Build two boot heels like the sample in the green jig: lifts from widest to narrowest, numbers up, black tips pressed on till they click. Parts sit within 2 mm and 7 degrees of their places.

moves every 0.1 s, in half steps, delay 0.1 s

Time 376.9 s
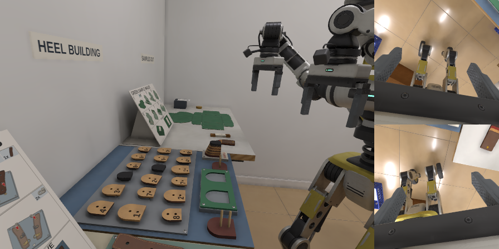C516 R572526446500600500468500595110e603471512 L583532369500600500468500595110e629489315

hold
B505500501
B517500504
B532500507
B545500510
B553501512
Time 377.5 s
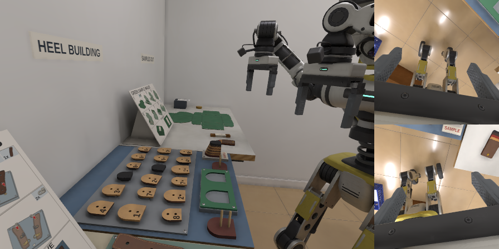C516 R563525442500600500467500594110e596471509 L575531365500600500467500594110e624489312

B555501512
B550501511
B539500509
B524500506
B510500501
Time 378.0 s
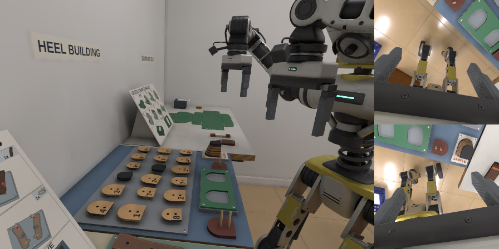C516 R537526428500600500463500593110e567471496 L553532352500600500463500593110e603489301

B505500490
B511500476
B521499461
L494502500 B530498448
R497502503 B536498438
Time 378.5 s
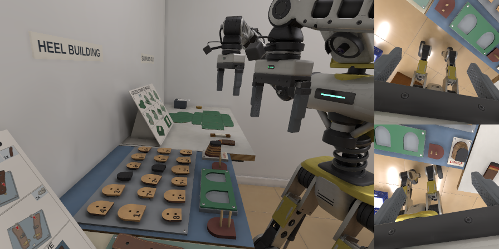C516 R533525434500600500471500596110e566471498 L542532357500600500471500596110e590489301

L499500504 B539498432
B539498430
B538498431
B536498436
B531498445
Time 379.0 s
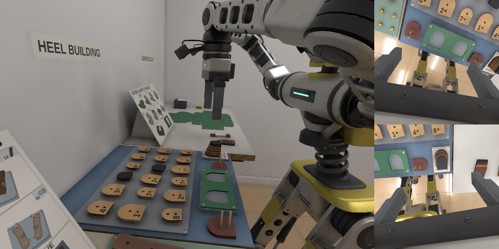C516 R523526455500600500496500600110e571471508 L511532378500600500496500600110e544489311

B524499457
B515499471
R503498497 L503498497 B507500487
R501498496
L501500496
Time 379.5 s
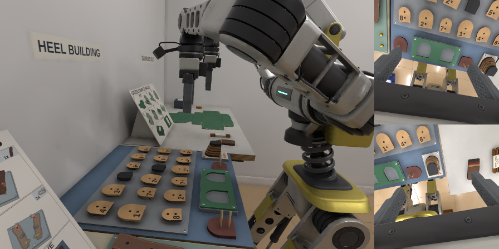C516 R520526465500600500508500600110e575471513 L500532390500600500508500600110e520489322

hold
hold
hold
hold
R500500506500502500500
R500500515499508502500
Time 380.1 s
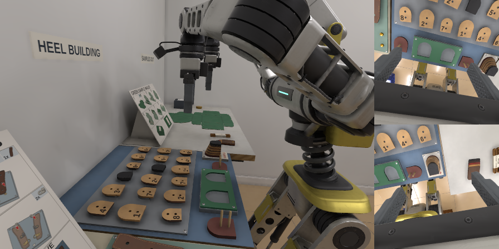C516 R520526464500600500508500600110e574471512 L500532389500600500508500600110e521489321

R501500524499512504500
R503502529497514503500e525508514
R505504536497518503500e530510516
R504506543497520503500e535518520
R507510548494522504500e538524524
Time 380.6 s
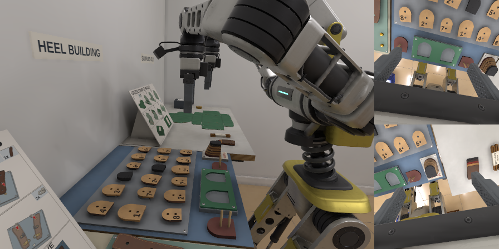C516 R521526471497600498520502598110e580473516 L500532389500600500508500600110e521489321

R510514549492526503500e541530527
R513518548492528503500e540536529
R514524546488526502500e540544529
R513530542487526501500e538550528
R515538534485526500500e534560529
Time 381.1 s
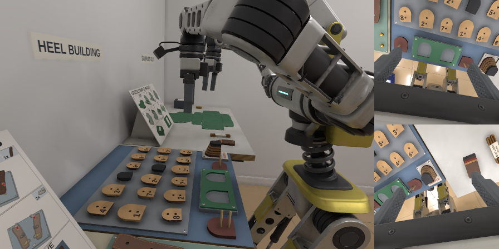C516 R524530484493599491542511590110e591483524 L500532389500600500508500600110e521489321

R513544522483524500500e528566528
R510550513481520499500e520572525
R506554500482516497500
R504556484480512496500e500576517
R499556470480510496500e488582514
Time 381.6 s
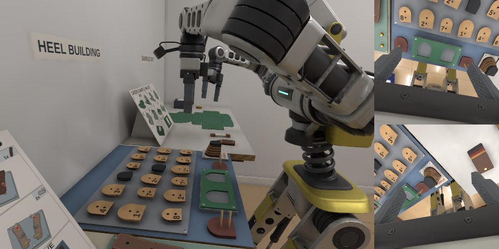C516 R527543489490597476559525576110e597502531 L500532389500600500508500600110e521489321

R494554455481504494500e474582511
R493550441483498493500e460580508
R493546431485494494500e452574502
R491540419487490495500e440564493
R492534411491484496500e431554490
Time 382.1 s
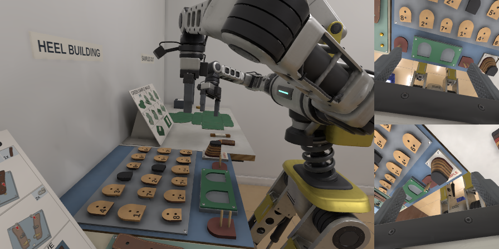C516 R526557476495591459563535570110e590523533 L500532389500600500508500600110e521489321

R498528409495482496500e426538486
R501522410499480497500e420528479
R507520412503478499500e418518474
R511518418508476501500e419506472
R514516428512476503500e420496468
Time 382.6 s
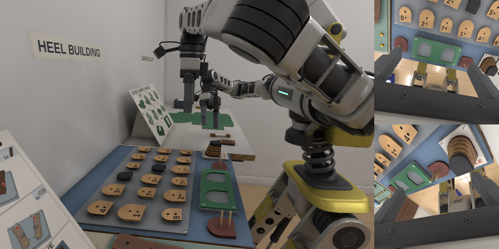C516 R525565452505590457551535579110e568534528 L500532389500600500508500600110e521489321

R516514438514478503500e425486466
R519514447515478506500e432478464
R520516456517480507500e439474465
R518516466519482507500e442464462
R516516476520482508500e448464462
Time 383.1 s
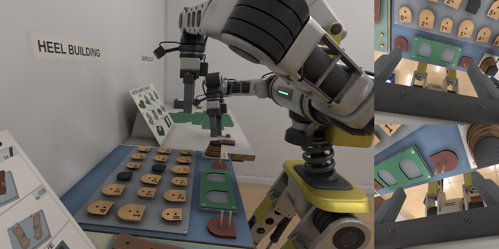C516 R530569435509595471531525592110e548530518 L500532389500600500508500600110e521489321

R512514486519484507500e458466464
R510514491519486507500e464466471
R508514497518490509500e470466473
R506510500516492509500e476466473
R506508502513492505500e482472480
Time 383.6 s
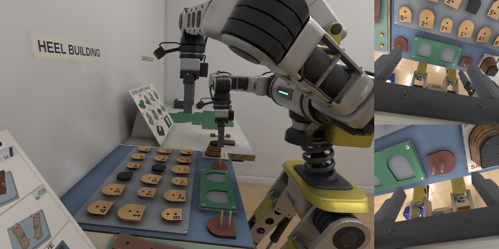C516 R533573431504599490517509598110e536520509 L500532389500600500508500600110e521489321

R503508503511494504500e486476481
R501504503507496503500e491482486
R501502503506498502500
hold
hold
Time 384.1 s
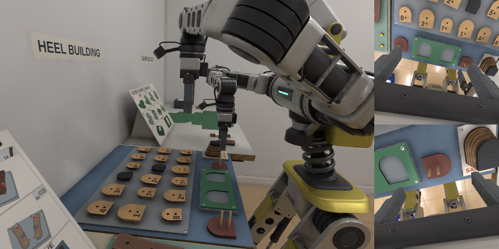C516 R534575432500600500512500599110e533514504 L500532389500600500508500600110e521489321

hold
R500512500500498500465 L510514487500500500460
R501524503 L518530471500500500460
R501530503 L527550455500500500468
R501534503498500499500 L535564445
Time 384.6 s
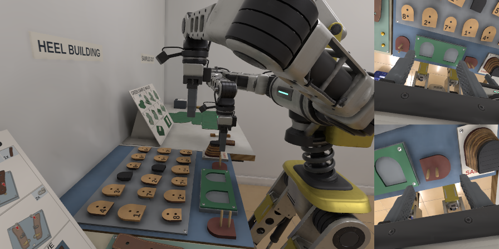C516 R534578432500600500511500599075e533516504 L502536385500600500508500600066e522491318

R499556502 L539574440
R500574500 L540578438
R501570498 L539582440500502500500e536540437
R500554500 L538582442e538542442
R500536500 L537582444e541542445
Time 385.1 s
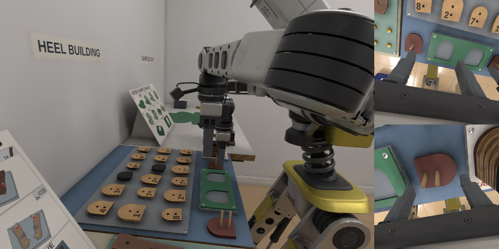C516 R534594433501600500511500599075e533525504 L513557369499600500509500600066e529502300

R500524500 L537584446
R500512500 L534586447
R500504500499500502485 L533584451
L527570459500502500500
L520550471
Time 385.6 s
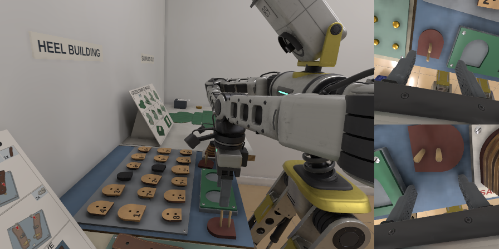C516 R534599433500600499511501599060e533529504 L523580354500600500509500600066e541514287

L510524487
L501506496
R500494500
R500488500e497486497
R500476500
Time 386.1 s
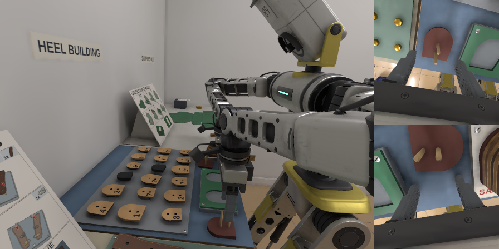C516 R534598433500600499511501599060e533529504 L524585352500600500510500600066e545518284

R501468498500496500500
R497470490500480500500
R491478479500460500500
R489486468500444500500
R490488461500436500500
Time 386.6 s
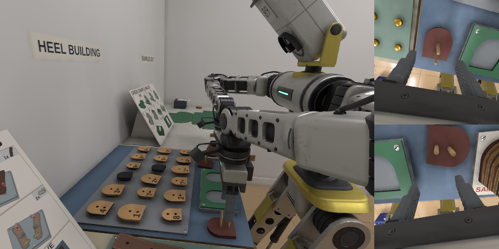C516 R533591430500600499490501599060e531524502 L524585352500600500510500600066e545518284

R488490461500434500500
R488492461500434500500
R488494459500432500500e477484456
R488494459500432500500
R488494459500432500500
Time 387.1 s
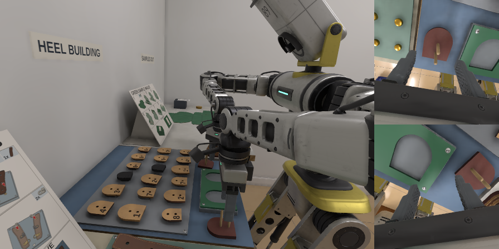C516 R530589418500600500433500574060e524521491 L524585352500600500510500600066e545517284

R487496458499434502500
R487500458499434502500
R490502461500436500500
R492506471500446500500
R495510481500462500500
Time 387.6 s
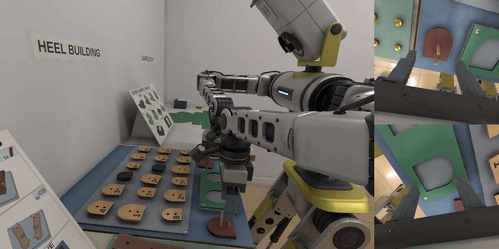C516 R527589408500600500402500522060e520520479 L524585352500600500510500600066e545517284

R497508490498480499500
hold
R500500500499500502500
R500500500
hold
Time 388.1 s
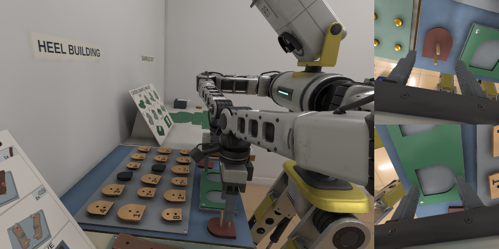C516 R526590406500600499400500509060e519521476 L524585352500600500510500600066e545517284

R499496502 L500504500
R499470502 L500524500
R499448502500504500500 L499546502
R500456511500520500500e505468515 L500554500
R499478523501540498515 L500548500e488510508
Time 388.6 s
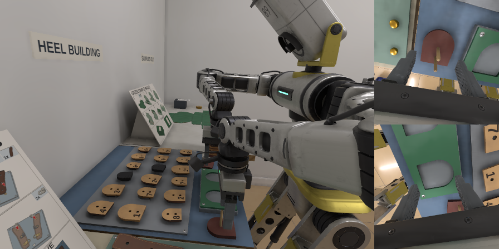C516 R526583406500600499401500512060e520518477 L524592352500600500509500600066e544519284

R497490533501556498500 L500534500e491504507
R497492540500564500500 L499522502500500500500e494506504
R498494542500568500500 L502512501
R498496542500568500500 L500504500500500500485
R498496542500568500500 L500502500
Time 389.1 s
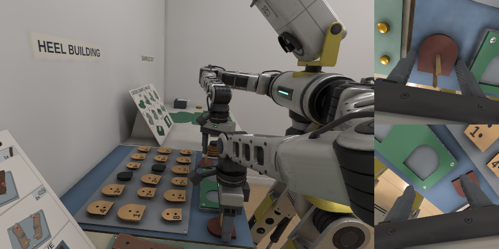C516 R526580416500600499422500563075e523514487 L524599352500600500510500600066e542522286

R498496542500566500500
R498498542501566498500
R496498542501568498500 L500500500
R498500542500568500500 L500494500500500500492
R497504540502564501500e523496533 L500488500
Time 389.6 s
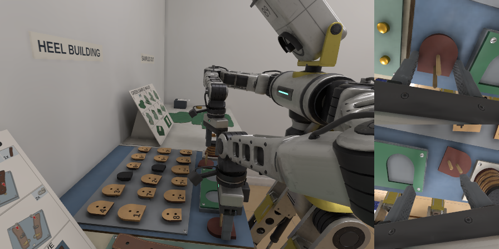C516 R525579428500600499476501597075e529514498 L524599352500600500510500600058e542522286

R498508532501552498500 L500476500
R499510519500538500500 L501466503
R501508509500520500500 L502466522
L502474544
L501480563
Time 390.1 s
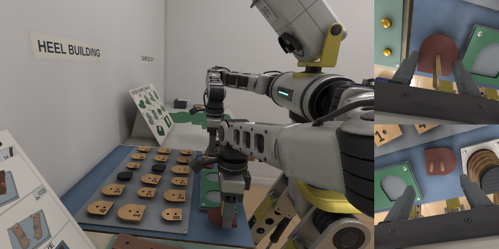C516 R525581434500600500512500599075e533515505 L525592355500600500510500600058e542520286

L503484572
L506490578e430490573
L505496575
L504504560
L502510539
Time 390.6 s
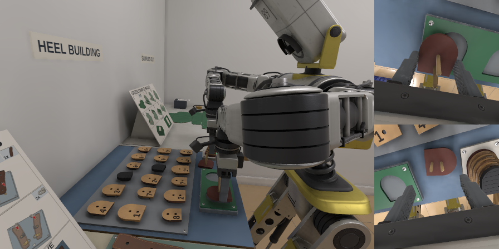C516 R525581434500600500511500599075e533516505 L525589375500600500510500600058e524518303

L501508520
hold
hold
L500500500
R497500501500502500465 L500502500
R492504503500510500500 L500514500
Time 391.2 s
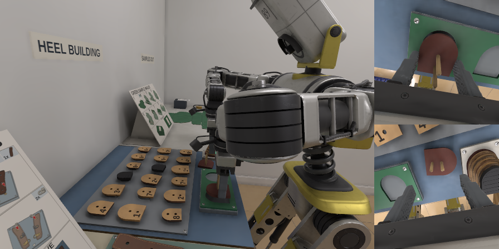C516 R525581434500600500511500599075e533515505 L526590378500600500510500600058e520519308

R484508507500518500500 L499524502
R482514508500522500500 L499522502
R484520507500522500500 L500514500
R492530503500514500500 L500510500
R497540501 L500508500
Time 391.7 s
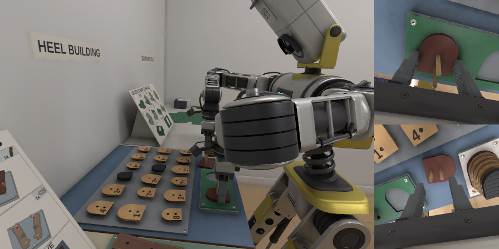C516 R521584435500600500527500596040e534517505 L526594379500600500510500600058e520522309

R500546500
R500546500 L500502500500500500510
R500536500 L500502500500500500509
R500524500
R498512499
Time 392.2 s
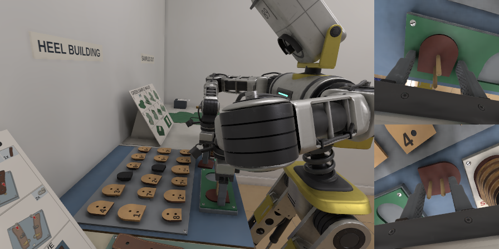C516 R521595435500600500529500596040e533524505 L526595379500600500510500600068e519522309

R500506500500500500479 L500500500
L500488500
L496476500
L470474490
R500498500 L437480479500500500497
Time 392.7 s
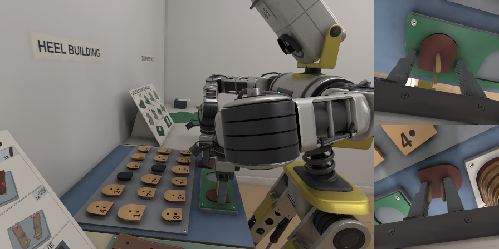C516 R521597435500600500528500596025e533525504 L525593379500600500510500600067e520521309

R498494499500500500493 L412486471
R498486499500500500504 L400488469
R500474500 L395490467
R501468498500496500500e498476499 L395492467e499492504
R503472488500478500500 L395496467500502500500
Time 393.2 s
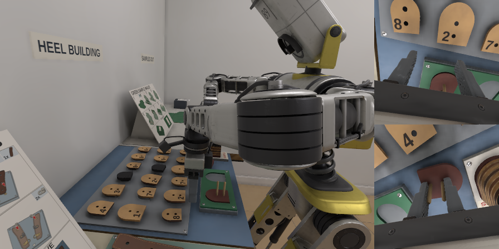C516 R521594435500600500529500596025e533523505 L502589371500600500510500600064e523519304

R507480477500456500500 L395496467
R509486467500438500500 L396498465
R510488459500428500500 L400502469
R511490455500426500500 L422508475
R511492455500426500500e475490455 L445510482
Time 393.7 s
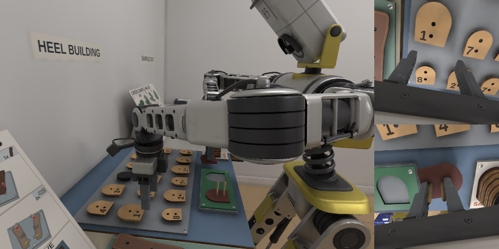C516 R522588428500600500485500599025e529520499 L474588362501600501510499599064e520519308

R511492455500426500500e477490456 L471508491
R511494457500426500500e479492455
R511496457500426500500 Le499492502
R511496455500426500500
R511500455500426500500
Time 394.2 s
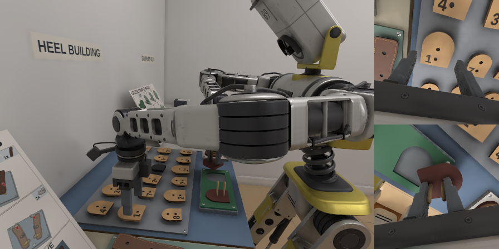C516 R526587416500600500424500565025e523517487 L466590359501600500511500599064e518520311

R511504457500428500500
R509506467498440499500
R506508479497458501500 L500500500
R502506490499478502500
hold
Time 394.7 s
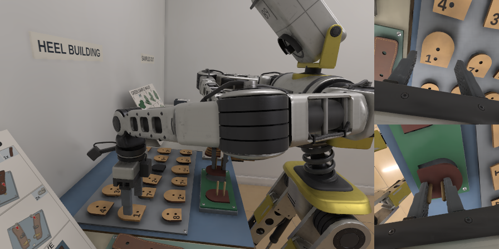C516 R528588406500600500401500513025e520519477 L466590360500600500511500599064e518520311

R500500500
hold
R500502500 L500504500
R500514500 L500518500
R500524500 L500532500
R500522500 L500532500
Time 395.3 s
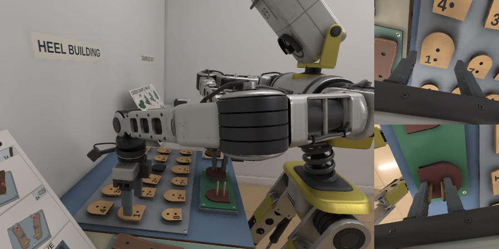C516 R528589406500600500400500510025e519519476 L466591360500600500511500599064e518520312

R500516500 L500522500
R500510500 L500512500
R500508500 L500506500499502502485
R500510500501500498500
R500508500501500498540
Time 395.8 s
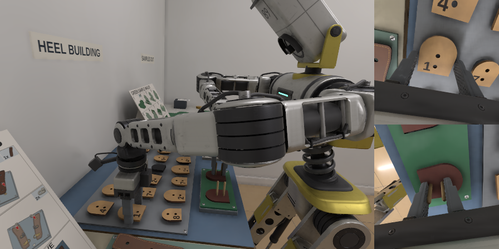C516 R528593406499600500400499510025e519521476 L466596360500600500511500599056e518523312

hold
L498498499500500500492
L498488499
R500500500 L504474501
R500488500 L525464508
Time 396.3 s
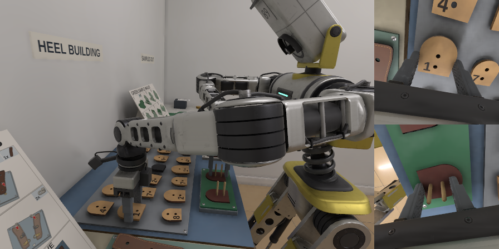C516 R528594406500600500400500510058e519522476 L466595360500600500511500599056e518522312

R500470500500504500500 L548462515
R498452506500522500500 L567462522500498500500
R493442512500544500500e506464517 L580464526
R477446530500560500500e512466539 L586468528
R459454548500568500500e520474553 L588472529
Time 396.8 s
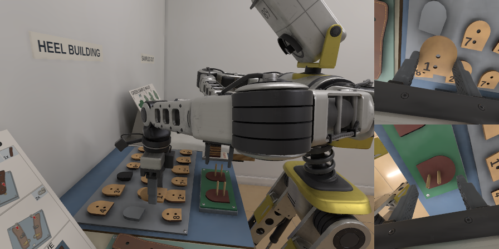C516 R527583408500600500405500532065e520517478 L482585365499600500511500599056e521517306

R441474556500572500500e523484556 L590478529
R430492552500572500500e520492547 L590480529
R422504538500572500500 L590486529
R419514524500570500500 L591488530
R424530502501570498500 L591494530
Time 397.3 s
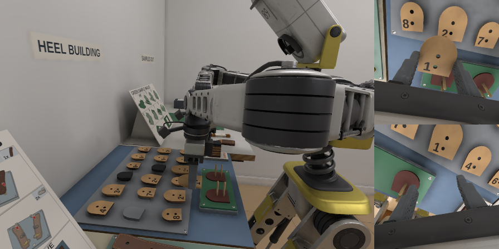C516 R509579421500600500447500585065e525513490 L507579373499600500510500599056e524514303

R433542484500568500500 L588500529499498497500e486490518
R457546483501556503500 L571506522
R480540492501540503500 L550510516501500498500
R493524495500520500500 L525508508
hold
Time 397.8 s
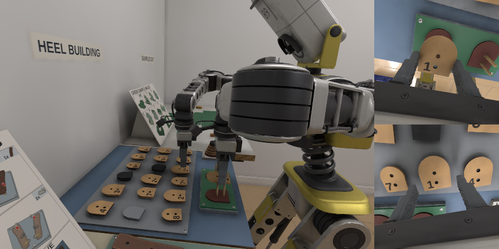C516 R497589419500600500495500600065e522519485 L525580379500600500510500600056e521513308

L500500500
R500500500
R500504500
R503518499 L500506500
R503532499 L503514499
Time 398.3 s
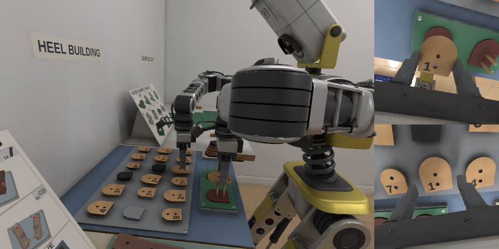C516 R497590418500600500495500600065e522520484 L526580379500600500510500600056e521513308

R501530498 L502516501
R500522500499500502500 L500518500
R502512501 L500528500
R502506501500500500484 L500536500
L500540500
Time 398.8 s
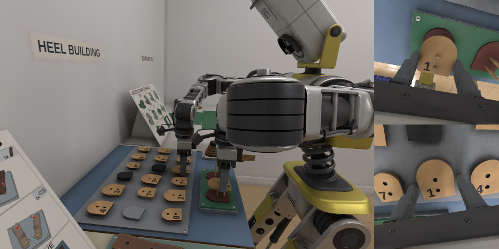C516 R497596418500600500495500600062e522524484 L526586379500600500510500600056e520516308

L500540500
L500530500
R498498499500500500492 L500518500
R498486499
R500476500e499478502 L500502500500500500510
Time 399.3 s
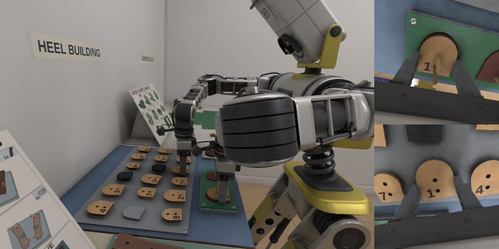C516 R497596418500600500495500600056e522524484 L526594379500600500510500600056e519521309

R501482503e499482502 L500502500500500500509
R500494500
hold
R500500500 L500496500
L500486500
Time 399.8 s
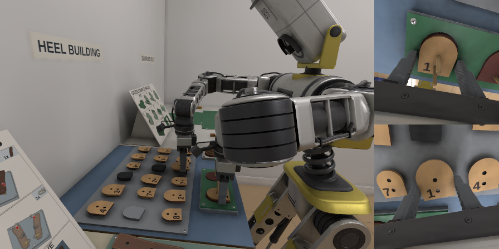C516 R497593418500600500495500600056e522521484 L526594379500600500510500600065e519521309

R501498503 L494476500
R510490513500502500500 L469476496500502500500
R521478528500504500500 L438482494500504500497
R535466546500506500500 L411488501500506500500e499486504
R552460558500506500500 L399492509500506500500e489488522
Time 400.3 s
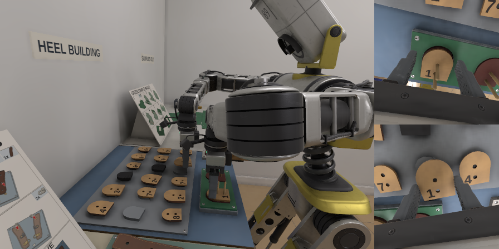C516 R500590422500600500497500600056e523520487 L517589378500600500512500599065e520518308

R571456543500506500500 L397494521500506500500
R581458517501508498500e523474535 L399494533500506500500
R577468475501508498500e497474492 L403496543499508502500
R568480437501508498500e472480450 L408500552501508503500
R554492414501508498500 L414502560501506503500
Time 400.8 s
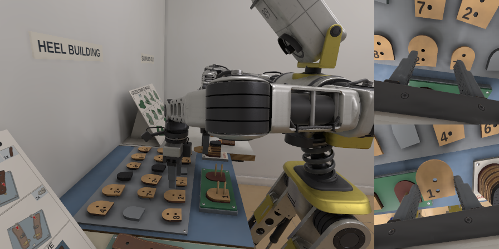C516 R519579426499600500504500600056e529513498 L489588386501600499518500598062e515517319

R541498409501508498500 L421504563499506502500
R530506426 L439508555499506502500
R521510448498504499500 L458510539501504503500
R509506471 L479508520
L493504506
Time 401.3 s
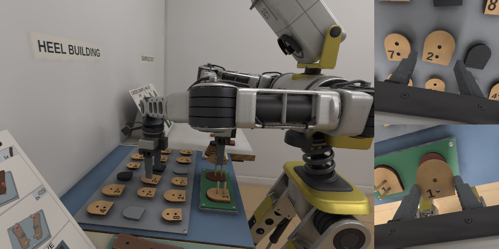C516 R528580407500600500510500600056e520513478 L473589400500600500523500597062e509520338

R500500500
L500500500500500500500
hold
hold
R503506499 L500518500
R503514499 L500534500
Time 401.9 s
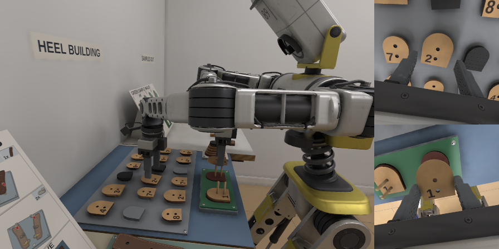C516 R528580406500600500510500600056e520513477 L472589400500600500523500597062e509521339

R503518499 L500534500
R501518498 L500522500
R500526500 L500512500
R500536500 L500506500500500500485
R500542500
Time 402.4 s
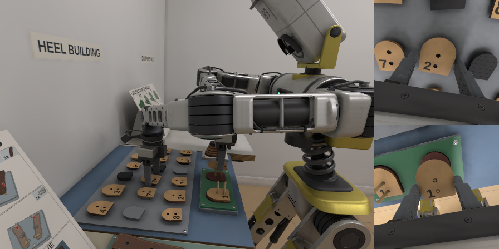C516 R529585406500600500510500600056e520516476 L472596400500600500523500597062e509524340

R500540500
R500530500499500502500
R500516500 L500498500
R500508500 L500486500500500500492
R500504500500500500510 L501474496
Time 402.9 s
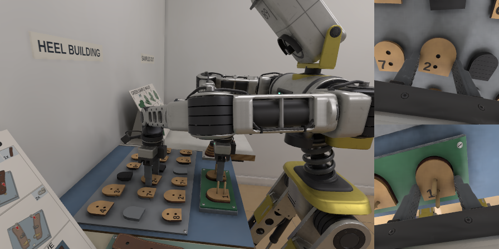C516 R529594406500600500510500600056e519521475 L472596400500600500523500597054e509525340

R500502500500500500509 L510472480
L523474459500498500500
L531474444500496500500
R500496500 L539474436500496500500
R500486500 L545476436501496498500
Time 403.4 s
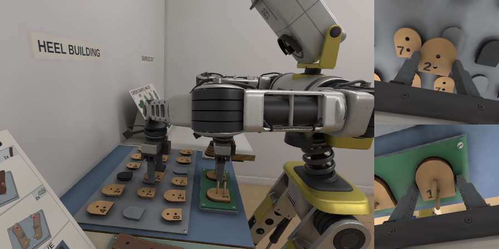C516 R529595406500600500510500600065e519522475 L476589392499600500522500598054e511520330

R495476502e501476503 L550476440499496497500
R475476525500498500500e508476529 L559476450498496499500
R455484549500498500496 L567478462498496499500
R437490567500498500500 L574480482499496497500
R427492576 L577480501501496498500
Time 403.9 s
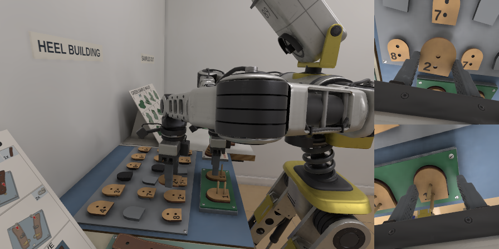C516 R524590411500600500509500600065e521518481 L491583377499600500518500598054e518515312

R425496580500496500500 L575484521500496500500
R424496582 L571490537
R424496582502498501500 L567494548499496497500e481486538
R423496579502496501500 L560494554501496498500
R423498579e520494530 L555496561501496498500
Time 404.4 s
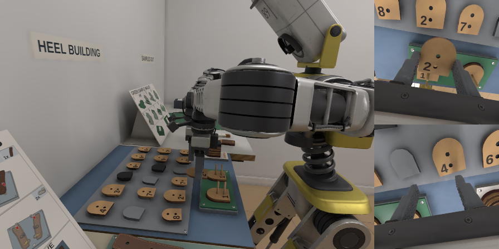C516 R503588433500600500506500600061e529517498 L511579384500600500514500599054e518512313

R423498579500498500500 L551500566501496498500
R422500581500498500500 L549502567500496500500
R428502577502496501500 L545504565
R441506561 L535508553502498501500
R460510542 L525508536503498499500
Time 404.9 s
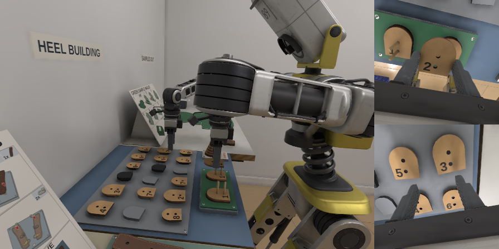C516 R482588454500600500503500600061e533518504 L525579401500600499511501599054e511511332

R479508520 L513504516
R493504506 L505502504
L502500501500500500500
L500500500
R500502500
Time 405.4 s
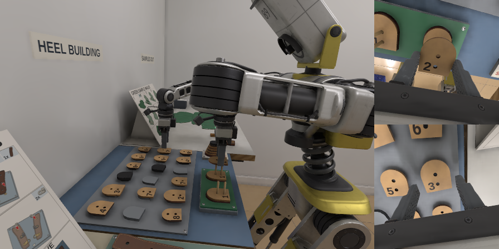C516 R477590460500600500503500600061e532519504 L529580406500600500510500600054e510512338

R500516500 L500508500
R502532501 L501514498
R502534501 L500516500
R500524500 L500518500
R501512498 L500524500
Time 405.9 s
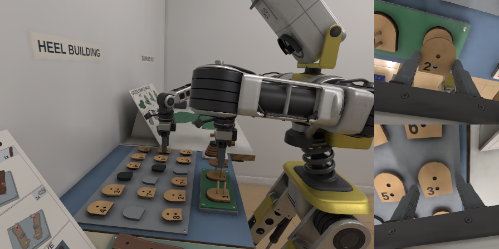C516 R477595460500600500503500600061e532522503 L529583406500600500510500600054e510514338

R501504498500500500484 L500532500
R500502500 L500536500
L501536498
L500526500
R500498500500500500491 L500516500
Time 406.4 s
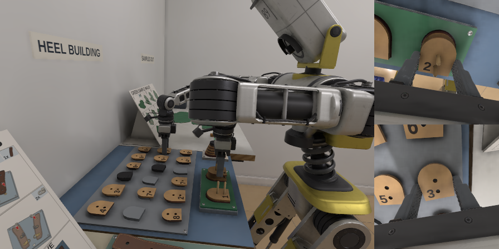C516 R477596460500600500503500600053e532523503 L529591406500600500510500600054e509519339

R500488500e501486503 L500508500
R500476500 L500504500500500500510
R500480500 L500502500500500500509
R503490499
R514488493
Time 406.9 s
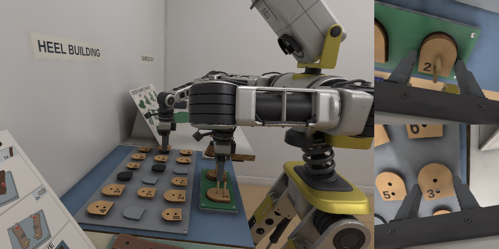C516 R477593460500600500503500600052e532520503 L529593406500600500510500600063e509520339

R530478484 L500498500
R552468471498502499500 L500486500
R568462460 L497472497
R576464449500502500500 L484458487500498500500
R578470439e502476501 L466450471500496500500e510464459
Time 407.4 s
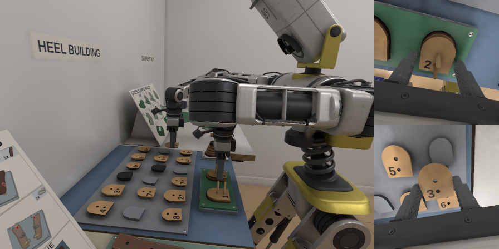C516 R488586454500600500504500600052e535517507 L528590406500600500510500600063e509518338

R577476432501504498500e492478488 L446458453500494500500
R574480428e482484476 L426472436500494500500
R569484424e475488466 L417486428500494500500
R567488419498502499500e469488453 L417494428
R564492416498504499500 L417502428498496499500
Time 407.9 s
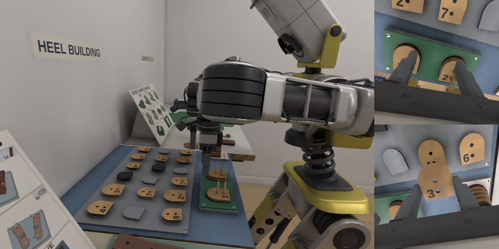C516 R508580436499600500506500600052e532512503 L512581392500600500505500600063e514512321

R560494414 L420508431498494499500
R556498415501502498500 L438516445499494502500
R553502416 L458520464
R545508432498502499500 L479514483
R529510454 L493506495
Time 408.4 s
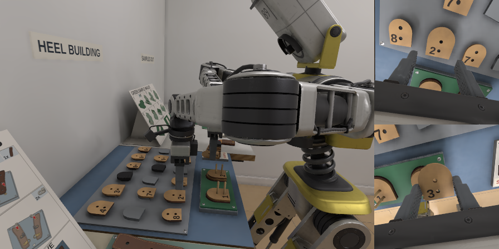C516 R524579413500600501508499600052e522511483 L494584376500600500501500600063e519515310

R516506476498502499500
hold
hold
hold
R500506500 L501500498
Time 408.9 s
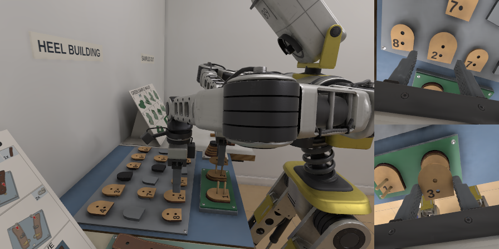C516 R529580406500600500510500600052e520512477 L493584376500600500501500600063e519515310

R501512498
R501516498e499500493 L499500493
R500520500 L499502491
R500536500 L499504491
R500550500 L499504493
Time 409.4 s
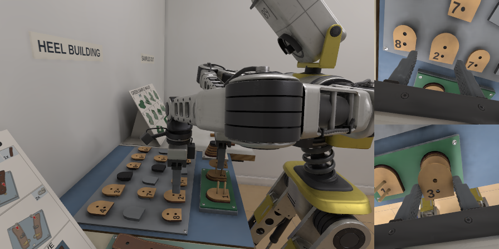C516 R529583406500600500510500600052e520512476 L493585374500600500501500600063e520515309

R500540500 L498506495
R500520500 L498508499
R500508500 L501508503
R500504500500502500510 L501508507
R500502500500502500508 L501508509
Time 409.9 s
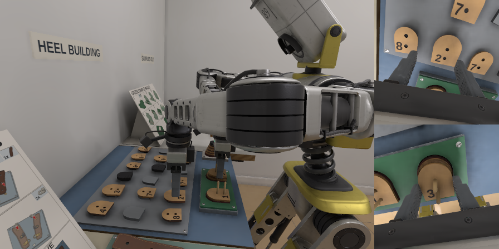C516 R529592406500600500510500600052e519517475 L493586374500600500501500600063e520516308

L501506509
L501504509
R500496500 L501504509
R500486500 L501506509
R497476503500498500500 L501506509
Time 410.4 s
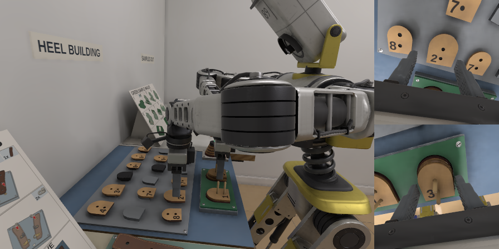C516 R529592406500600500511500599060e519517475 L493588376500600500501500600063e519517310

R480478522500496500500 L501504509
R461486543500494500500 L501504509
R447492558500492500500 L500504506
R437498567500492500500 L500504504
R433500570500492500500
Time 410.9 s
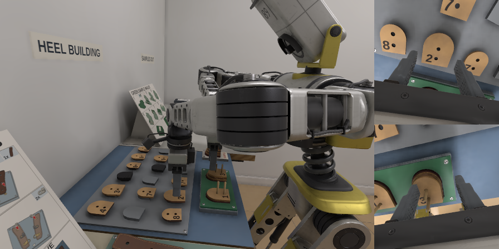C516 R521587414500600500506500600060e522515484 L493589378500600500501500600063e518518312

R433502570502492501500e525498551
R435504571502490501500e525494545
R437504567500490500500 Le500498500
R449508553500494500500
R466514536500496500500
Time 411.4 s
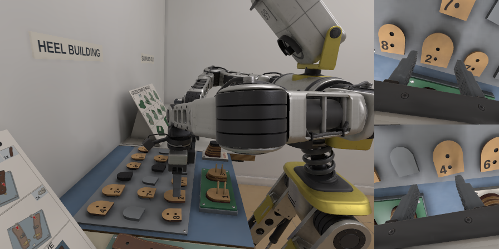C516 R502588435500600500497500600060e530515499 L494589378500600500501500600063e518517312

R484510519
R495502507
hold
hold
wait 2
R501500498
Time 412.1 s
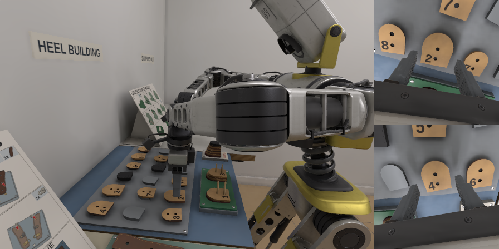C516 R499590438500600500496500600060e530516500 L494590378500600500501500600063e518518313

hold
hold
hold
L500518500
L500534500
L500534500
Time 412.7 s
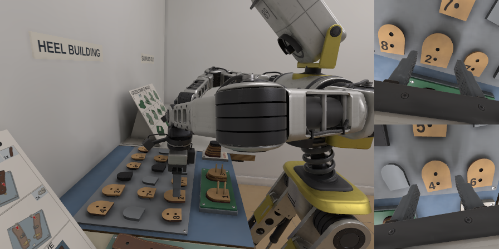C516 R499589438500600500496500600060e530516500 L494591378500600500501500600063e517518313

L500522500
L500512500
L500504500500500500484
hold
L500500500
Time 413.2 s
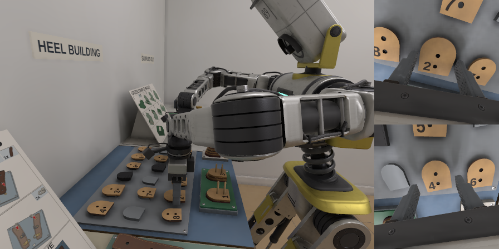C516 R499590438500600500496500600060e530516500 L494596378500600500501500600063e517521313

hold
L500498500
L500486500500500500492
L503472499
L522458500500502500500
L545450501500504500500
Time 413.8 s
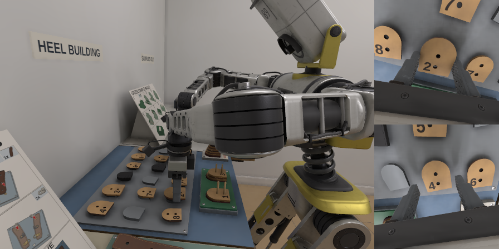C516 R499590438500600500496500600060e530516500 L494593378500600500501500600054e517520313

L568446501500506500500e513464484
L586448500501506498500
L597460500499506497500
L599474501499508497500
L580494500
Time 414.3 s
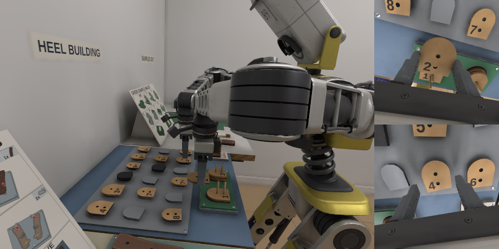C516 R499590438500600500496500600060e530516500 L513580379500600500506500600054e521512308

L556508501501504498500
L530510501
hold
hold
hold
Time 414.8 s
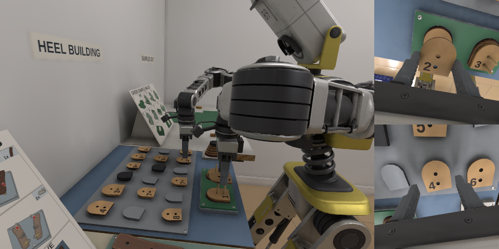C516 R499590438500600500496500600060e530516500 L526580379501600500510500600054e521512308

R500518500e498500499 L500506500
R502534501 L502514501
R500534500 L502518501
R500524500 L500520500
R500512500 L498524499
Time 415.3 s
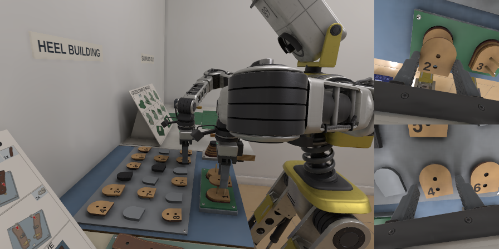C516 R499595438500600500496500600060e530518500 L526583379501600500510500600054e520513308

R500504500500500500483 L500532500
L500536500499498502500
L500534500
L500526500
R500498500 L500516500
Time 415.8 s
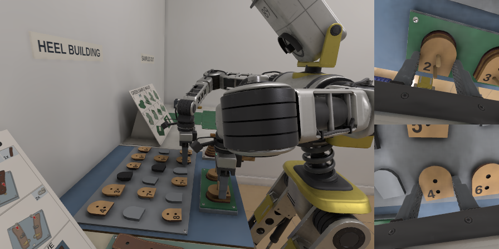C516 R499596438500600500496500600051e529519499 L526592379500600500509500600054e519518309

R500486500 L500508500
R503474499500500500490 L500502500500500500510
R508470490 L500502500500500500509
R516472483500502500500
R523472475502504501500
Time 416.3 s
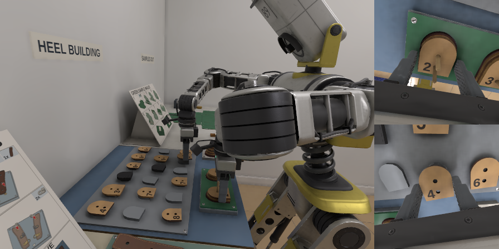C516 R500591437500600500496500600051e530517500 L526593379500600499509501600063e519519310

R530472469500504500500 L500498500
R530472467500504500500 L500486500
R531474465500506500500 L496476500
R534478464 L470478501
R534480464500504500500e490482477 L438486503501500498497e498484499
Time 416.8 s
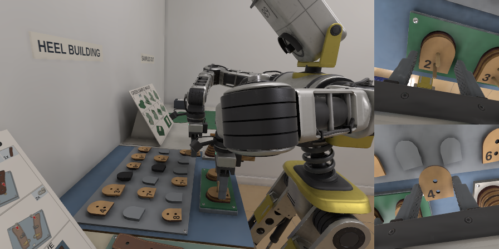C516 R508584428500600500501500600051e528513496 L525590379500600500509501600063e519518310

R534484464500504500500 L416492505501498498500
R534486464500506500500 L403496506
R535488462 L398498507499498502500
R535488460498504499500 L398496507499498502500
R535492460498504499500 L398496507
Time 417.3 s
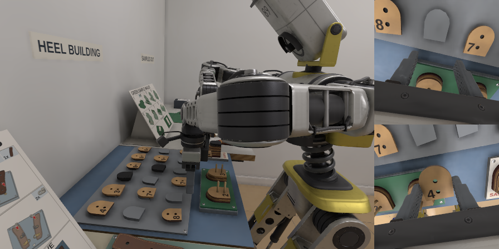C516 R517580418499600500505500600051e524509489 L500588380501600499507501600060e518516312

R535494462501504498500 L398498507502498501500
R535498462501506498500 L399500505502496501500
R535502462 L397500504499496502500
R529506471497504501500 L398498507
R518508481 L398500507499498502500
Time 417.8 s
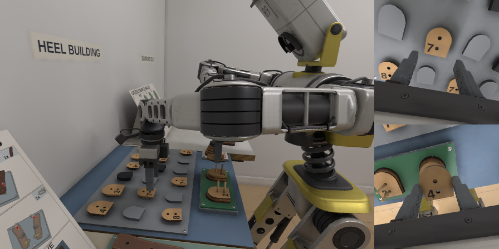C516 R527579408500600500509500600051e521509479 L472588382501600500505500600060e513518322

R508508490 L403502506
R501504496 L405504505499498502500
R500500500 L422508506
L442510505499498502500
L467508502
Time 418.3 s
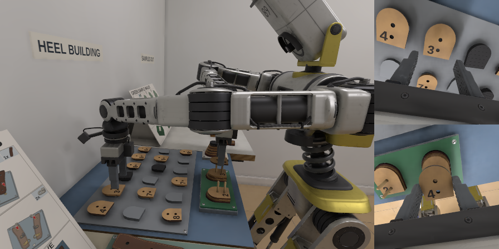C516 R529580406500600499510501599051e520510476 L449589383501600500503500600060e509523343

hold
L497502501
hold
hold
R500508500 L500518500500500504500
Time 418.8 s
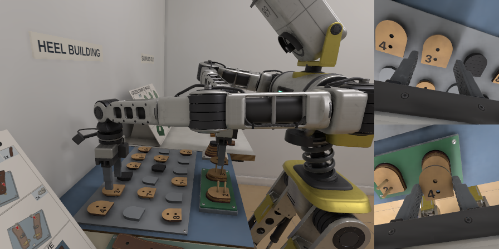C516 R529580406500600499510501599051e520510476 L446590383500600500503500600060e509525350

R497514501 L500534500501500507500
R498516499e499502497 L500534500500500504500
R500518500 L500522500
R502530501502500501500 L500512500
R500542500 L500506500500500500485
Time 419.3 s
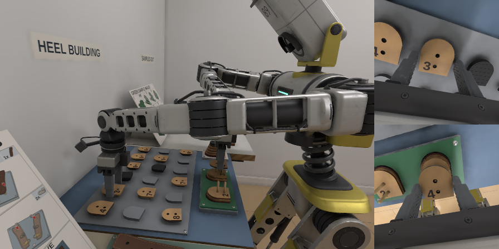C516 R528584406500600500510500599051e520511476 L446596383497600500503500600060e509528348

R500534500
R500518500
R500508500
R500504500500500500510 L500496500
R500502500500500500508 L500486500
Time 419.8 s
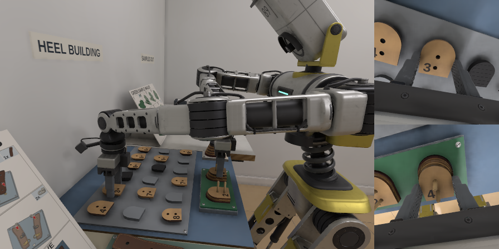C516 R528591406500600500510500600051e519515474 L446597383497600500503500600053e509528348

L503474499500500500490
L522470498
R500496500 L544470498500502500500e500468440
R500486500 L562472495e505464429
R495476502e503492503 L573472495e511466429
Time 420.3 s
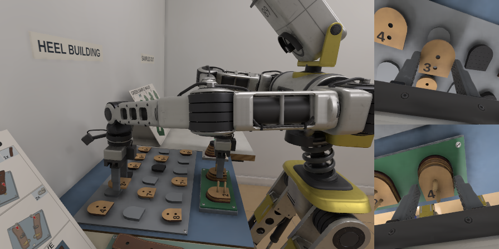C516 R528590406500600500510500600059e519515474 L452590383496600500503500600053e509523340

R471478514e506484522 L579474495501502498500
R441486528500498500497 L579476495
R417494540500496500500 L579478495
R407500545500494500500 L581484496499502497500
R402500547500494500500 L581484496
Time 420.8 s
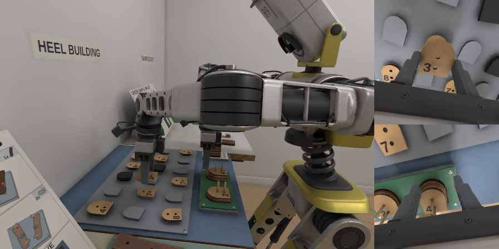C516 R514586413500600500508500600056e521512481 L473583382496600500505500600053e513515323

R402500547500494500500e507502520 L581486496501502498500
R402500547500494500500 L581488496
R402500545 L581490496500502500500
R403502548500496500500 L581492496
R403504548501494503500 L581492496499502497500
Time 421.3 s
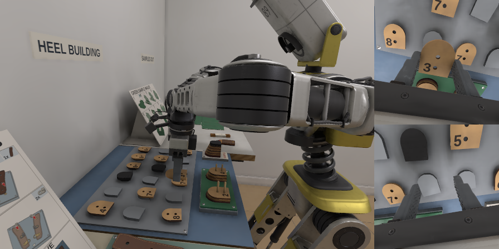C516 R485586427501600500503500600056e523516486 L498580381496600500507500600053e518511312

R402504545501494503500e493508480 L582494494
R402504545500494500500 L582496494501502498500
R402506545500494500500 L579500495
R406508542501494503500 L577504496500502500500e503494497
R424510534 L562508497
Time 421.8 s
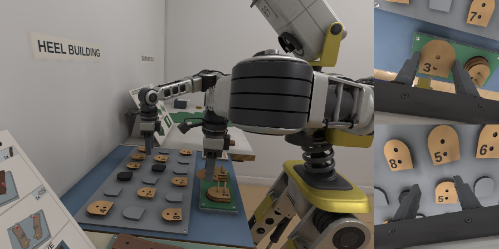C516 R461588438501600500498500600056e520519479 L518579379497600500508500600053e521511308

R447512524501496503500 L544508498
R472510510 L524506499
R491504501
hold
hold
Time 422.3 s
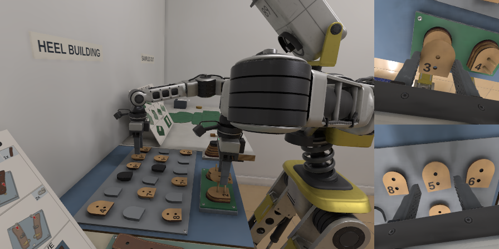C516 R451590443500600500495500600056e518524468 L526580379497600500509500600053e521510308

R501518498 L497508501
R501534498 L497516501
R501532498 L498518499
R500522500 L500520500
R500512500 L500536500
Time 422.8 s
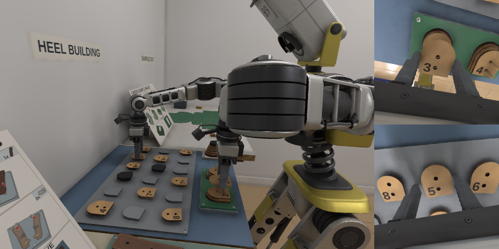C516 R451595442500600500495500600056e518527467 L525583379497600500509500600053e520512309

R500506500500500500486 L500550500
L500540500
L500520500
hold
R500498500 L500502500500500500510
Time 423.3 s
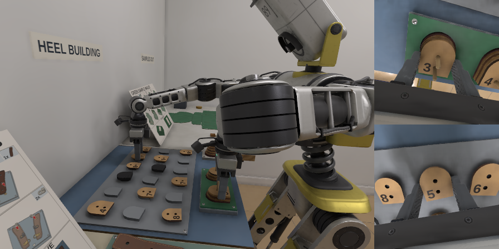C516 R451596443500600500495500600049e518528467 L526592379497600500509500600053e519517310

R500488500 L500504500500500500508
R505474498500500500490
R527466487500502500500
R553464474500504500500e510460562 L500496500
R577466464498504499500e513456563 L500484500e503500499
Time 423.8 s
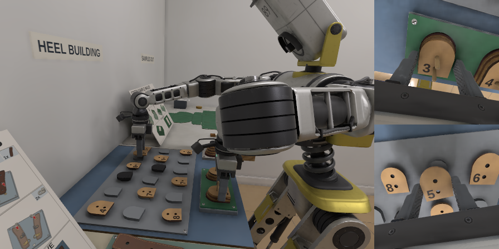C516 R455591440499600500496500600049e518524471 L526593379497600500509500600061e519518310

R592466457499506497500e516460556 L494474498e503478497
R598470455e515466543 L468478494
R600476454501504498500e513472531 L438488488499502497497
R600478454501506498500e511474522 L414494483
R600480454499506497500e506478511 L400496480
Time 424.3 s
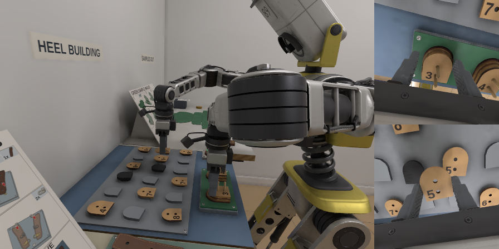C516 R480583429499600500501500600049e522514485 L516588377498600500510500600058e520514308

R598484453499506497500e503484503 L396498480500502500500
R599488451501506498500e500486496 L396500480
R599492451500506500500e497482486 L396500480500502500500
R601492452498506499500 L396500480
R601496452499506497500 L396500480500502500500
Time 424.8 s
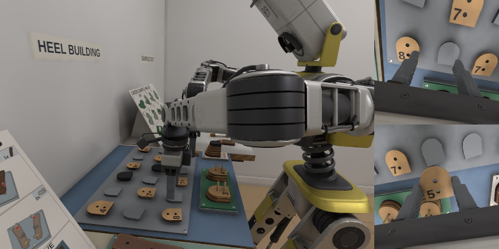C516 R510579415499600500507500600049e523508484 L485587371499600500511500599058e519515310

R596502454501504498500 L396500480
R577508464 L396500480500502500500
R553510474500502500500 L398500481
R527506487 L398504481
R509502495 L402506482497502501500
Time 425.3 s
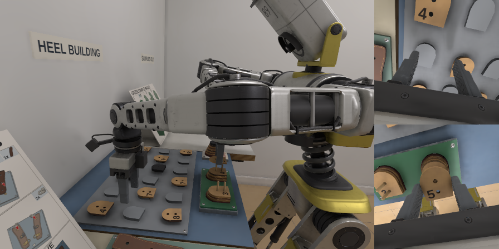C516 R528580406499600500509500600049e520508476 L460587366500600501512499599058e515518319

L420508485
L444510490
L470508494
L489504500
hold
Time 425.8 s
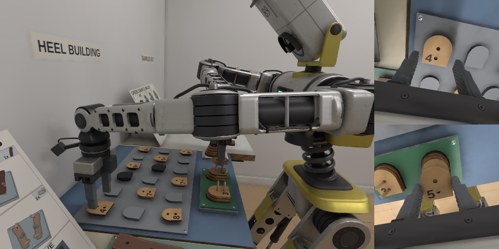C516 R528580406500600500509500600049e520508475 L444589363500600500513500599058e510523335

L500500500500500500500
L500500500
hold
hold
hold
R500508500 L500518500
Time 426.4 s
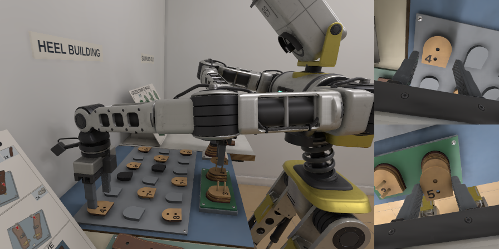C516 R528580406499600500509500600049e520508476 L444589363500600500513500599058e510523336

R500514500 L500534500
R500518500 L500534500
R500518500 L500522500
R500526500e498508495 L500512500
R500532500500502500500 L500506500500502500486
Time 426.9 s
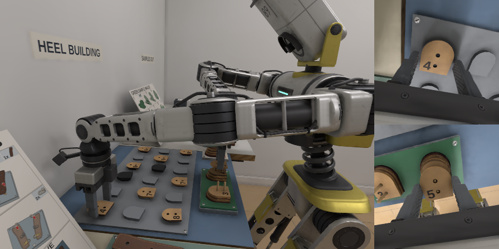C516 R528584406500600500509500600049e520510475 L444596363500600500513500599058e510527337

R500526500
R500516500
R498508499
R500504500500500500510 L500498500
R500502500498500499508 L500488500500498500490
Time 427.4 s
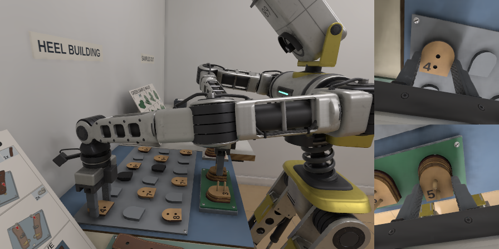C516 R528589406500600501510500599051e519512474 L444596363500600500514500599051e510527338

L504474501
R500500500500500500500 L527466507
R500498500 L558464510
R501486498e501498498 L583466514e522456418
R499472502e503482508 L598466518501498498500
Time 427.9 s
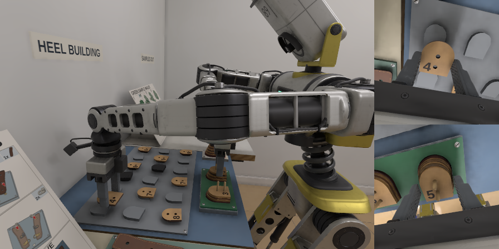C516 R528589406500600500510500599057e519513474 L452589365499600499513501599051e511522328

R492458514500498500500 L606470521
R485450526500498500497 L606474521501498498500
R473462552500498500500 L604478520
R461482575500496500500 L606482521501498498500
R455496585 L608484521
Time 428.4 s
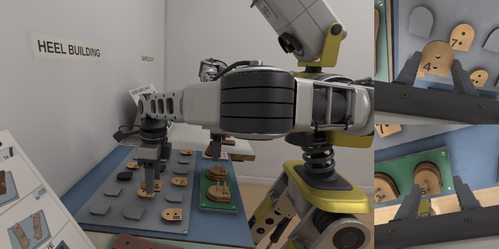C516 R524579414500600500509500600054e522507482 L480582370499600500512500599051e518513312

R453504585500496500500 L608486521e515484478
R453510585 L608488521501498498500e511480489
R455512585502498501500 L608492520
R455512585502498501500e539506552 L607498519
R456514584502496501500e539504548 L602500519501498498500
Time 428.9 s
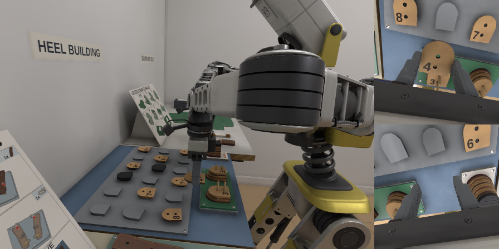C516 R511581438500600500506500600054e533509503 L509579376499600500510500599051e522509306

R455522581500496500500e534512539 L583506518
R458530578 L558510512
R469534556502498501500 L530508506
R482532534502498501500
R492520514
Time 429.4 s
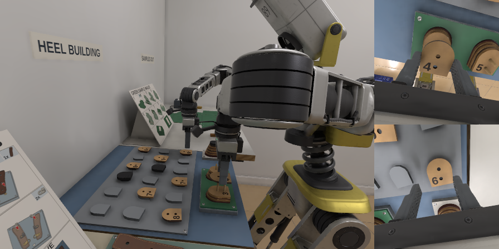C516 R501588457500600500503500600054e541513513 L526580379500600500509500600051e521509308

hold
R500500500 L500500500
hold
R500502500 L500502500
R501518498 L500508500500498500500
R503532499 L500514500
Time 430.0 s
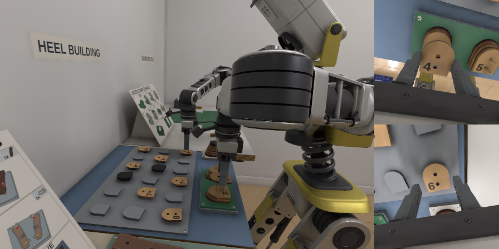C516 R500590458500600500503500600054e542514514 L526581379500600500509500600051e521509308

R502532501 L500516500
R500522500 L500518500
R500512500 L500530500
R500506500500500500486 L500540500
L500534500
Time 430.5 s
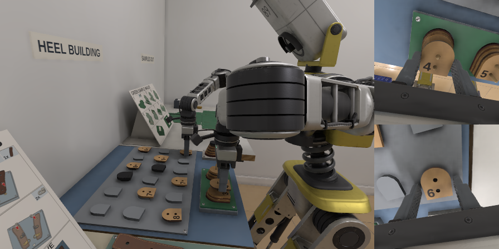C516 R501596458500600500503500600054e541517513 L526587379500600500509500600051e520512309

L500520500
hold
R500498500 L500502500500500500510
R500486500 L500504500500500500508
R500476500
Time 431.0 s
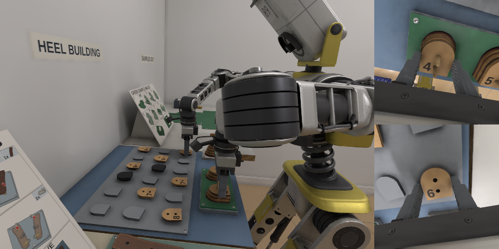C516 R501596458500600500503500600047e541517513 L526591379500600500509500600059e519515310

R499482502
R500494500 L500496500
R500498500500500500491 L500486500
L495474502
R500500500 L472472517500502500500
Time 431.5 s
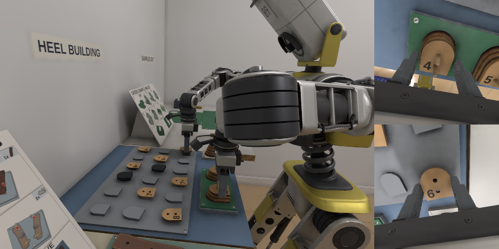C516 R501593458500600500503500600047e541516513 L526589379500600500509500600059e519515310

R503498499 L442478531500504500497
R512486498 L419484541500506500500
R525470493500502500500e509480506 L408488547500506500500
R542458476 L402492551500506500500
R556454458501502498500 L402496551499508502500
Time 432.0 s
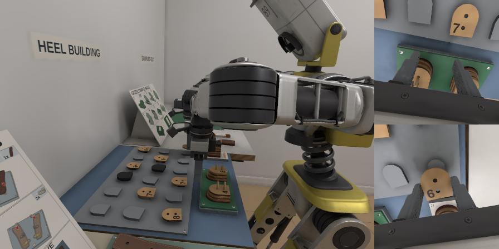C516 R505588456499600500504500600047e543514514 L507584389501600500513500599056e515513317

R558460437501504498500 L403498549499508502500
R555470423 L405500548501506503500e481502568
R547480413498502499500 L422504540502506501500e486508557
R541486409498504499500 L444506527e492508542
R536490405e446484420 L471506512e497506523
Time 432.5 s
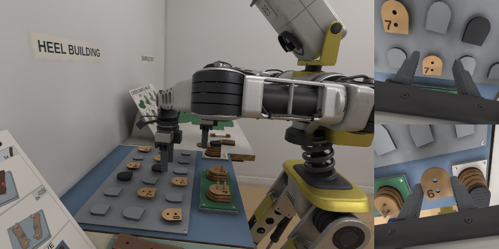C516 R519579437500600500506500600047e536509507 L483584401501600500519500598056e510514335

R532494403500502500500e447488412
R527496401e451496407
R525504405498504499500e459504408
R520508424
R514508448 L499500502
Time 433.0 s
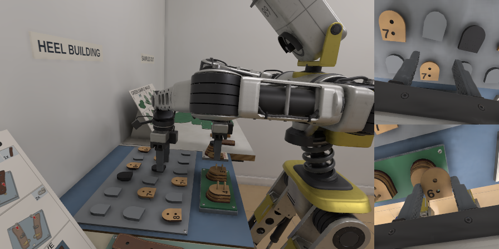C516 R527579411500600501509499600047e523507483 L481584402500600500519500598056e509515337

R509506473
hold
hold
hold
hold
hold
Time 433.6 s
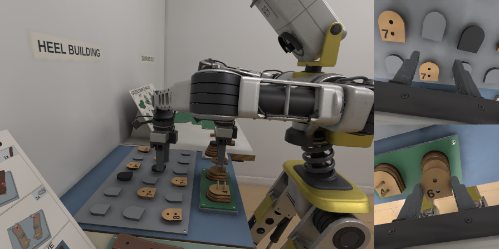C516 R528580406500600500509500600047e520508476 L481584402500600500519500598056e509515338

R499500502
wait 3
R500506500
R501514498500502500500
R501518498
R500518500
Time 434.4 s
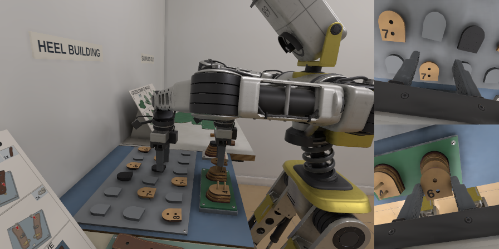C516 R528582406500600500510500600047e520509476 L481584402500600500519500598056e509515337

R500520500
R500524500
R500520500
R500514500
R500508500
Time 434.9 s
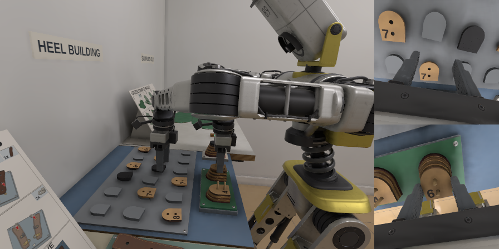C516 R528587406500600500510500599047e520512475 L481584402500600500519500598056e509515337

R500504500500500500510
R500502500500500500508
hold
hold
R500498500
R500486500
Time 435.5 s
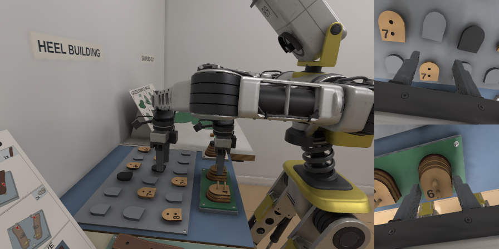C516 R529588406500600500510500599055e519512475 L481584402500600500519500598056e509515337

R499474504
R493468523
R489468545500502500500
R483476569e528478571
R479486584500502500500
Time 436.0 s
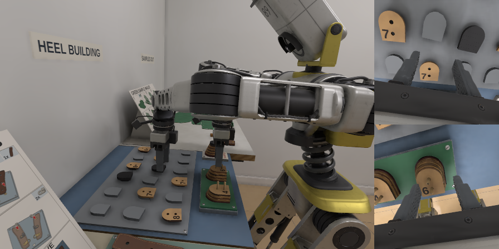C516 R527582411500600500511500599055e522509481 L481584402500600500519500598056e509515337

R473492588500502500500
R471496588500504500500
R470498587
R467498588502502501500 L499500502
R465500587502504501500e554500560 L496500516
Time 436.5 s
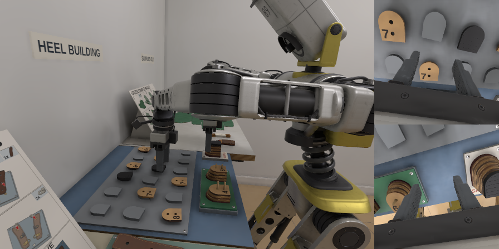C516 R520580435500600499513501599055e534508504 L481584402500600500519500598056e509515337

R463500587 L492500536
R461500586501502498500 L487502559
R458502582501504498500 L484504578
R455502581 L487506587
R449502579502502501500 L488508590
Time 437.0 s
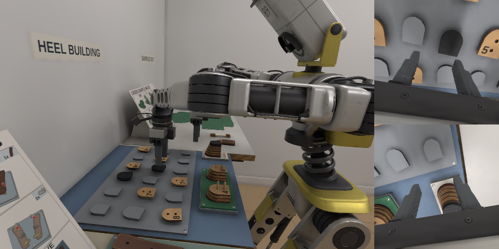C516 R510580458500600500516500599055e548510518 L478585414501600500519500598056e509517350

R445504573502504501500 L489512592
R439506566e500500500 L490516589
R429508554499502502500e485500490 L494518569
R422510538499502502500e470504479 L497516546
R435516522502502501500 L496510522
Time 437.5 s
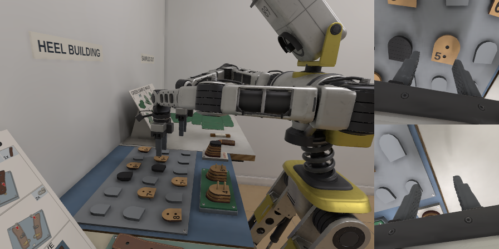C516 R493581477500600500518500598055e550511520 L475588437501600500519500598056e515523378

R455518510502502501500 L497504507
R478514502
hold
hold
hold
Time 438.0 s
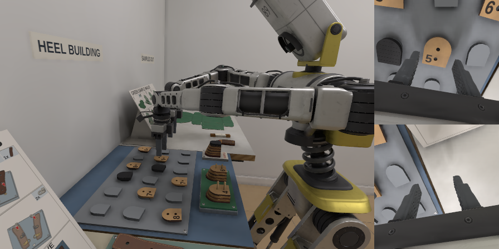C516 R483584480500600500520500598055e544513515 L475590440500600500519500598056e517525382

hold
L500518500500502504500
L500534500501502507500
L500532500
L498520499
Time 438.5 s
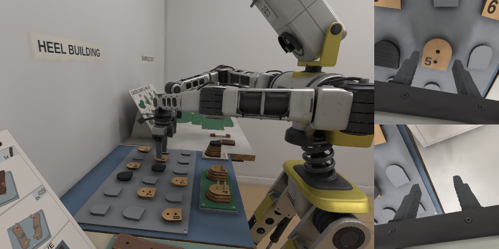C516 R483584480500600500520500598055e544513515 L475594440497600500520500598056e517527381

L500512500
L502506501500500500486
L500502500
hold
hold
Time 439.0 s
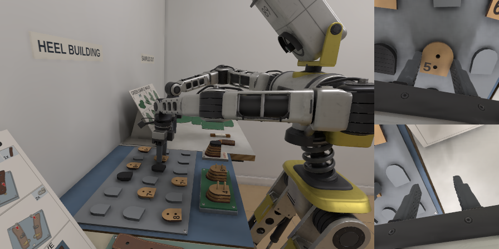C516 R483584480500600500520500598055e544513515 L475596440497600501520500598049e517528382

L500498500
L500486500
R498500499 L503474497500500500490
R486498492 L517468479500498500500
R473498483 L533468459
R455500471 L548466439501496498500
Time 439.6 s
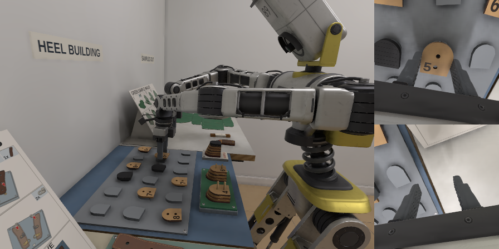C516 R482584480500600500520500598055e543513515 L477592438497600500520500598049e515524377

R439502463 L559466429501496498500
R430504459 L563470424499496497500
R428508458 L566474421499496497500
R426512458 L566478421498496499500
R430516459 L564480420498496499500
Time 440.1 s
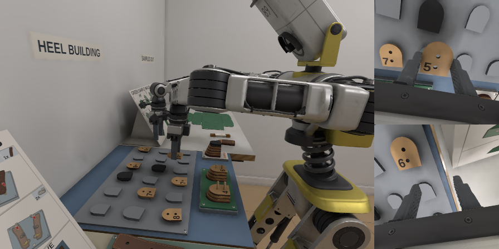C516 R466585470501600500520500598055e530516500 L492583420497600501516500599048e509514350

R444518467 L565484418499496497500e512476416
R462518476 L567486419499496497500e517476421
R481512488 L569490420498496499500e520482422
R494506498 L567494419498496499500e525488422
L566498421499496497500e529492421
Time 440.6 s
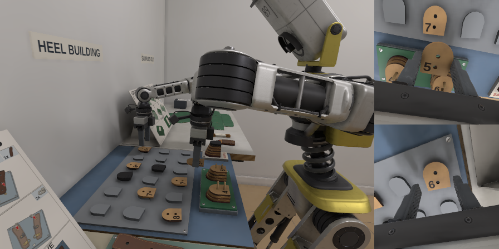C516 R453589462501600500520500598055e521522482 L510579398497600501513500599048e512508327

L565500423499496497500
L552506435500496500500
L537510455
L520508476
L507504492
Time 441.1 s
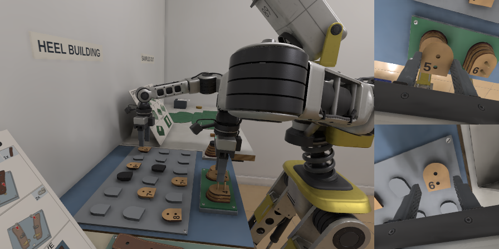C516 R453589462500600500520500598055e521522483 L525580380496600501509499600048e520508310

hold
hold
R500518500 L500508500
R500534500e499514493 L500514500
R500534500e500512494 L498516499
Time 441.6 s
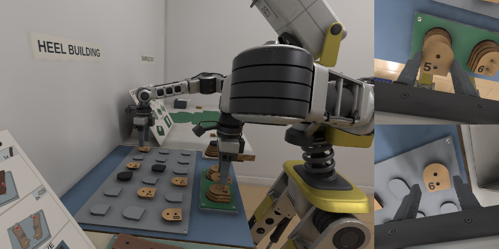C516 R453592462500600500520500598055e521524482 L526581379497600500509500600048e521509309

R500522500e500510496 L498518499
R502512501e502508501 L500526500
R500506500500500500485 L500532500
L500526500
L500516500
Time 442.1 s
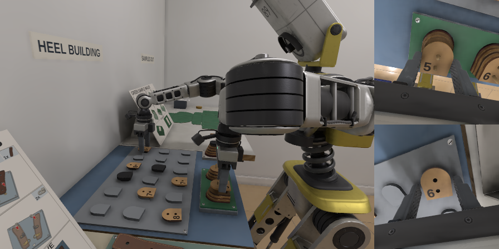C516 R453596462500600500520500598049e521525481 L526587379497600500509500600048e520512310

L500508500
R500498500 L500504500500500500510
R500486500500500500491 L500502500500502500508
R503474497 L500502500
R520468476
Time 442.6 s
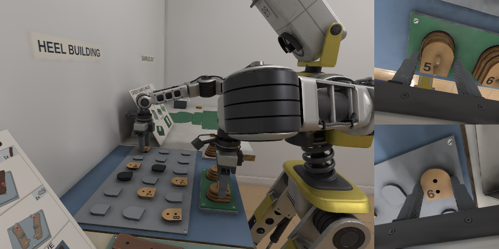C516 R453595462500600500520500598047e521525482 L526590379497600501510500599056e519514310

R541470452500498500500e511464532 L500498500
R559470433e510462528 L500486500
R567472423500498500500e511464522 L496476499
R570476420498496499500 L470476490498498499500
R571476419 L438480482498498499496
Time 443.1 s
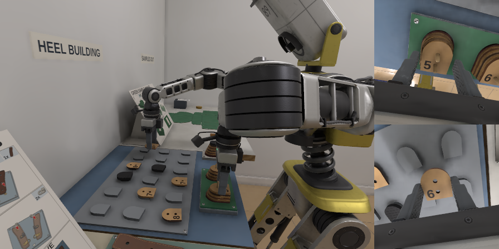C516 R465587449499600500518500598047e523516488 L525587379497600501510500599056e520512309

R570478416499498497500 L413488474501498498500
R571482414501496498500 L400492469e514494482
R573484415 L397496467
R572486417500498500500e490480466 L396496469498498499500
R571488419498496499500e488482459 L399498468
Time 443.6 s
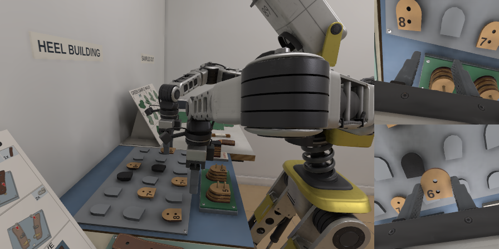C516 R485582426500600500515500599047e523511485 L502584372498600500509500600052e523510304

R572490417e488486454 L397498467500498500500
R573490415500498500500e487488445 L396502469500498500500
R573494415500496500500e488492439 L400504471500498500500
R572496417e490494434 L421504477
R572496417499498497500e493494426 L444504484500500500500
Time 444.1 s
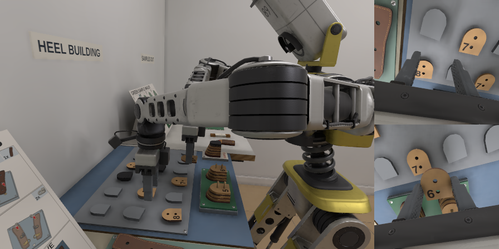C516 R505579403499600500513500599047e520507471 L474584363500600500507500600052e520513309

R572498417501496498500 L471504491
R569502420500496500500
R556506434
R539510455
R520506478498498499500
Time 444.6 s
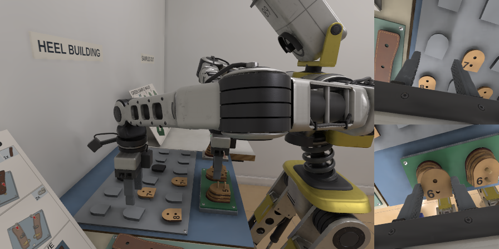C516 R523579382500600501510499599047e519506451 L467584360500600500507500600052e518514312

hold
R500500500
hold
R500502500
R500508500
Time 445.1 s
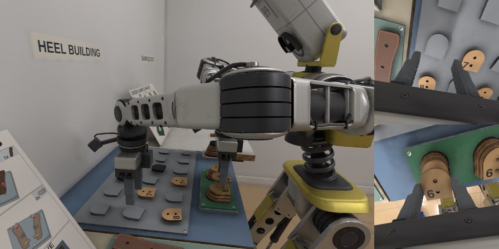C516 R526580379500600500509500600047e519507449 L467584361500600500507500600052e518514312

R500514500
R500516500
R500518500
R500522500
R500524500
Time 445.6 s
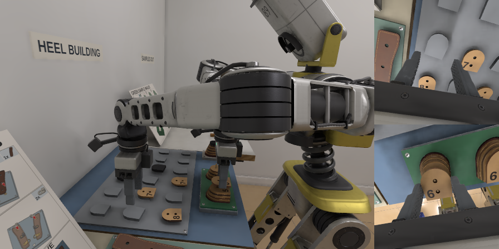C516 R526584379500600500509500600047e519509448 L467584361500600500507500600052e518514312

R500520500
R500514500
R500508500
R500504500500500500510
R500504500500500500508
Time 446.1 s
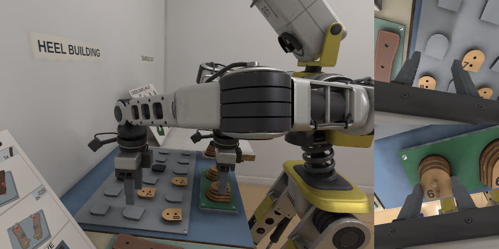C516 R526588379500600500509500600047e519512448 L467584361500600500507500600052e518514312

hold
hold
R500496500
R500486500
R495476502
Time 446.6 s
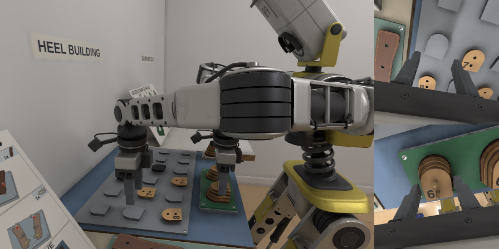C516 R526588379500600500509500600055e519512448 L467584361500600500507500600052e518514312

R472478517500498500500
R445488534500496500500e497490533
R425498548500496500500
R414506554500494500500
R411514557500494500500
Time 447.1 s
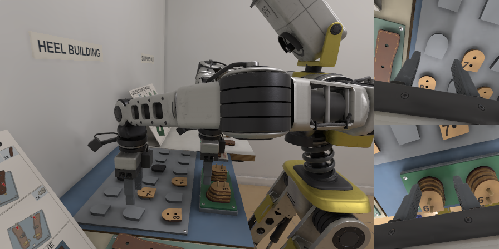C516 R513584387500600500506500600055e518509455 L467584361500600500507500600052e518514312

R414518554502496501500
R434520542502496501500
R454520529
R477514515e500502504
hold
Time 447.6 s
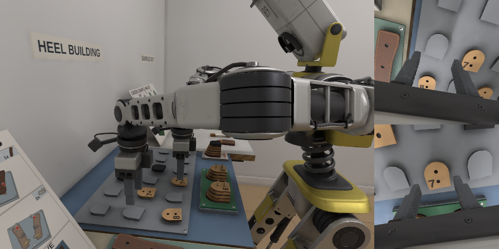C516 R495589398500600500503500600055e518515463 L467584361500600500507500600052e518514312

hold
hold
R500516500
R503532499
R503532499
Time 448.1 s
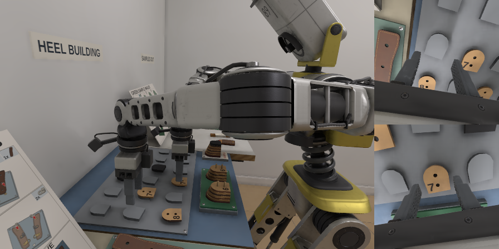C516 R495593398500600501503499600055e517516463 L467584361500600500507500600052e518514312

R500522500
R500512500
R500506500500500500483
hold
hold
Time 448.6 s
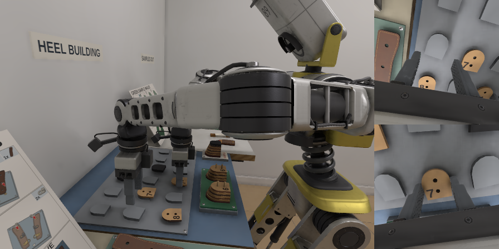C516 R495596398500600500503500600045e517518462 L467584361500600500507500600052e518514312

hold
R500498500500500500491
R500488500
R504472500
R524456505
R547448512500504500500 L500500504
R572446518500506500500e509452536 L503500520
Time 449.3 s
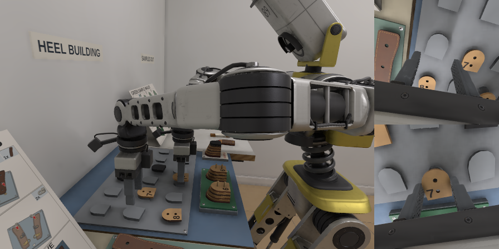C516 R497591399500600500503500600045e518515464 L467584361500600500507500600052e518514312

R590450523500506500500e512450539 L507502542
R600462525e513460533 L513508570
R600476525501504498500e510472528 L515516586
R581494519501506498500e506486517 L513522576
R557506514e503496510 L510524551
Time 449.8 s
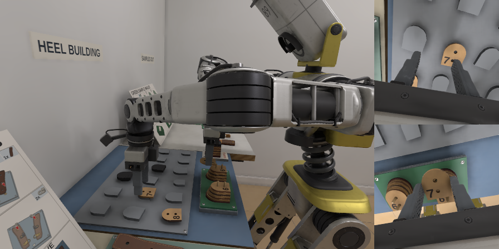C516 R521579405499600500507500600045e521504474 L469586374500600500507500600052e514514320

R530508506e500498504 L506516524
R510504502
hold
L500502500
R498500499
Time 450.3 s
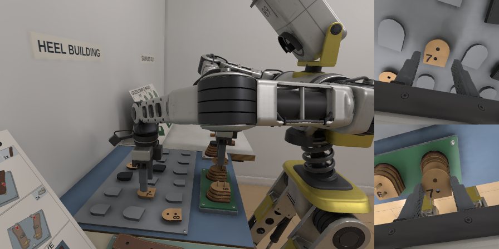C516 R529580406500600500509500600045e521503475 L471589381500600500507500600052e512516325

hold
R500504500 L498510499
R500510500 L498526499
R498514499 L500534500
R498514499 L500528500
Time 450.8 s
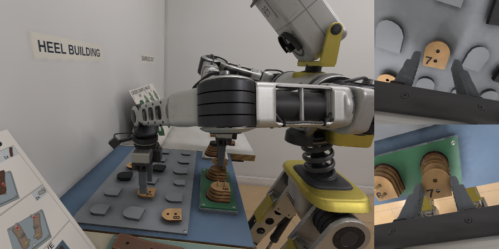C516 R528581406500600500509500600045e521504474 L470592381500600500507500600052e512518326

R501514498 L500518500
R501516498
R500516500 L500502500500500500485
R500514500
R500510500
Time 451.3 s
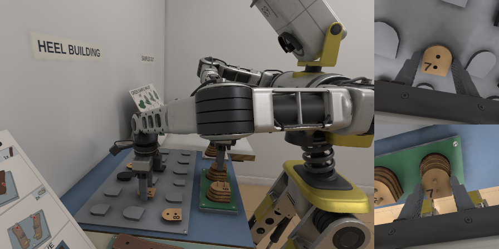C516 R528585406500600500509500600045e520506473 L470597381500600500507500600047e512520326

L500500500
R500502500500502500510 L500492500
R500502500500502500508 L500480500500500500491
L509470495
L526468484
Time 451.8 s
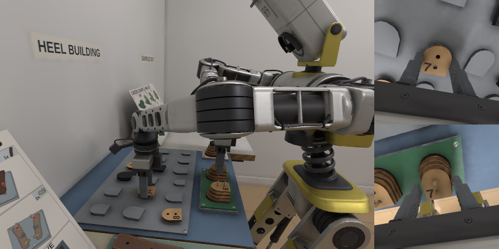C516 R528587406500600500510500600053e520507473 L470595381500600500507500600044e512519326

R500492500 L544468477
R500480500 L556468473
R483476504 L562468473500502500500
R455482510 L566472475e527472453
R427492516499498502500 L570476481e524478462
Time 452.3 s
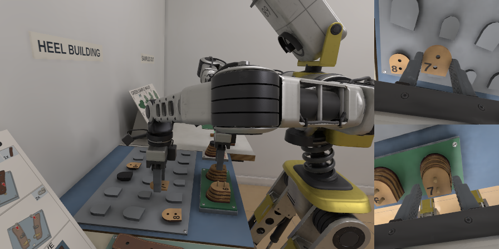C516 R527584406500600500510500600053e520505474 L483586376499600500507500600044e517513314

R410498520 L574478488e522486466
R403502522500500504500 L574480493499502497500e520486471
R401506521 L576486498e516486481
R399506520500500504500 L576488504e511488489
R399506520 L575490511
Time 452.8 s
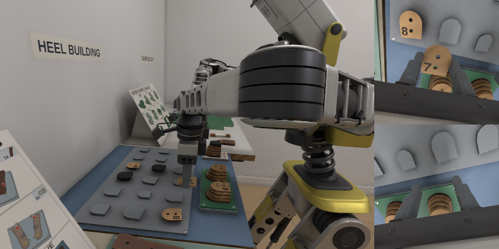C516 R503583411498600500509500600053e521507479 L502580373500600500509500600044e523508306

R401506521500500504500 L574494519500502500500
R401508521500498504500e493514480 L572500524
R401508521500498504500 L562504523
R401510521502500505500 L547510517
R401512521502500505500 L530510512
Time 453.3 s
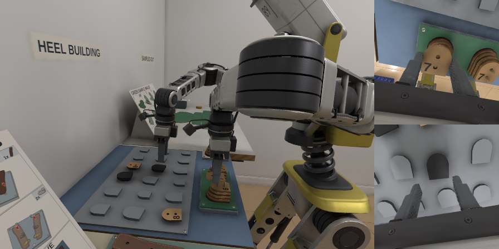C516 R476585417495600500508500600053e519512474 L522579377499600499509501600044e522506308

R400514518500500506500
R412514515 L502500501
R435516513500500504500
R461512506
R482506502
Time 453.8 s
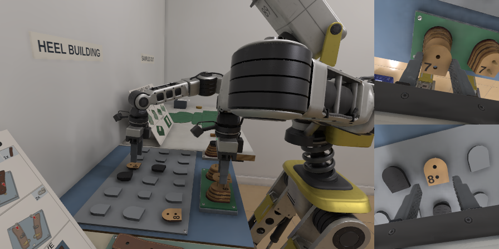C516 R451589423492600501509500600053e517523458 L526580379500600500509500600044e521507309

hold
hold
hold
R501518498 L500508500
R503534499 L497514501
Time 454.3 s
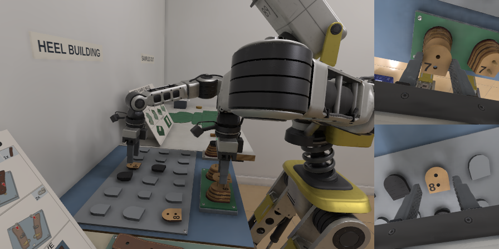C516 R450589423491600501509500600053e517523457 L526580379500600500509500600044e521507309

R503534499 L497518501
R500522500 L500516500
R500514500 L500516500
R500506500500500500483 L500516500
L500514500
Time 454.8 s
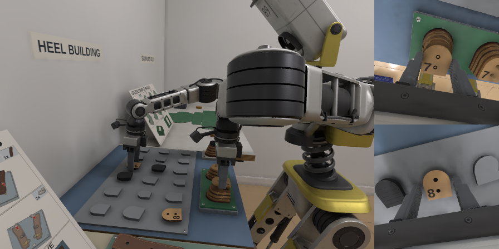C516 R450596423491600501509500600053e518527456 L525584379500600500509500600044e520509310

L500512500
L500508500
R500498500 L500504500500502500510
R500486500 L500502500500502500508
R503474499500500500490e498476510
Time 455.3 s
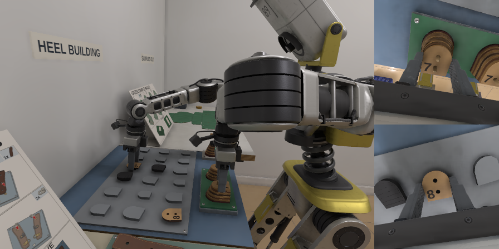C516 R451596423491600501509500600043e518527455 L525587379500600500510500600046e519511310

R526466493
R554464489 L502496501
R579464486 L502486501
R594466481 L497476497500498500500
R599468479e512452550 L475478486500496500500
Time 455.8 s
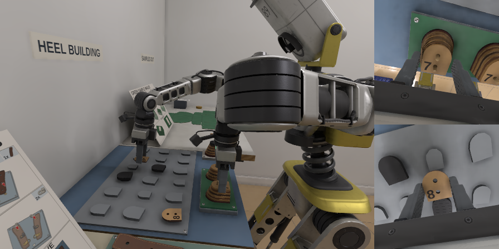C516 R461588420490600501509500600043e518517468 L526586379500600500510500599052e519511310

R599472479 L453488473500494500500
R601476480 L436498461500494500500
R601478478 L427506456500492500500e523500468
R601482478 L425510455500490500500
R602486476e507474505 L423512456500492500500
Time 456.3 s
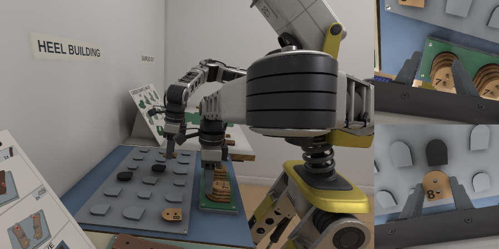C516 R488580415490600501509500600043e521507478 L512584371500600500505500600052e525510303

R601490478501502498500e504474495 L425516455500492500500
R601492478e502478490 L429518457499492502500
R602496476e500482485 L442520466499492502500
R599500479 L461520478
R580506482 L481512488499498502500
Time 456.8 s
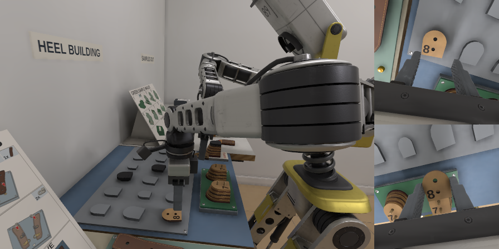C516 R516578409491600501509500600043e522501477 L493588360500600500497500600052e527512299

R555510487
R528508494
hold
hold
hold
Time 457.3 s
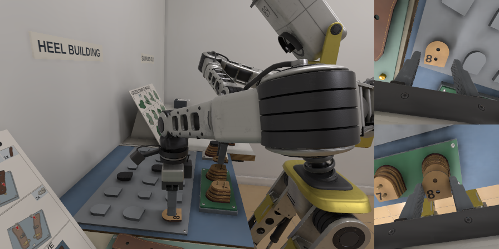C516 R528579406491600501509500600043e521500473 L491589358500600500496500600052e527513299

R500510500 L499518502
R501520498500502500500 L499534502
R499522497 L500534500
R498518499 L500522500
R500516500 L500512500
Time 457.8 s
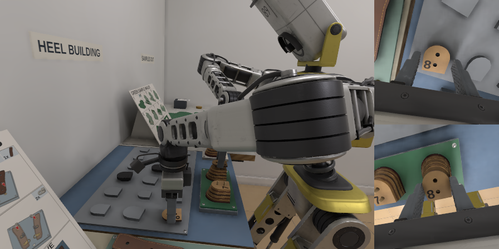C516 R528583406491600501510500599043e521502472 L491595358500600500496500600052e526515300

R500516500 L500506500500500500483
R500510500
R500504500500500500510
R500502500500500500508 L500500500
L500498500
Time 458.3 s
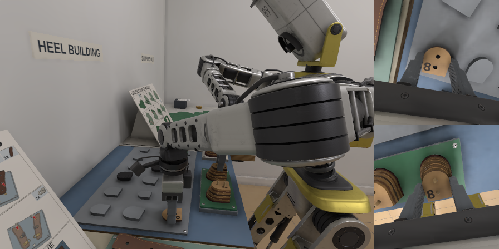C516 R528586406491600501510500599053e520504471 L491596358500600500496500600043e526516301

L500486500
R500498500 L502474501
R500486500 L512466507
R495474502 L525464514500502500500
R471478508 L535464520500506500500
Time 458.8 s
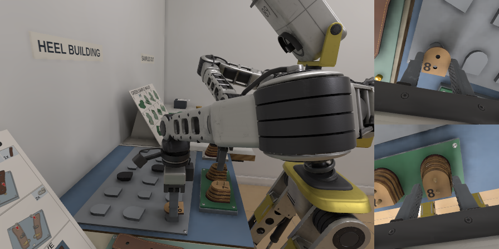C516 R528584406491600501510500599051e520504471 L493591360500600500496500600043e527514300

R441488513499502497500 L543464526501506498500
R420498518500504496500e504506527 L546466529499506497500
R409504522500506496500e504510523 L550470531498506499500
R405508522500504496500e500516515 L553474530500506500500e496480509
R402510523500504496500e498520510 L553478530501506498500
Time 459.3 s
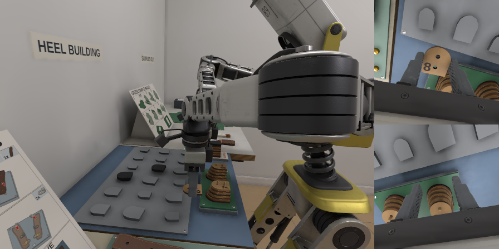C516 R509582410495600501513500599051e521504477 L505582367500600499502501600043e527510300

R403512522499504497500e496522500 L554482532501506498500
R405514522499504497500e494526493 L556488533500506500500
R405516522499504497500e491528484 L556492533500506500500
R408518519499506497500 L554498532501506498500
R429520517499504497500 L543504526501504498500
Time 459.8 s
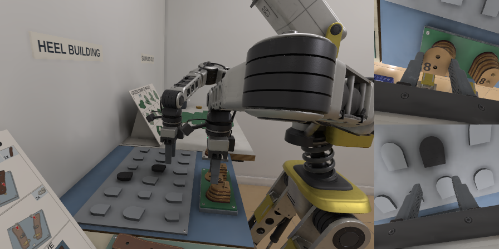C516 R483586417499600500517500598051e520511477 L520578376500600499507501600043e524506305

R451518510501502498500 L530510516500504500500
R474510505 L514508508
hold
L500500500
hold
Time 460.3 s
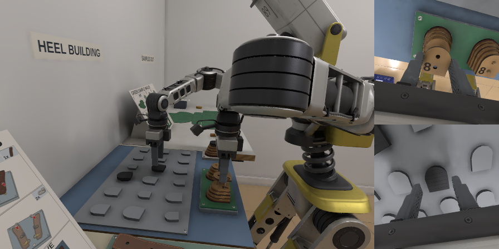C516 R474589419500600500519500598051e519516472 L526579379500600499510501600043e521506310

R500502500 L500502500
R501518498 L500510500
R503532499 L497518501
R503532499 L497520501502498501500
R500522500 L500518500
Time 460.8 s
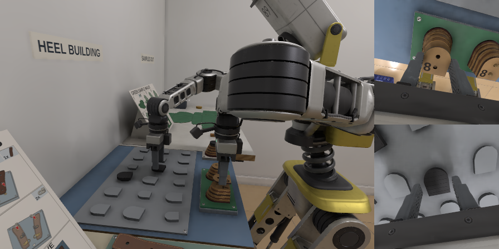C516 R474593419500600501519499598051e518518472 L525582379500600500510500600043e520507310

R500512500 L500516500500500500500
R500506500500500500479 L500516500
L500510500
L500504500500500500510
L500502500500500500508
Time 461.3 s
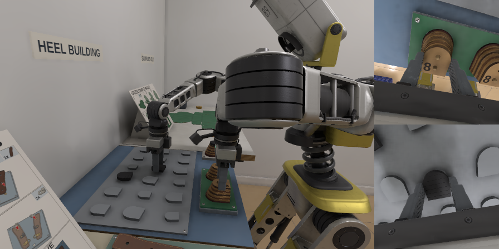C516 R474596419500600500519500598042e518520471 L525585379500600500509500600043e520510310

R500498500
R500488500 L500500500
R503474499 L500496500
R522464500e506466517 L500486500
R543460500500498500500 L494476498
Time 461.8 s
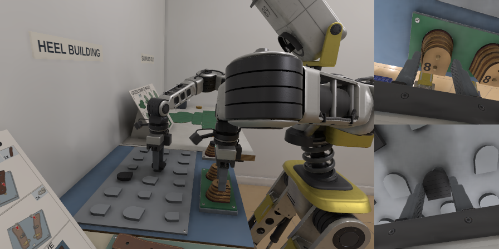C516 R475592418500600500519500598042e519518472 L525585379500600500509500600051e520510310

R560458500500496500500 L469478492500498500500
R572458498 L437488486499496502500e510490485
R578462494499496497500 L410496483501496503500e508494490
R582466490499494497500 L397502489501496503500
R584472484 L391504498500496504500
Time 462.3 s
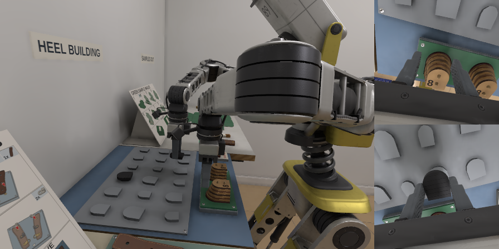C516 R493581418500600500516500599042e522508481 L510581376499600500506500600051e522507307

R583478481500496500500 L391506508500496504500
R584482478500496500500e504476495 L391508519500494504500
R584486473501496498500e500476483 L392508528499494504500
R582494468501496498500 L397508536500496504500
R576498466500496500500 L402508547500496506500
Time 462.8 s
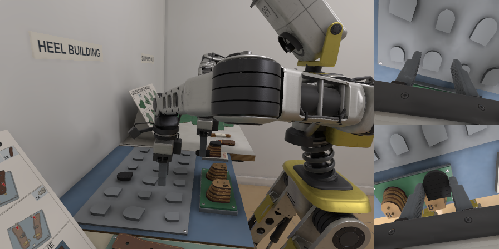C516 R516576412500600500512500599042e523501481 L481583380497600500502500600051e516511316

R562504473500496500500 L405510555500494506500
R542510480 L408512562500494504500
R522508489 L416514565500496504500
L424514567500496504500
L438514557500496504500
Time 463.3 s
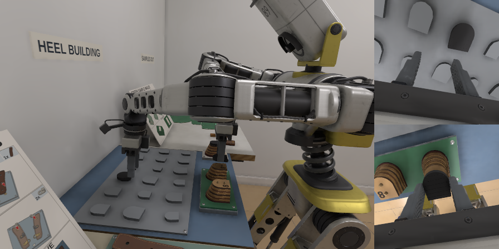C516 R528577406499600500510500600042e522501474 L456586395493600499497500600051e509517341

L454516544500498504500
L474512526
hold
hold
hold
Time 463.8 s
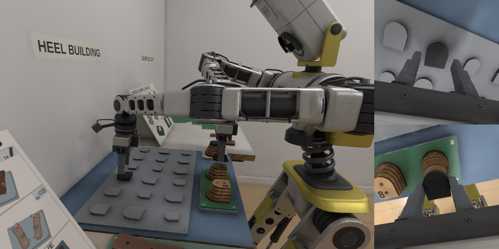C516 R528577406500600500510500600042e522501475 L448589402492600500496500600051e510523361

R501516498 L499500502
R503530499
R503526499
R500518500
R500514500
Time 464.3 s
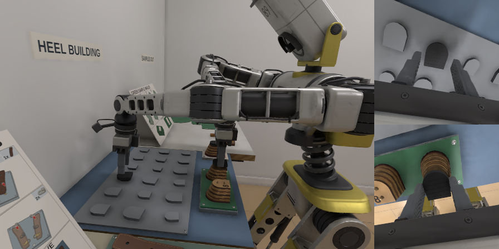C516 R529582406500600500510500600042e521503474 L447589403491600500496500600051e510523361

R500512500
R500514500
R500518500
hold
R500518500
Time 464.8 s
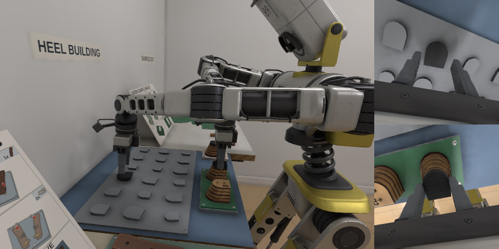C516 R529583406499600501510500600042e520504473 L448589403491600500496500600051e510523361

hold
hold
R500508500
R500500500
R500496500e502492501
R500494500
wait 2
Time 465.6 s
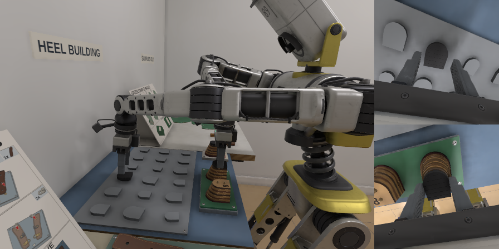C516 R528583406500600500510500600042e521503473 L447589403491600500496500600051e510523361

R500498500
hold
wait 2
R500502500 L500520500
R500506500 L502536501
L501534503
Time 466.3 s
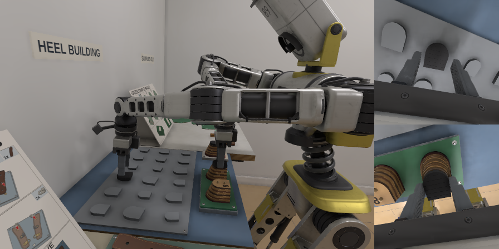C516 R529583406500600500510500600042e521503473 L448592403491600500496500600051e510524361

R500502500500500500510 L498522499
R500502500500500500508 L498512499
L500504500500500500479
hold
R500498500 L500500500
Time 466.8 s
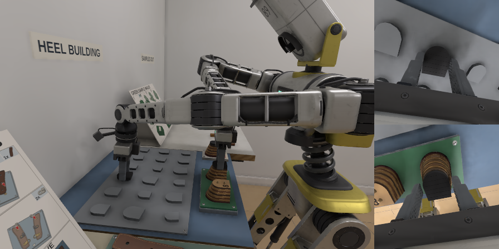C516 R528583406500600500510500600050e521504473 L448596403492600500496500600041e510527363

R500486500
R501472503 L500498500
R502454512 L500488500
R499440523500500500540 L503474499
R498438538500500500540 L522468494
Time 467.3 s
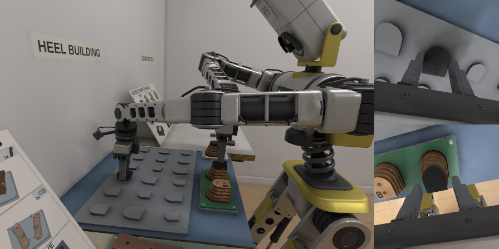C516 R529576408499600500510500600050e522501475 L448594403491600500496500600041e510527362

R498440549501500498540 L544466487500502500500
R497456551501500498520 L564466480500504500500
R499478547e527488552 L581464474500504500500e500448409
R499494534 L592466470501504498500e509448413
R500498515 L599468468501506498500
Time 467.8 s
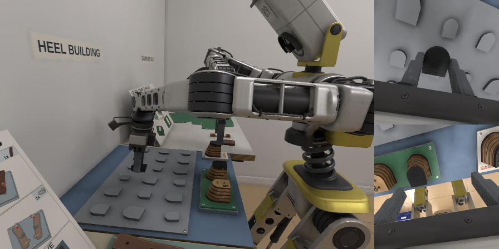C516 R528564420500600500510500600110e529495490 L463585398490599500498500600041e509516343

L601472469499506497500
R500500500 L601476469499504497500
L601480467499504497500
L603482468499506497500
L603486468499506497500
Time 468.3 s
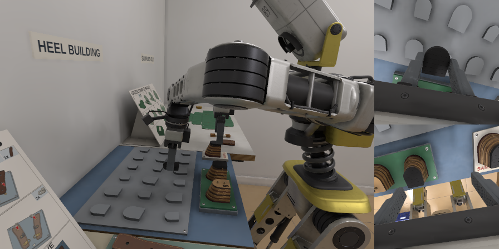C516 R528564421500600500510500600110e530494492 L490578390490600500503500600041e514507323

L603490468501504498500e524484456
L603494468501504498500e524482462
L603498468499506497500
L590502474
L568508480500502500500
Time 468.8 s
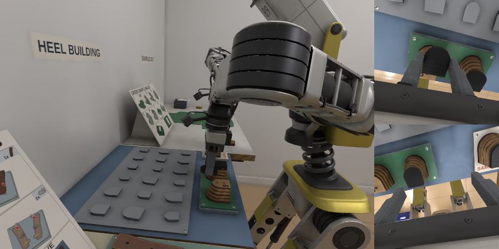C516 R528564421500600500510500600110e530494492 L518576381491600501509500600041e520502312

L541508488500502500500
L517506494
L503502499
hold
hold
L500516500
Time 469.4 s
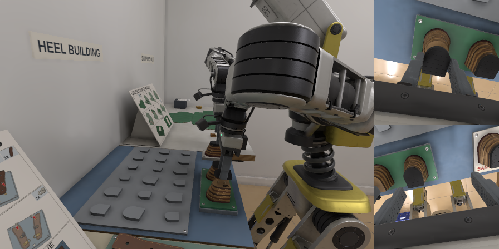C516 R528564421500600500510500600110e530494491 L526577379491600501509500600041e521503310

L499530502
L499528502
L498518499
L500514500
L500514500
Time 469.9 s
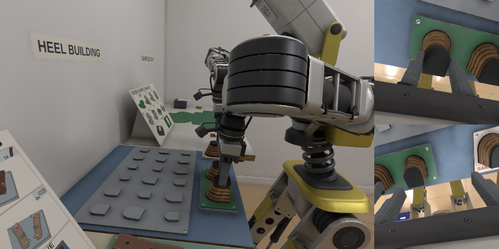C516 R528564421500600500510500600110e530494491 L525582379491600501509500600041e520506310

L500514500
L500518500
L500518500
hold
hold
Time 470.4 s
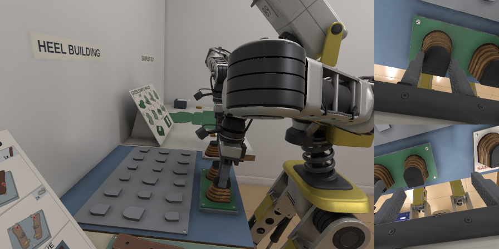C516 R528564421500600500510500600110e530494491 L525583379490599500509501600041e520507311

hold
L500508500
L500500500
L500496500
L500494500
L499494502
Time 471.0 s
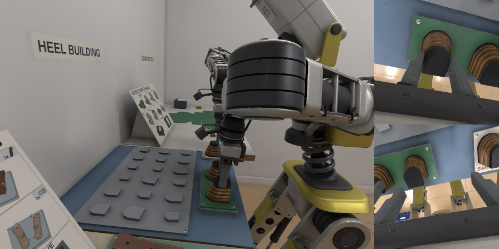C516 R528564421500600500510500600110e530494491 L525583379491600501509500600041e520507310

L499496502
hold
hold
L500502500
L500504500
L502504501
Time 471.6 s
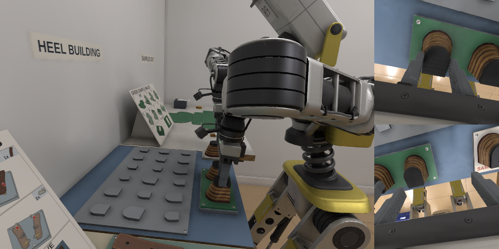C516 R528564421500600500510500600110e530494491 L525583379491600501509500600041e520507311

L502504501500500500510
L500502500500500500508
hold
L500500500
L500498500
L500486500e504484501
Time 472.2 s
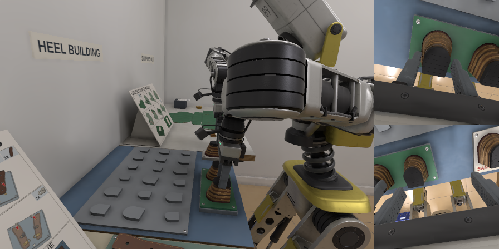C516 R528564421500600500510500600110e530494491 L525583379491600501509500600049e520507311

L501472498
L500454489500500496500
L494440476499500493540
L490432460499500491540
L487436445499500491540
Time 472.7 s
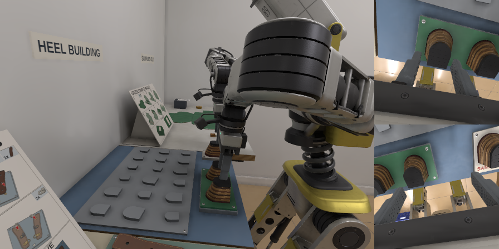C516 R528564421500600500510500600110e530494491 L525572375494600500509500600079e527501303

L488458444499500491520
L491484453499500493500
L495498474
hold
L500500500
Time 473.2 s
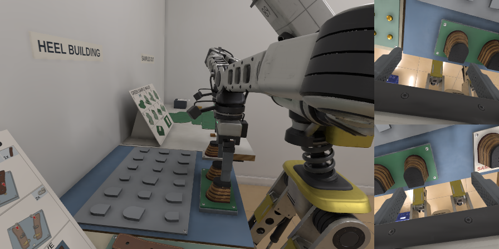C516 R528564421500600500510500600110e530494492 L522564364500600500509500600110e535502294

hold
hold
hold
hold
hold
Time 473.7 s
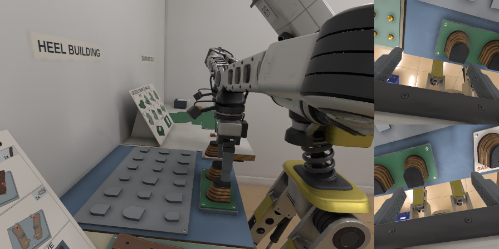C516 R528564421500600500510500600110e530494491 L523564364500600500509500600110e535502294

hold
hold
hold
hold
hold
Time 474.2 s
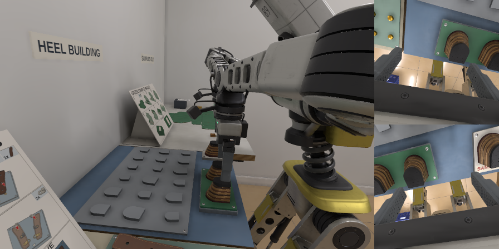C516 R528564421500600500510500600110e530494491 L522564364500600500509500600110e535502294

done
